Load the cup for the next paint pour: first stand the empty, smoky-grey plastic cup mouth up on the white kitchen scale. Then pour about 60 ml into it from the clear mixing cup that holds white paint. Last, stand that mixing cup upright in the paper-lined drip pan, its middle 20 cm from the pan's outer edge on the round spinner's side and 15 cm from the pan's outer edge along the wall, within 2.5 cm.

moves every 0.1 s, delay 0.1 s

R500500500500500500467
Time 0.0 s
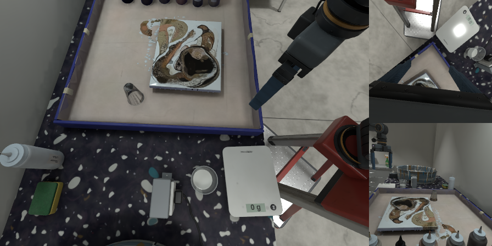C571 R551586302500600500426500433128e653504272

R495502501
R487505503501499501500
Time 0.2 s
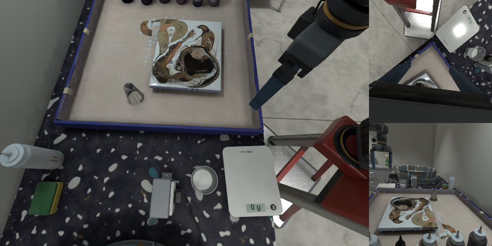C571 R551586302500600500426500433128e653504272

R473510506502498504500
R458514509504496506500
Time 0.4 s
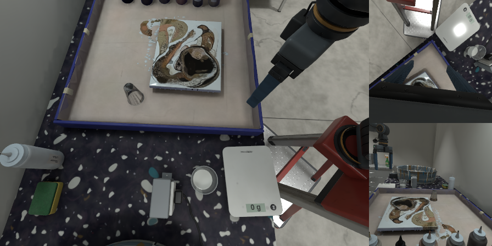C571 R546588303498600501427499432095e649504274

R447518512505494508500
R441520513506492511500
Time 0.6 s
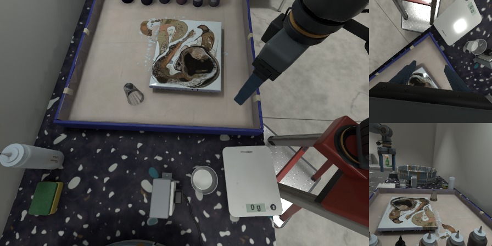C571 R538591305494600504429499430095e645504275

R439519514508491513500
R437520514509491513500
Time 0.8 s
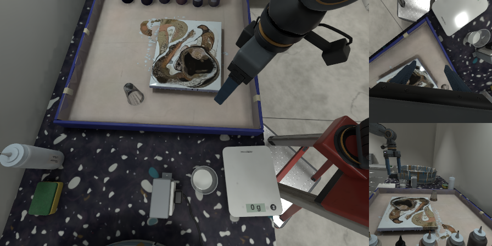C571 R525595308486599507434496425095e638504277

R437520514509490514500
R437520513509489515500
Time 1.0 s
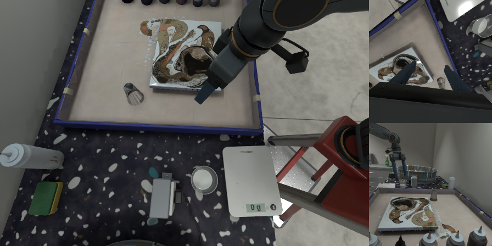C571 R512599311477597512439496421095e630505278

R438520513509488515500
R438520513509488515500
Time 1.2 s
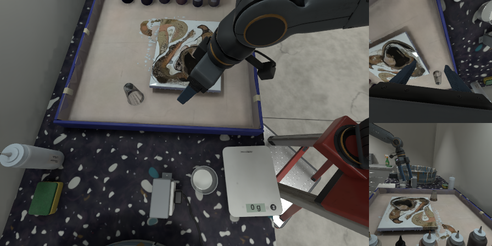C571 R496605314464592517448495415095e620507280

R438521513509488514500
R439522513509489513500
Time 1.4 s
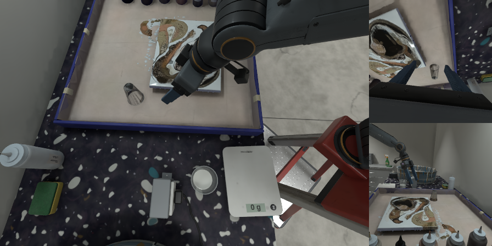C571 R486608316457588518454496411095e616508281

R442523512508490512500
R447522512506492510500
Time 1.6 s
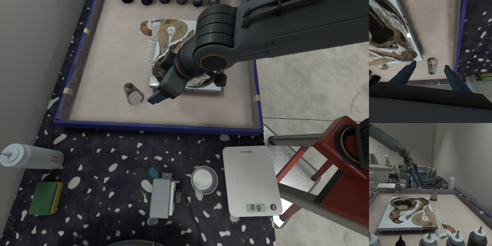C571 R473614319448583520461498408095e607511283

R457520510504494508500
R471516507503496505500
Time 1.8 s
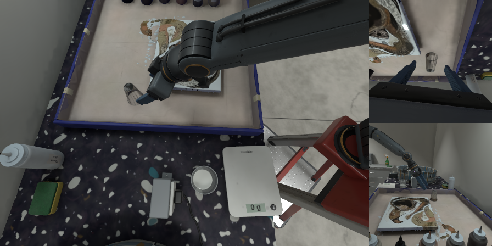C571 R462618321443579520467499406095e599515285

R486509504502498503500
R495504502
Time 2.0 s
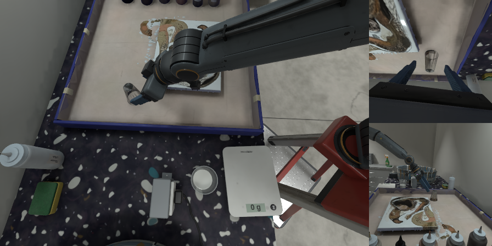C571 R457621322440578520469500405095e593518287

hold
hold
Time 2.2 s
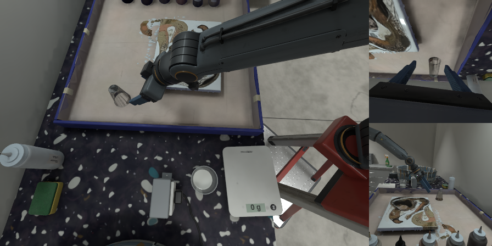C571 R457622323439577520469500405095e592518287

R492499499500500501495
R483499497
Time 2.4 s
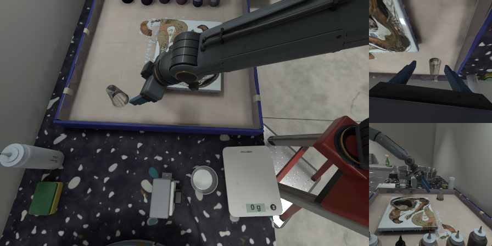C571 R457622323439577520469500405095e592518287

R471505497
R463512499
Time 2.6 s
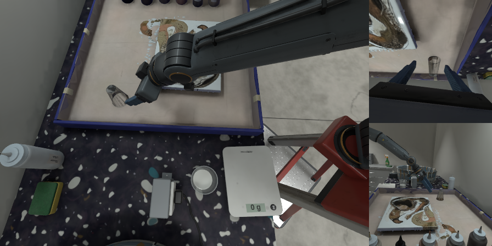C571 R452622322439577520469500405095e590520287

R460523503
R464528506
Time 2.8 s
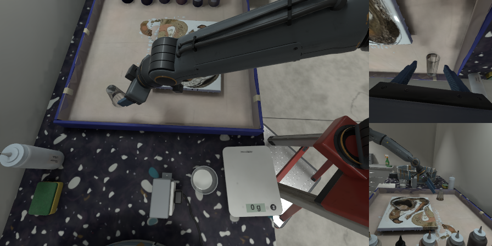C571 R444626322439577520469500405090e583524288

R470529507
R477526506
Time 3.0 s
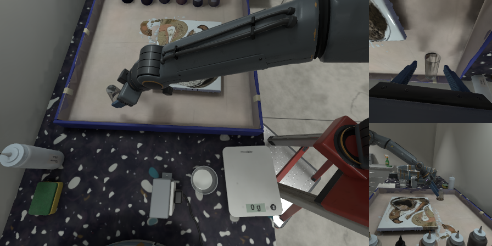C571 R436632323439577520469500405090e576531290

R485517505
R491510503
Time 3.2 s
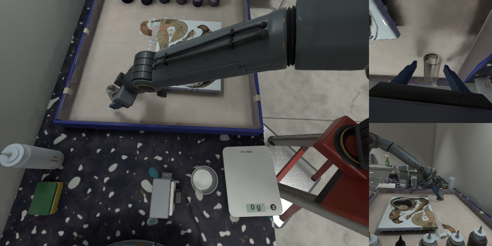C571 R432637325439577520469500405090e570536291

hold
R499502500500500500500
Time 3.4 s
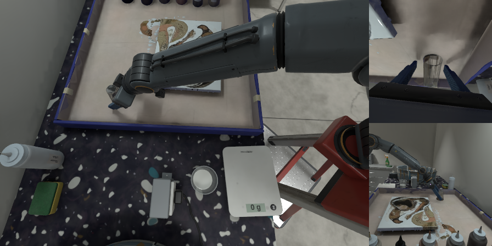C571 R431639325439577520469500405090e568538291

hold
hold
R500499500500500500464
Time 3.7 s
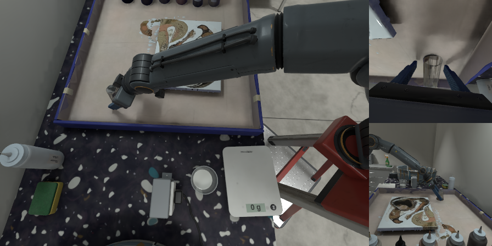C571 R431639325439577520469500405090e568538292

hold
hold
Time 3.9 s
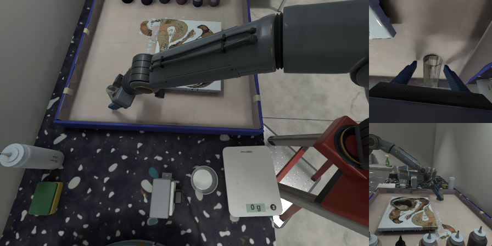C571 R431639325439577520469500405090e568538292

hold
hold
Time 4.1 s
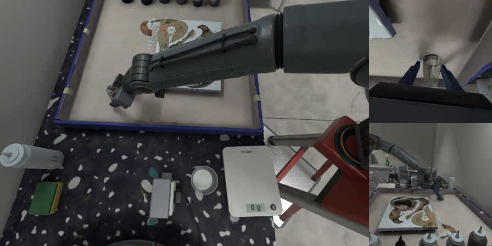C571 R431639325439577520469500405059e568538292

hold
hold
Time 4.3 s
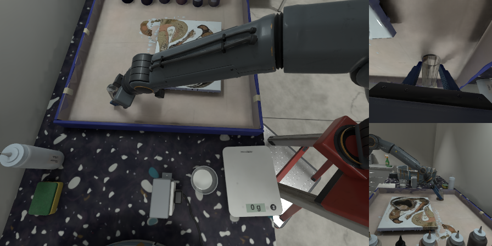C571 R431639325439577520469500405056e568538292

hold
R502496499500500500497
R504489498
R511476493499500499500
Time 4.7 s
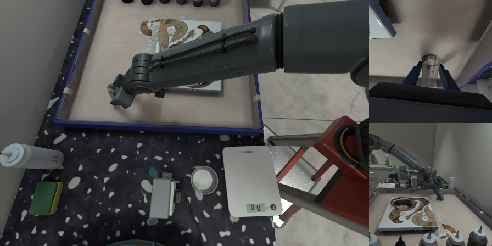C571 R431638325439577520469500405056e568538291

R520466488498501498500
R534463480495504494500
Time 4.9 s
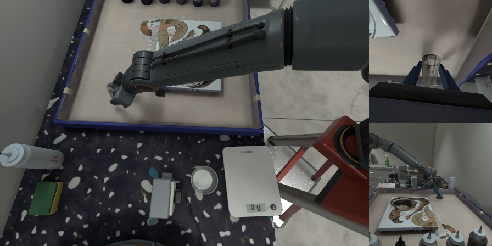C571 R433634324439577520469500405056e571535291

R544468474491507489500
R553475468488508486500
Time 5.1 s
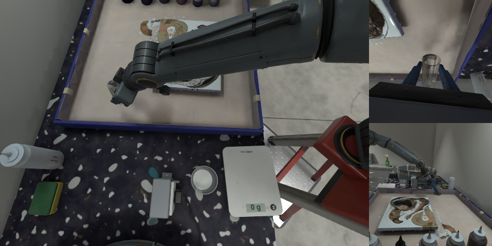C571 R439626320442579519467498406056e577529288

R558483465486509484500
R560490463484510482500
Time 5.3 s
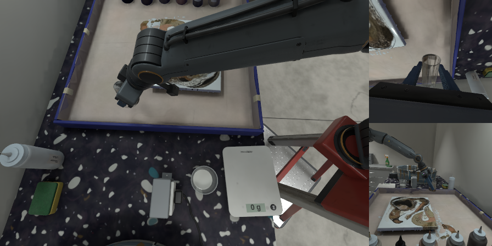C571 R450620313450586515461493408056e584524286

R561496462483511480500
R562499461481511478500
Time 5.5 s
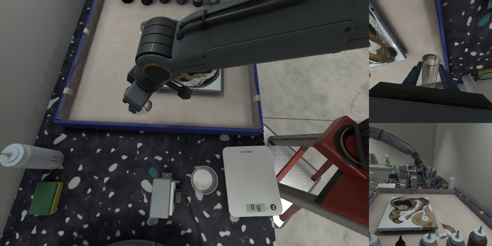C571 R462618306462592509453489412056e589520284

R563500460480511477500
R563501461480511477500
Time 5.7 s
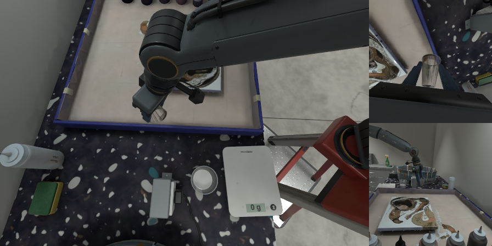C571 R475617297476597499444485418056e593517283

R562500460479511477500
R562499459479511477500
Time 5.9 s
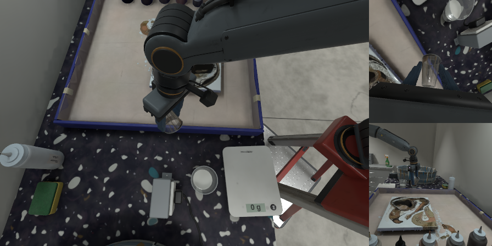C571 R491617287494598483433483427056e596515283

R561498459479511477500
R561497459478510478500
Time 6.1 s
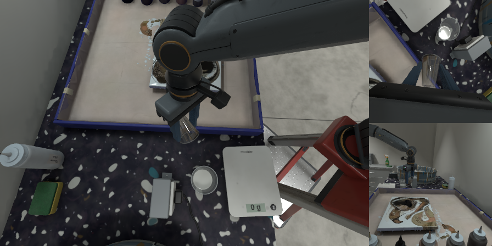C571 R501617281504596472427484433056e598515283

R560497460478510479500
R560498460479509480500
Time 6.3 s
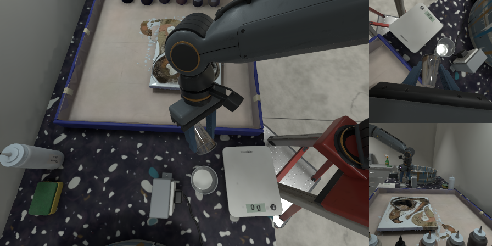C571 R514617272515589458420486442056e600514284

R559500461481508481500
R558505461482507483500
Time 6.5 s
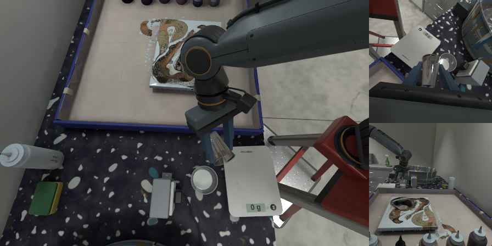C571 R526616263523579444414489449056e603513284

R556510462483507485500
R552520466485506487500
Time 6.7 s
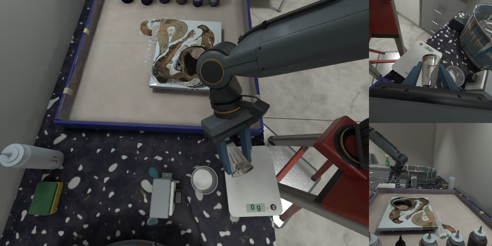C571 R538617255529569433411493455056e606511284

R547528470488505489500
R534531478492503493500
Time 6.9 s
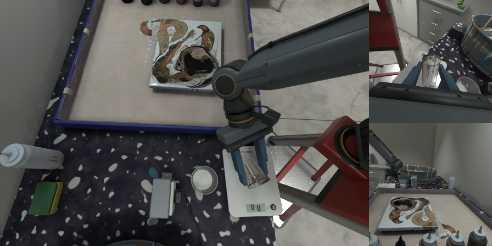C571 R549621248531558425408497460056e606511284

R522529486
R512523493
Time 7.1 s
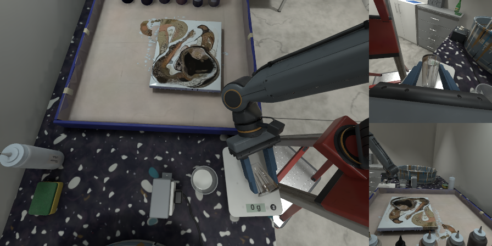C571 R558629242532551420407500463056e602513284

R508516496
R504511498
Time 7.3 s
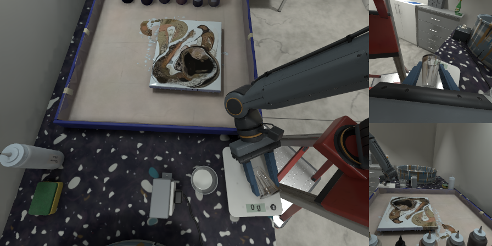C571 R560633241532550420407500462056e601513284

R502507498
hold
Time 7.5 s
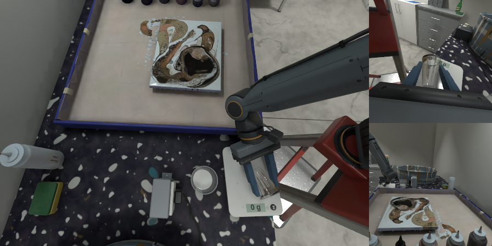C571 R561635240533550420407500462056e600514285

hold
R501502500501500500524
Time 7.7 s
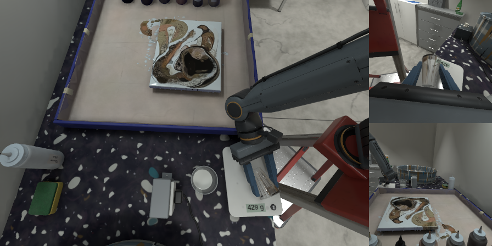C571 R561636240532550420407500462056e599514285

hold
hold
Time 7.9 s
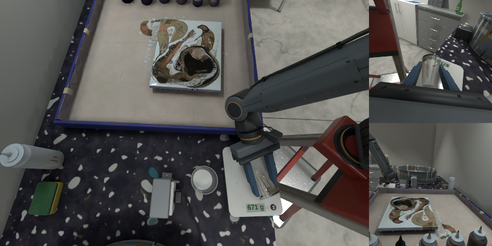C571 R561636240532550420407500463056e599514285

hold
hold
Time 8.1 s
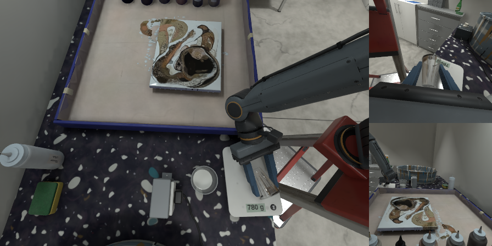C571 R561636240532550420407500463060e600514285

hold
R499499500502500501500
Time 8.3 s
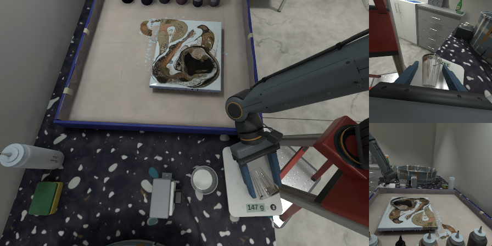C571 R561636240532551420407500463080e599514284

R499499501506500503500
R500499502513500506500
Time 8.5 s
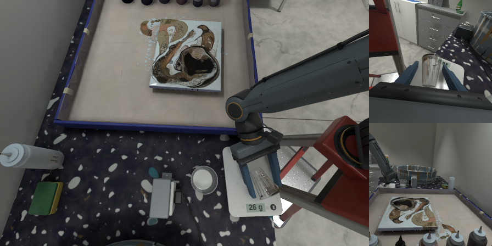C571 R561636240532552421407500463080e600514284

R499500504521500509500
R499500504527500511500
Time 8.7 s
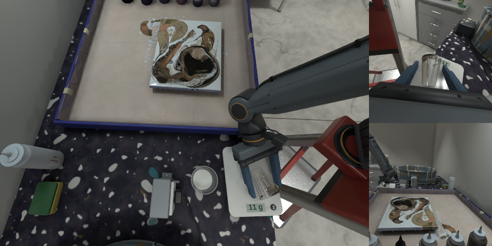C571 R561636241530559425407500462080e606511282

R498501505530500512500
R498501506531500512500
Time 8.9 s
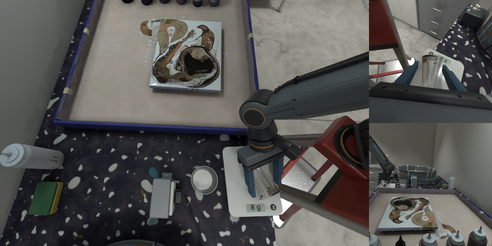C571 R561636241525575438407500462080e617507278

R497501507531500512500
R497501507529500512500
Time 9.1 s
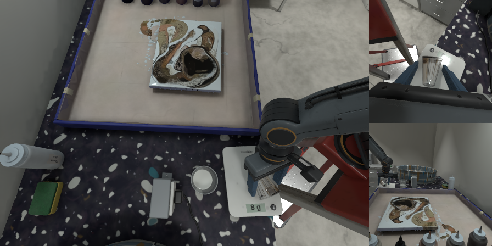C571 R561636242518588457407501462080e629505275

R498501506526500512500
R498501505524500511500
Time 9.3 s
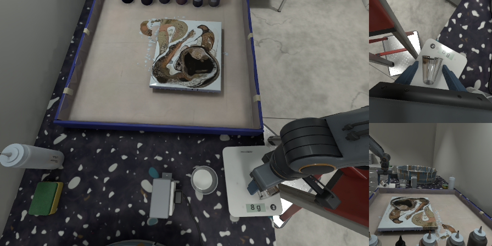C571 R560636244510597477407501462080e637504274

R498501504524500510500
R497502504523500509500
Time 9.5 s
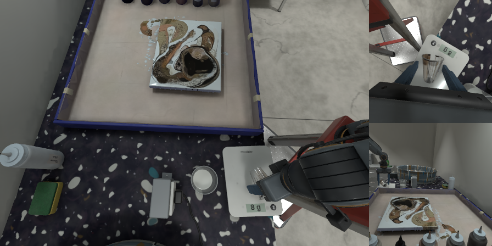C571 R560637245502600495407500462080e641504274

R498502504522500509500
R498502503518501508500
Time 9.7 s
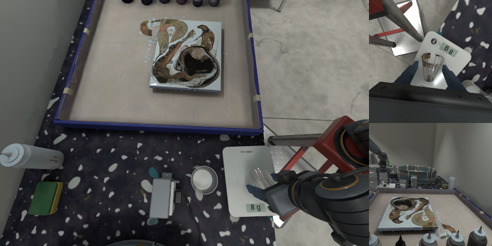C571 R559637245496599512407501462080e640504273

R499502502513501506500
R499501502508500503500
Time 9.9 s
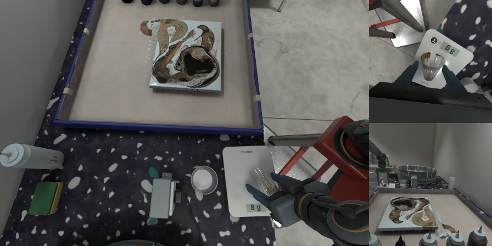C571 R559637246490596526407500463080e638504271

hold
hold
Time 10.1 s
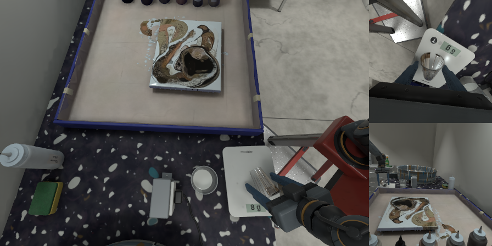C571 R559638246487594532407500463080e636504269

R500500500500500500472
hold
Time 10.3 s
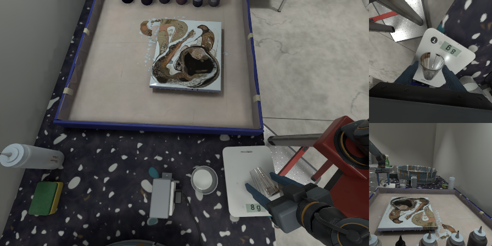C571 R559638246487594533407500463080e636504269

hold
hold
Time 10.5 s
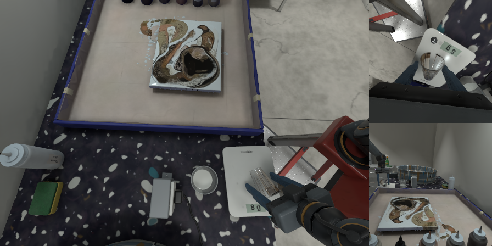C571 R559638246487594533407500463080e636504269

hold
hold
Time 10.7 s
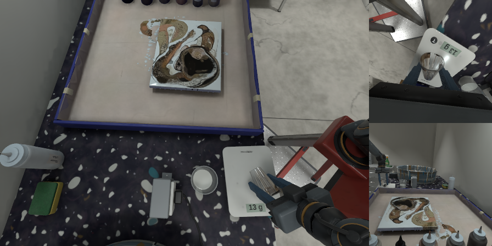C571 R559638246487594533407500462055e636504269

hold
hold
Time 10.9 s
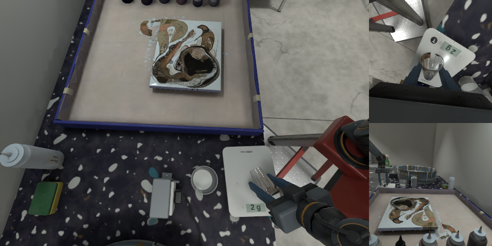C571 R559638246487594533407501462054e636504269

R500496500498500500500
R500491500496501499500
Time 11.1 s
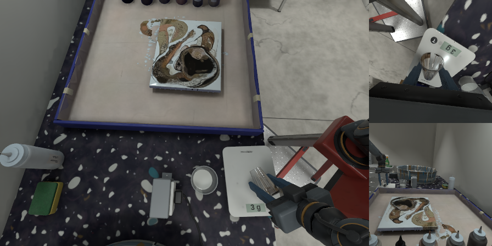C571 R559638246487594533407501462054e636504269

R500488501489502496500
R499487501482502492500
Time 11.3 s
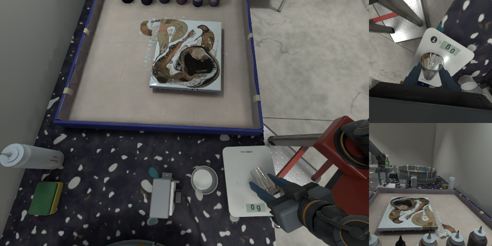C571 R559636246488595530407500463054e638504271

R498488501476503491500
R497490500474504490500
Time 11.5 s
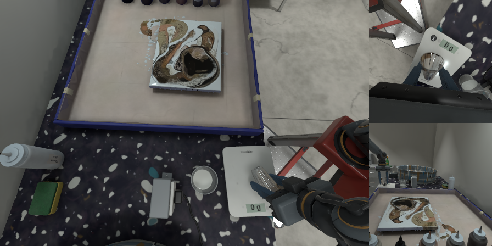C571 R558633247495599514406500465054e643504274

R497492501472504490500
R496493500470504490500
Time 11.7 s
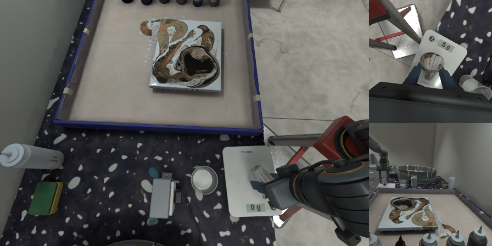C571 R558631247501600499406500467054e643504274

R496494500468504490500
R495494500467504490500
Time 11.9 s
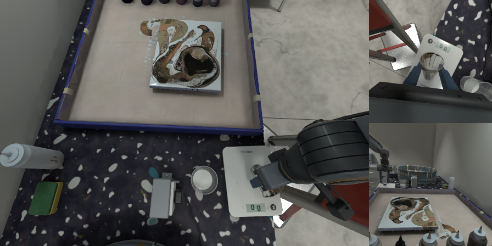C571 R557630247507597477405500470054e641504274

R495495500467504491500
R495496501468504492500
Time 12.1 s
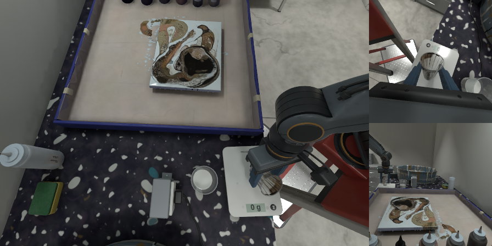C571 R556628247514585449403500474054e628505277

R495500502469503492500
R495504502472503493500
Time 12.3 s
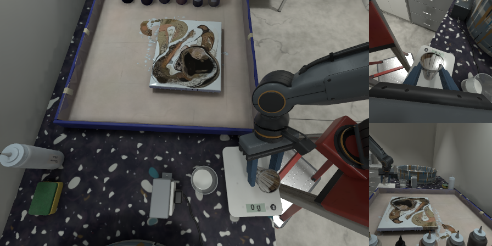C571 R555627248516574435403500476054e623506279

R496506501481502496500
R499505500490501498500
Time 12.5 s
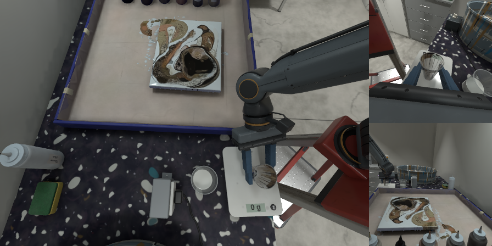C571 R554628248518558420402500478054e611510285

R500504500
R500504501
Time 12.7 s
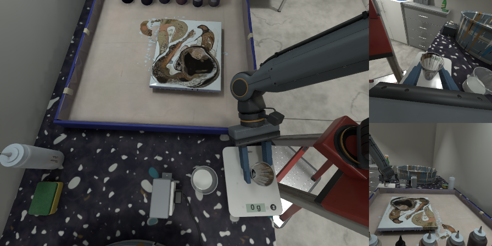C571 R553629248518551416402500479054e606512288

R501502500
hold
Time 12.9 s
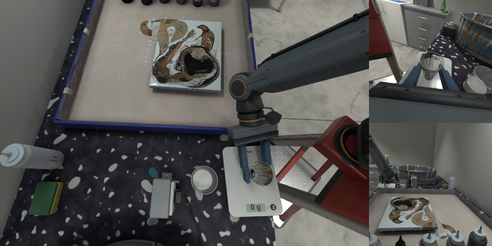C571 R553630249518550415402500479054e604512288

hold
hold
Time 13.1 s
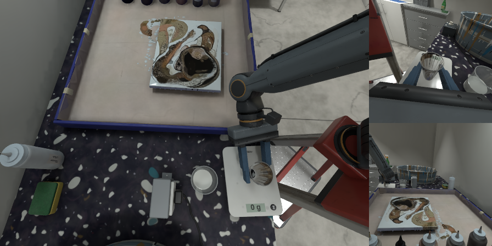C571 R553630249518550415402500479054e604512288

R500501500
R500502500500500500536
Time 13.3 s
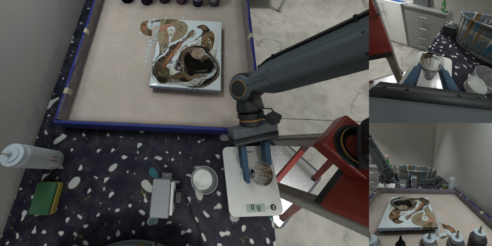C571 R553630249518550415402500479054e604512288

hold
R500502500
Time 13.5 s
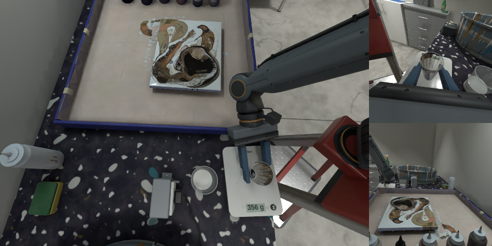C571 R553631249518550415402500479054e604512288

hold
hold
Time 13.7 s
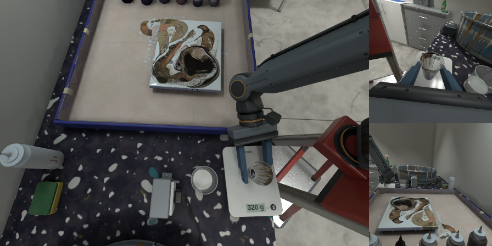C571 R553631249518550415402500479075e604513288

hold
R500499500
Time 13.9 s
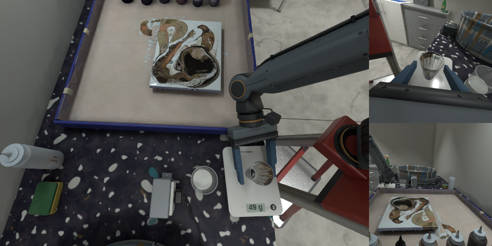C571 R553631249518550415402500479090e604513288

R499492503
R499482507
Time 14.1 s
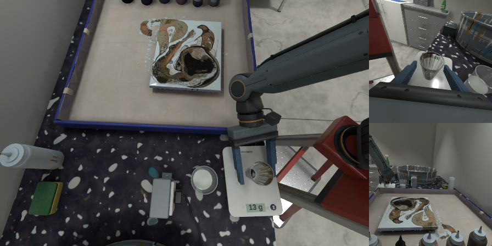C571 R553631249518550415402500479090e604513288

R498468512
R497460515
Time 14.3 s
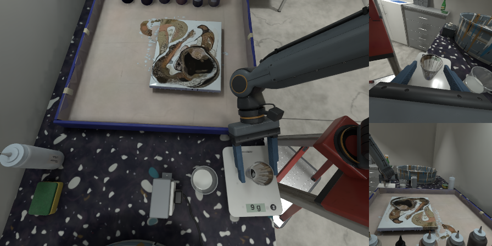C571 R553624251518550415402500479090e609511288

R497464514
R498475510
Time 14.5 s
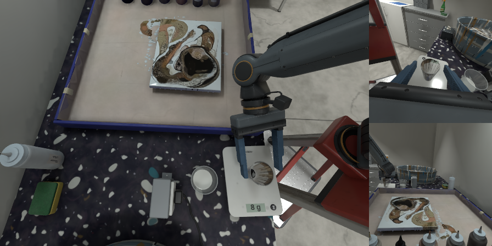C571 R552617254518551416402500479090e612510287

R499488505
R500496501
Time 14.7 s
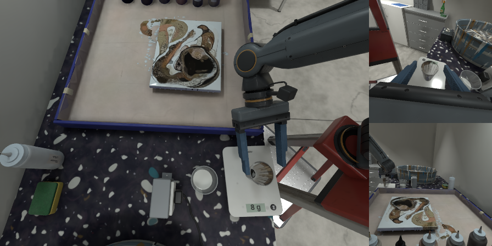C571 R552613256518550416402500479090e615509287

hold
hold
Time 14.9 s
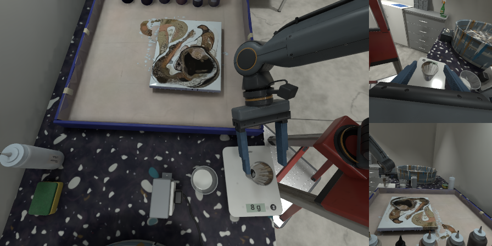C571 R552612256518550415402500479090e615508287

R496492501500502500515
R489483503500505500500
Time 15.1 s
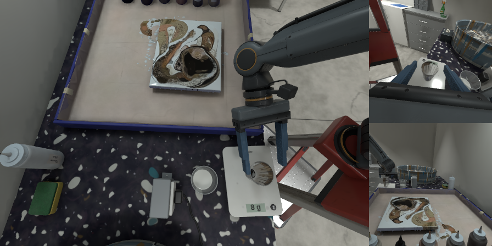C571 R552612256518550415402500479090e615508287

R474478508501510501500
R458481512502515501500
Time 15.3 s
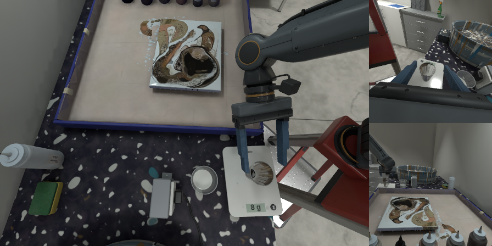C571 R549608257514550415401500484098e617508286

R447501513502520501500
R444525512502523500500
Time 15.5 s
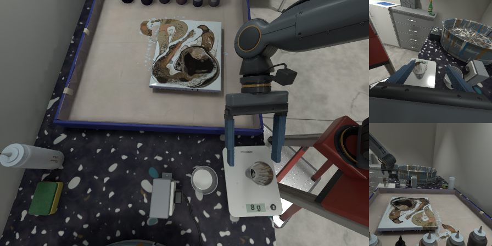C571 R539604260503552415400499496105e618508286

R449541509502523500500
R458544504502521500500
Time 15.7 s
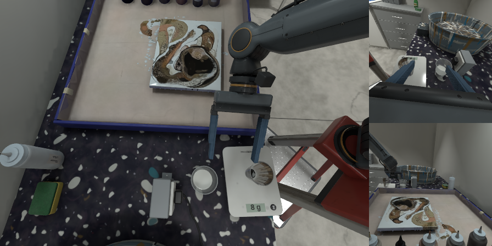C571 R527611262489553416401500513105e614509288

R471536498501515499500
R483524494501509500500
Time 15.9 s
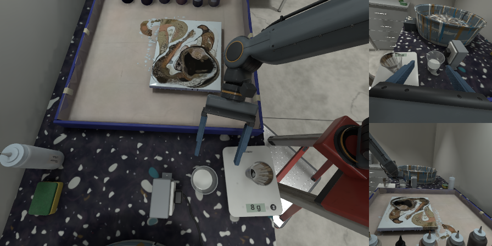C571 R519620263478554419403500526105e609511290

R493512495
hold
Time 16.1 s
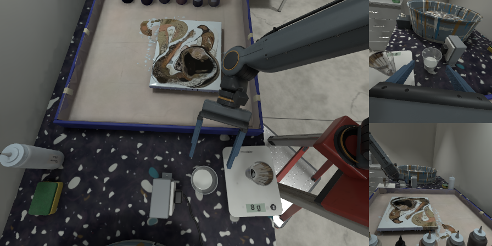C571 R516624261475554420405500530105e606512290

hold
hold
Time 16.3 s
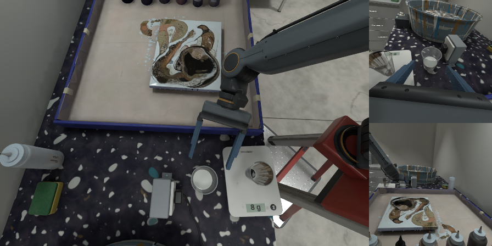C571 R516625261474555420405500531105e606512290

R498504494500500500495
R496509486
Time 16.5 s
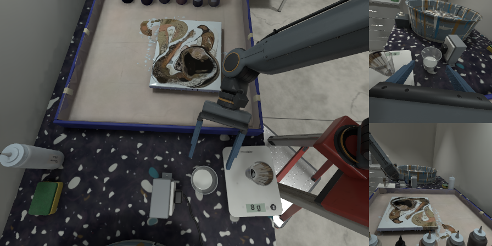C571 R516625261474555420405500531105e606512290

R493517476
R491521469
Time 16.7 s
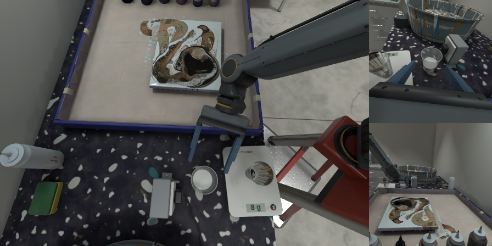C571 R514628255474555420405500531100e603513289

R490522468
R491518473
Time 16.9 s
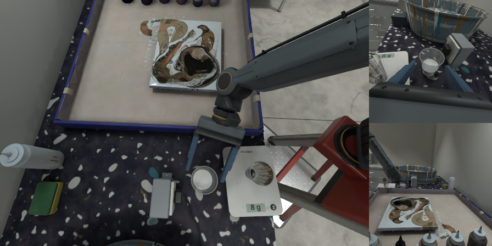C571 R512632250474555420405500530100e600514288

R494513482
R497507490
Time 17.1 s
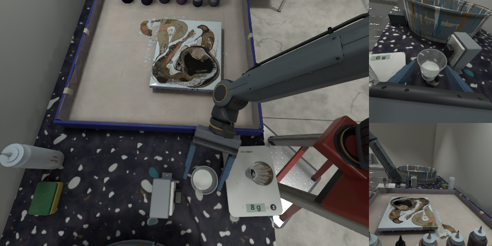C571 R510636244474555420405500531100e596516286

hold
hold
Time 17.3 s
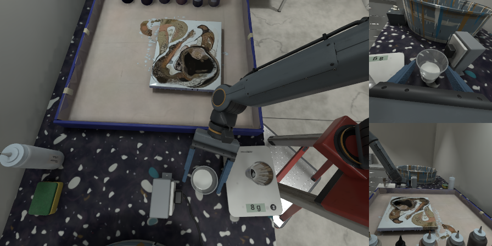C571 R510637243474555420405500531100e595516286

hold
R500500500500500500461
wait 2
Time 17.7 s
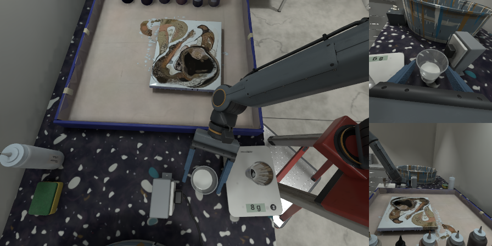C571 R510637243474555420405500531100e595516286

hold
hold
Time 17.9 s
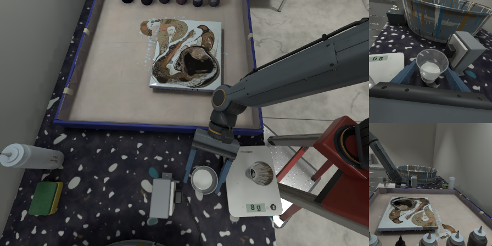C571 R510637243474555420405500531081e595517286

hold
hold
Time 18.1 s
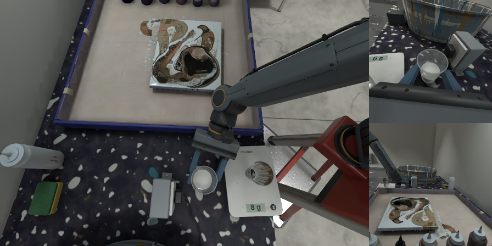C571 R510637243474555420405500531065e595517286

hold
R500497500
R501493500
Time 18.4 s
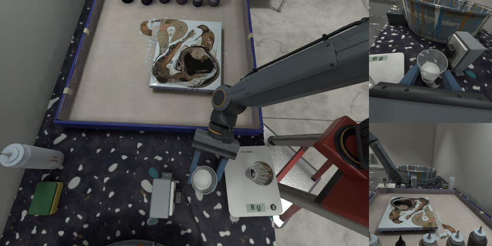C571 R510637243474555420405500531064e595516286

R502486501
R504480503500499500500
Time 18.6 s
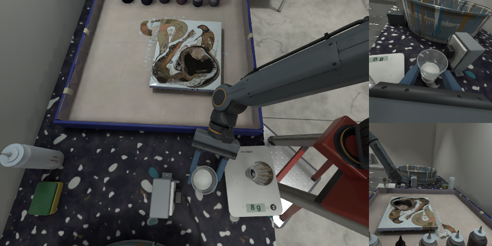C571 R510636243474555420405500531064e596516286

R509469506500496500500
R515461510500494500500
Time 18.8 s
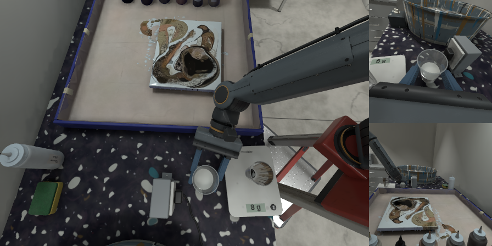C571 R511632244474555420405500530064e599514285

R523460515500492500500
R529465518499490500500
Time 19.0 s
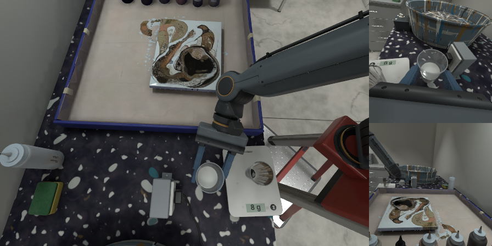C571 R514624246478555419404499527064e605512285

R534473522500489499500
R537480525503489499500
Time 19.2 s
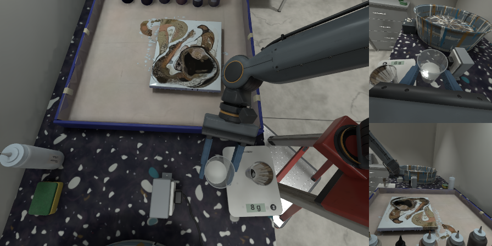C571 R522615251484555418402499518064e613509285

R538488526511490498500
R536495525519491498500
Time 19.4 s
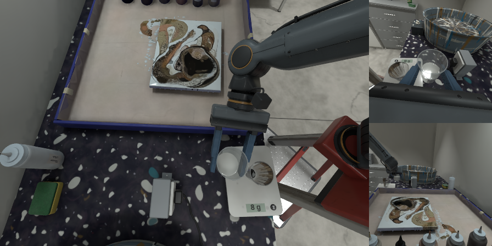C571 R530611256491558419401499511064e619507284

R531500523523492498500
R527502522525493499500
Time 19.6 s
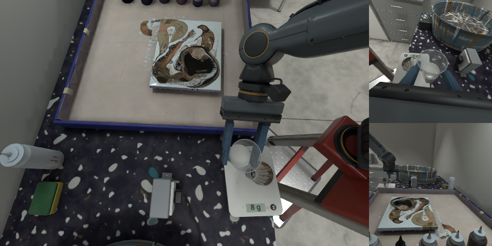C571 R535610260495566425400499507064e623506283

R526503520526495499500
R527505519526496500500
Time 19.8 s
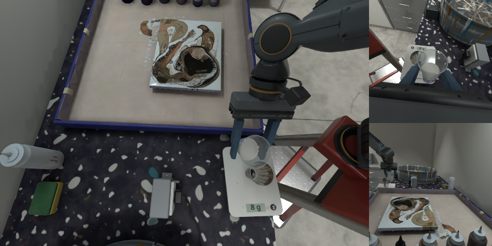C571 R543611266499581441400500501064e635504278

R524512514522497500500
R520517508518498500500
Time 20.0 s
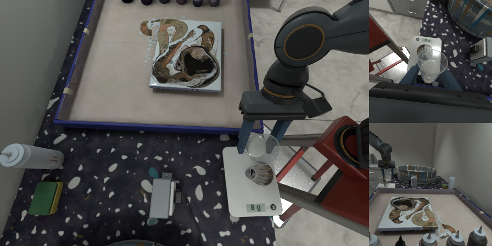C571 R547611268500588453400500499064e640504276

R512517502511498500500
R505513498505499500500
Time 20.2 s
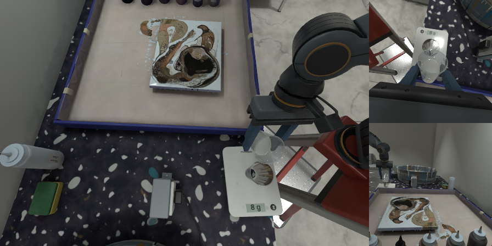C571 R551615270501594466400500497064e645504275

R501507498
hold
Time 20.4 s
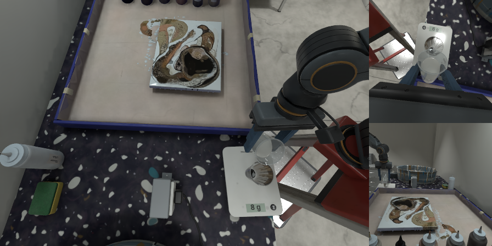C571 R552618270501595470400500496064e646504275

R500500500
hold
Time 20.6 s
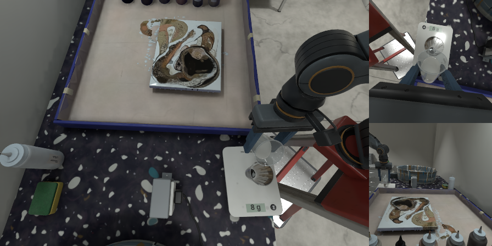C571 R553619270501595470400500496064e645504275

hold
hold
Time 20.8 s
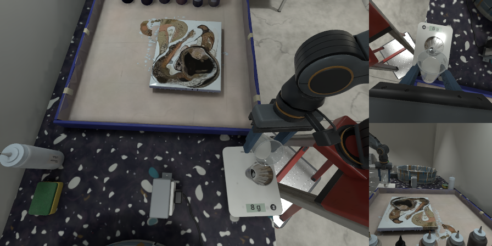C571 R553619270501595470400500496064e645504275

hold
R500497499507500500500
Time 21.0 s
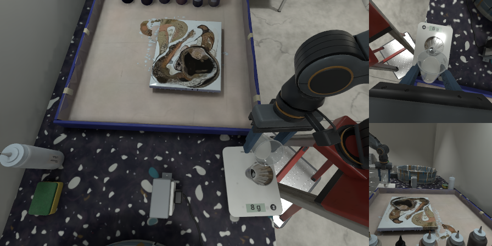C571 R553619270501595470400500496064e645504275

R500494498514500501500
R500494497517500501500
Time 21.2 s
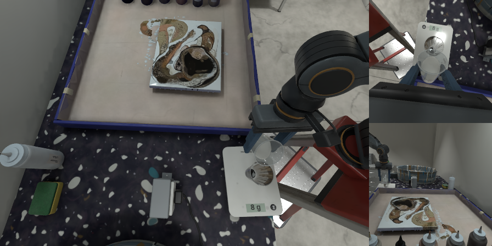C571 R553619270502596473400501497064e646504275

R500496498516500501500
R499497498515500501500
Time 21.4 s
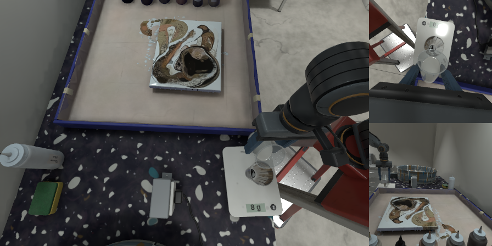C571 R553617269501599488400500497064e650504275

R500496499513500501500
R500497499511500500500
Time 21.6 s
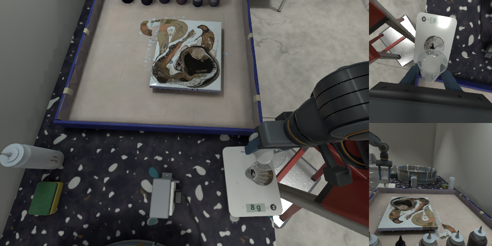C571 R553617268500600497400500497064e650504275

R500497500509500500500
R500498501509500500500
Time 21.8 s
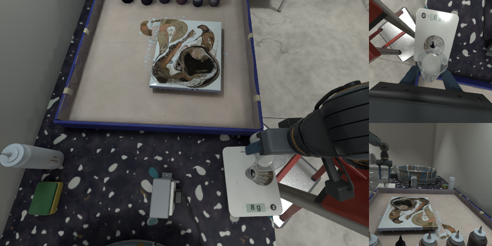C571 R553616268500600505400500497064e650504275

R501497501509500501500
R500498500508500500500
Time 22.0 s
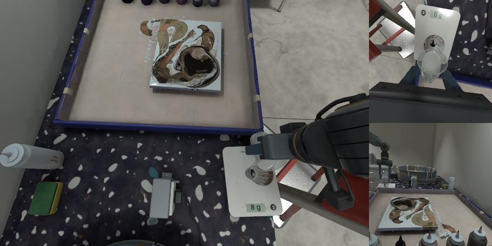C571 R553616268500599512400500497064e649504276

R500498500507500500500
R499498500507500500500
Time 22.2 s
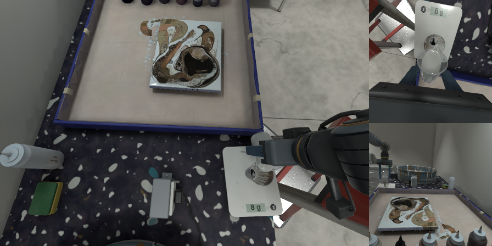C571 R553615268499598518400500497064e649504276

R501497500507500501500
R500498500507500500500
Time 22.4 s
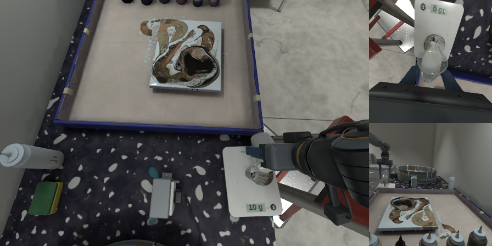C571 R553615268499597523400500497064e648504276

R500498500507500500500
R499498500506500500500
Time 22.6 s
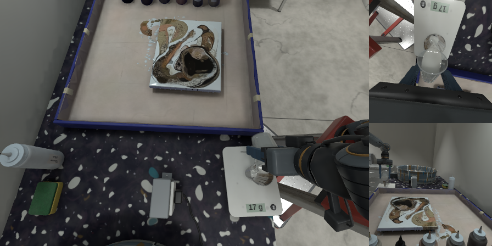C571 R553614268499596528400500497064e647504275

R500498499505500500500
R500499499504500500500
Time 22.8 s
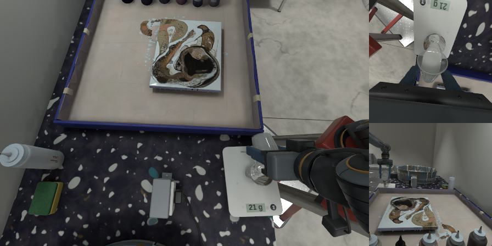C571 R553614268499595533400500497064e646504275

R500499500503500500500
R500499500503500500500
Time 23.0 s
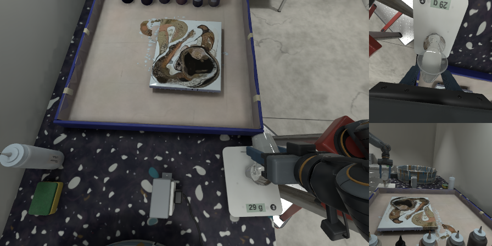C571 R552614268499593536400500497064e644504275

R500499500
hold
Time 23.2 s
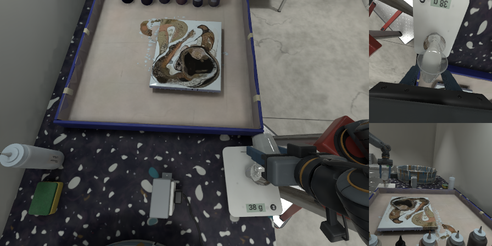C571 R553614268499593538400500497064e644504275

R500499500501500501500
hold
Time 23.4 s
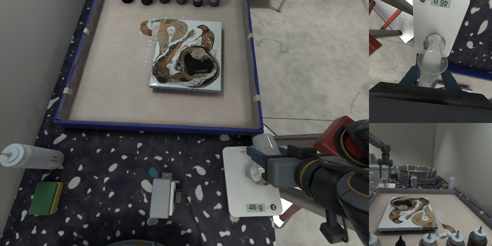C571 R553614268499592538400500497064e644504275

R500500500500500500500
hold
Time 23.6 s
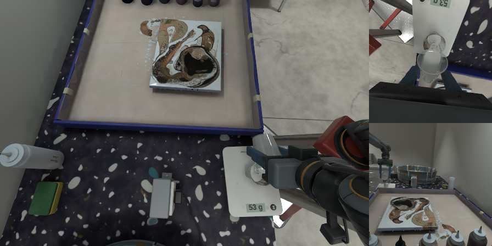C571 R552613268498592539400500497064e644504275

hold
hold
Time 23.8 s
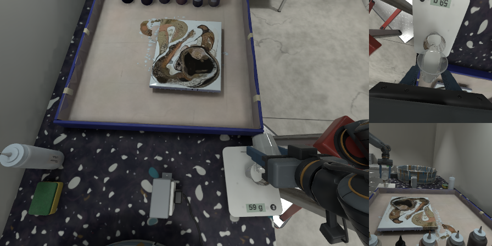C571 R552614268499592539400500497064e644504275

hold
hold
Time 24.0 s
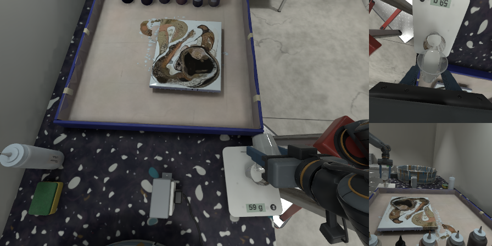C571 R552614268499592539400500497064e644504275

hold
hold
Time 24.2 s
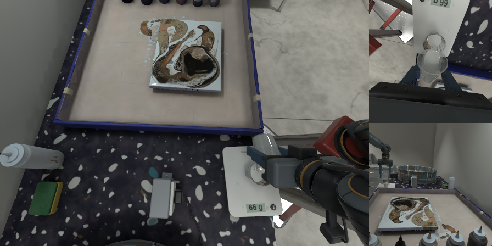C571 R552614268499592539400500497064e644504275

hold
hold
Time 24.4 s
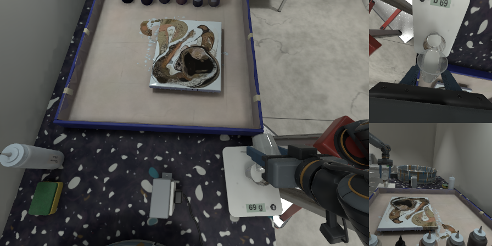C571 R552614268499592539400500497064e644504275

hold
R501500500497500500500
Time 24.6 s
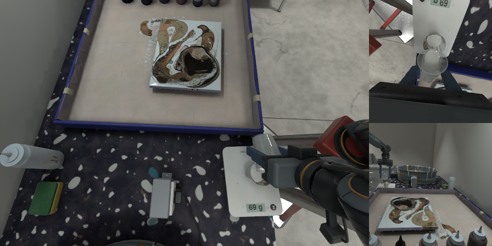C571 R552614268499592539400500497064e644504275

R501501500493500500500
R500503501489500499500
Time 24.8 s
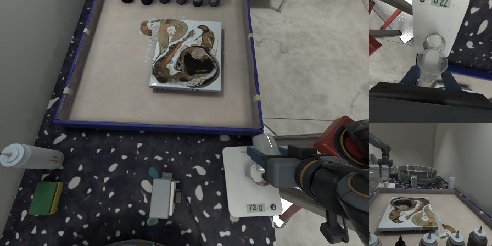C571 R553614268499593537400500497064e644504275

R500505501485500499500
R500505500483500499500
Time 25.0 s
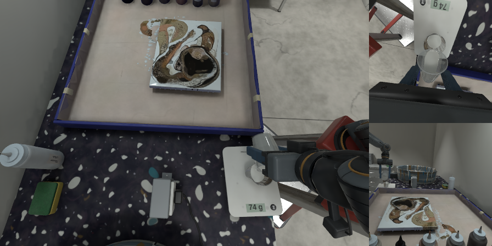C571 R553614268499595530400500497064e646504275

R501504499482500500500
R500504500483500500500
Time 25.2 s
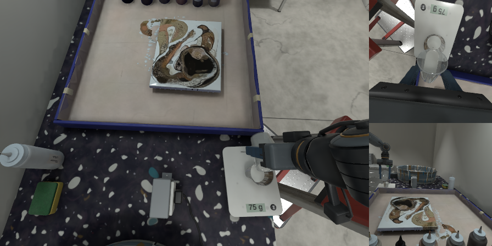C571 R553615268500598518400500497064e648504276

R500503501484500500500
R499502501486500500500
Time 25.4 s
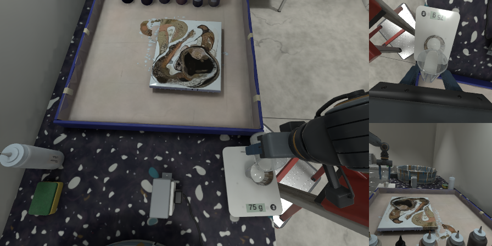C571 R553616268500600505400500497064e650504275

R499501503487500499500
R493500509484500499500
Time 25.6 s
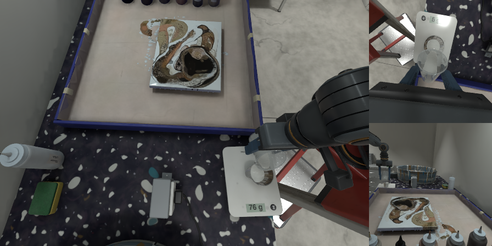C571 R552617268500600494400500497064e650504275

R485499516481500499500
R472497524478502499500
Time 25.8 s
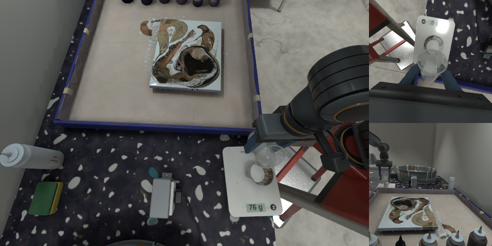C571 R551617270501599483400500497064e648504275

R462496528476504499500
R455497528476508501500
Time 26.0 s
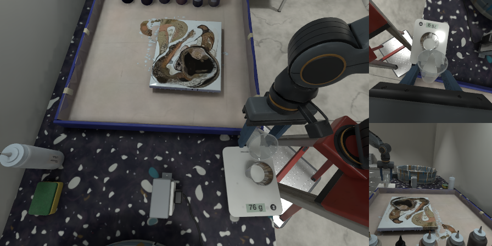C571 R546616275501594467400500498064e639504276

R453498526477511502500
R451499525478514503500
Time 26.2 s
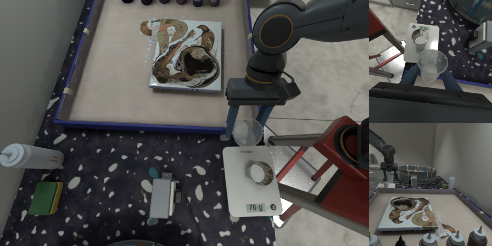C571 R534615283497585447400500505064e620507286

R450500524479516503500
R448500523481518504500
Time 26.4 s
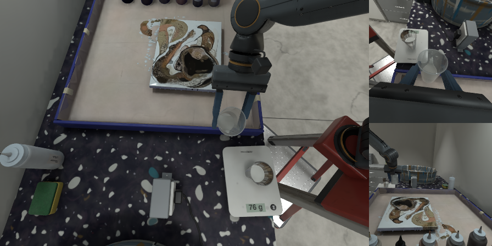C571 R526615287492578438401500512064e615509290

R446501523483520505500
R445502524487522506500
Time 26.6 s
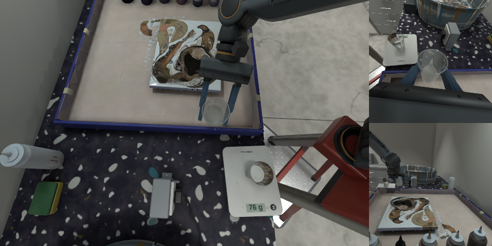C571 R516615292482568429403500524064e607513297

R444503525490523505500
R444503526495524503500
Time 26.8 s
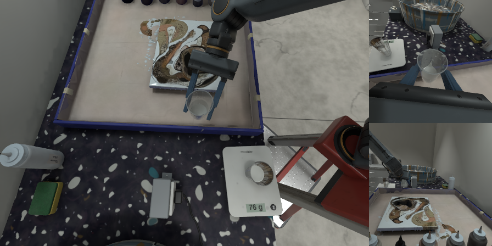C571 R504616297469559426408500539064e602516302

R443504527498524501500
R444503527500524501500
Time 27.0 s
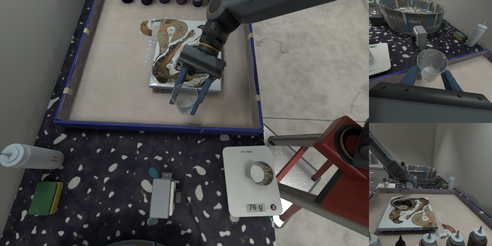C571 R492617303455555429416500554064e599519305

R444505528501524500500
R445504528501524500500
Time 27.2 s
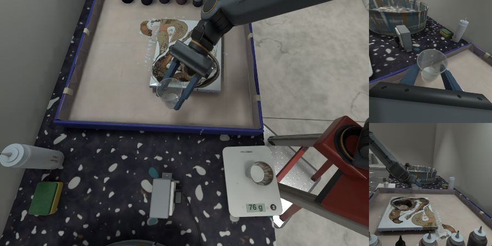C571 R477618311441554440428500570064e594522307

R444504527501523500500
R445503527501522501500
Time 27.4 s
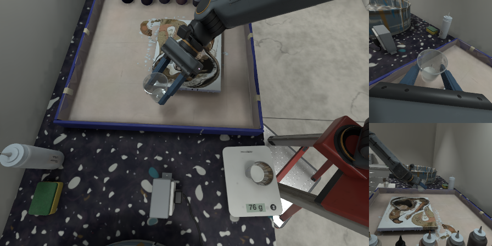C571 R469618316435555448438501578064e592523307

R445503527501521501500
R446504527500520500500
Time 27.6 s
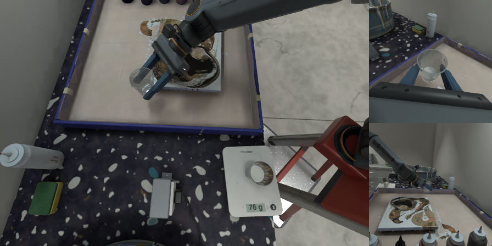C571 R457619322427555458450500587064e588526307

R447506527500518500500
R448509526501515501500
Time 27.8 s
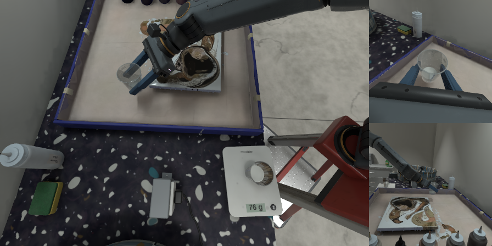C571 R446621328422555469463501593064e583530308

R449513525501512501500
R452519522
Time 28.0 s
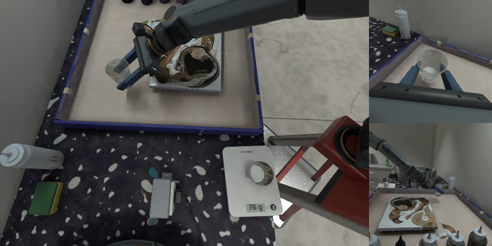C571 R435623334419555477473500596064e577535309

R458524518
R471523512
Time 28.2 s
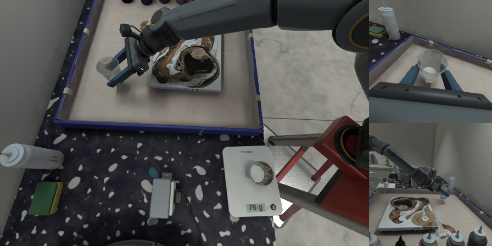C571 R425627339418555482478500598064e570544311

R483518506
R492512502
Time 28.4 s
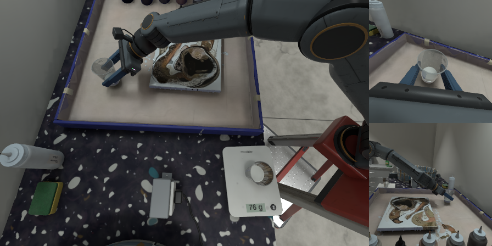C571 R418633343418555482478500598064e564554314

R495508500500501500500
hold
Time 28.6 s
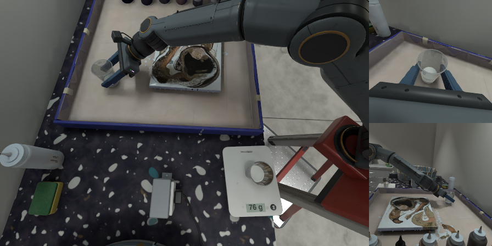C571 R416635343418554482479500598064e563555315

hold
R500501499
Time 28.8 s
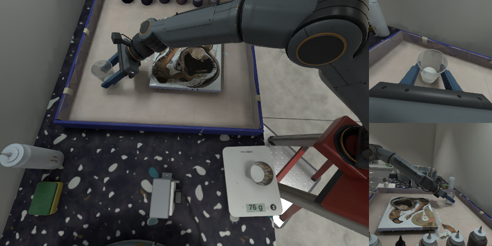C571 R416636343418554483479500598064e563555314

hold
hold
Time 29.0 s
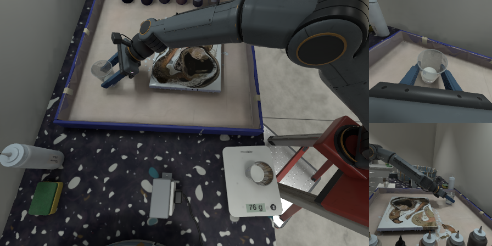C571 R416636343418554483479500598064e563555314

hold
hold
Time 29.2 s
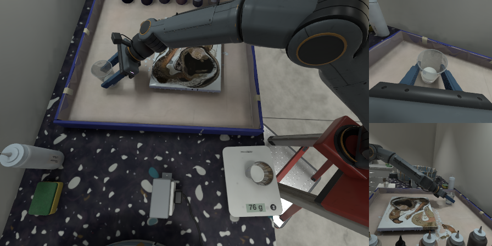C571 R416636343418554483479500598064e563555314

hold
hold
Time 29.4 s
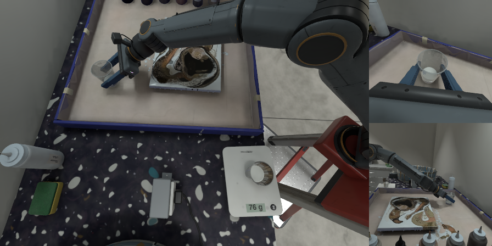C571 R416636343418554483479500598064e563555314

R500501499500500500536
hold
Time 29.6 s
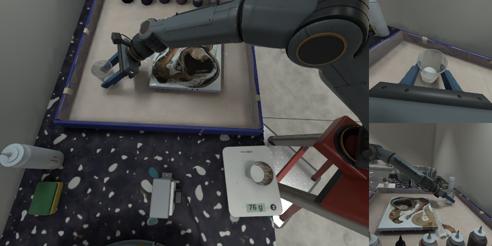C571 R416636343418554483479500598064e563555314

hold
hold
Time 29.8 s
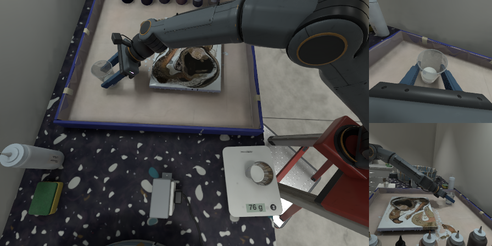C571 R416636343418554483480499598064e563555314

hold
hold
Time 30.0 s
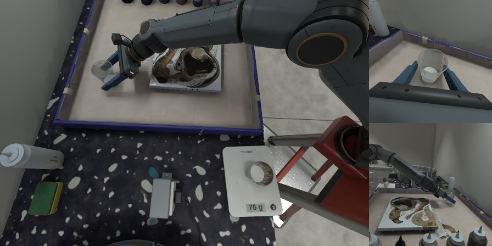C571 R416636343418554483480500598100e563555314

R503497501
R507492502
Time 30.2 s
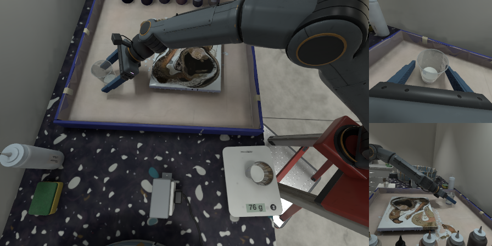C571 R416636343418554483479500598100e563555314

R514484503
R521475504
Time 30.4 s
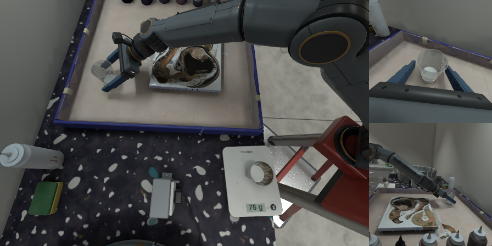C571 R418634344418554483480500598100e565552314

R527468506
R529466506
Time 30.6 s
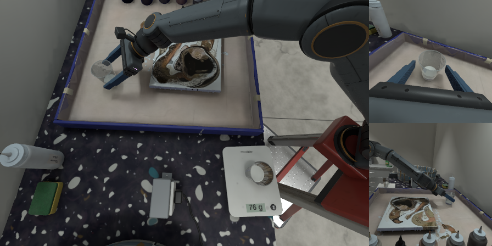C571 R421630344418554483480500598100e567549314

R526471505
R519478503
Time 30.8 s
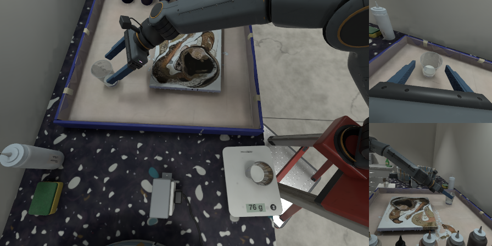C571 R427623346417554483480499598100e573542313

R511488502
R505495501
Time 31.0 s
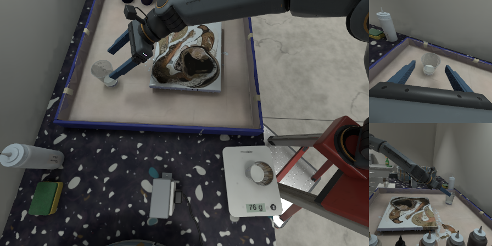C571 R432617347418554483480500598100e577538312

hold
hold
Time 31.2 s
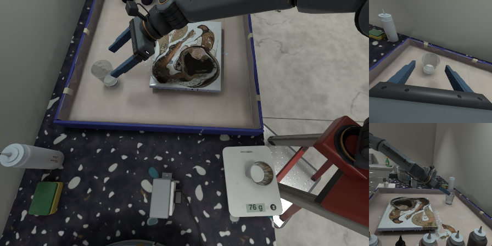C571 R433616347418554483480500598100e578537312

hold
hold
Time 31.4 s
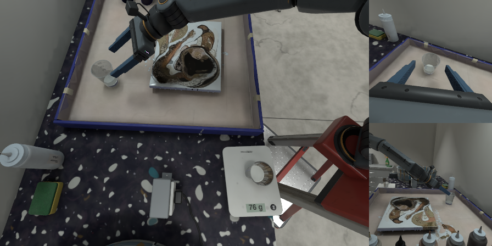C571 R433616347418554483479500598100e578537312

hold
hold
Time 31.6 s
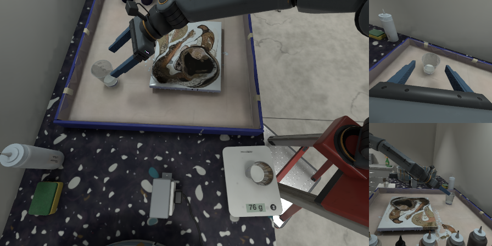C571 R433616347418554483479500598100e578537312

hold
hold
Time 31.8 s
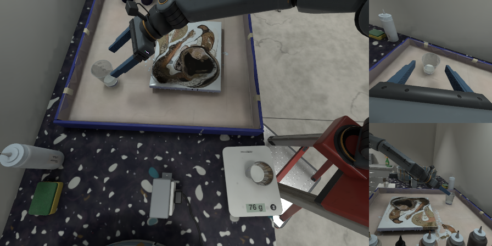C571 R433616347418554483479500598100e578537312

hold
hold
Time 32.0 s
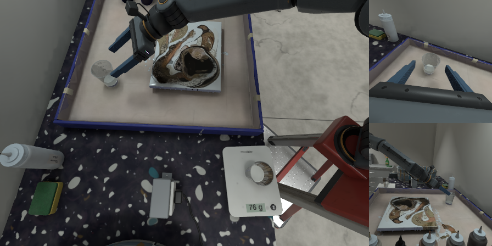C571 R433616347418554483479500598100e578537312

hold
hold
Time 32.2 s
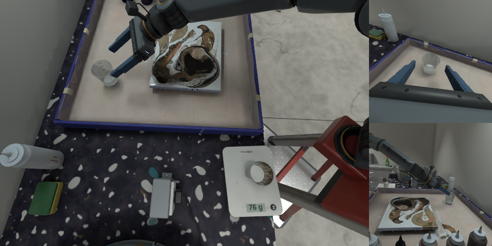C571 R433616347418554483479500598100e578537312

hold
hold
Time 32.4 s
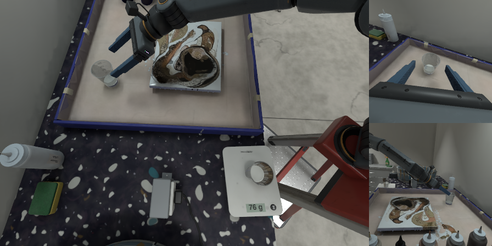C571 R433616347418554483479500598100e578537312

hold
hold
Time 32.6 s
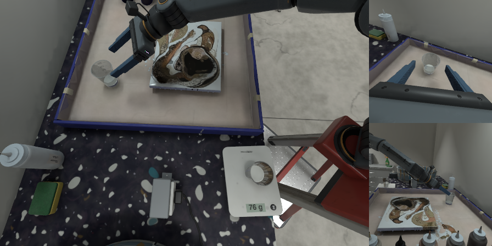C571 R433616347418554483479500598100e578537312

hold
hold
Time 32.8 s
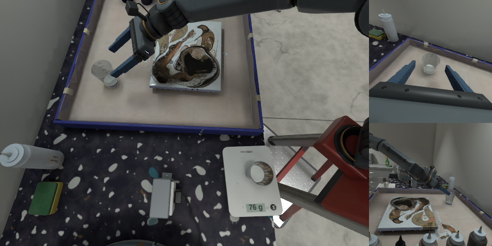C571 R433616347418554483479500598100e578537312

hold
hold
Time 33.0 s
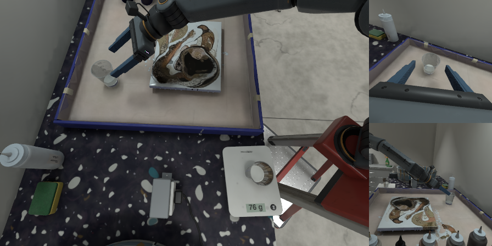C571 R433616347418554483479500598100e578537312

hold
hold
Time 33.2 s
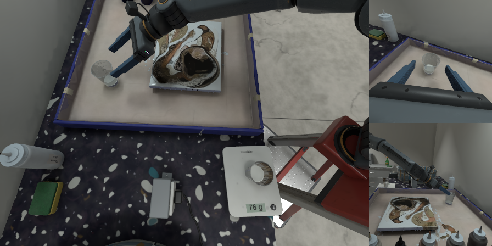C571 R433616347418554483479500598100e578537312

done
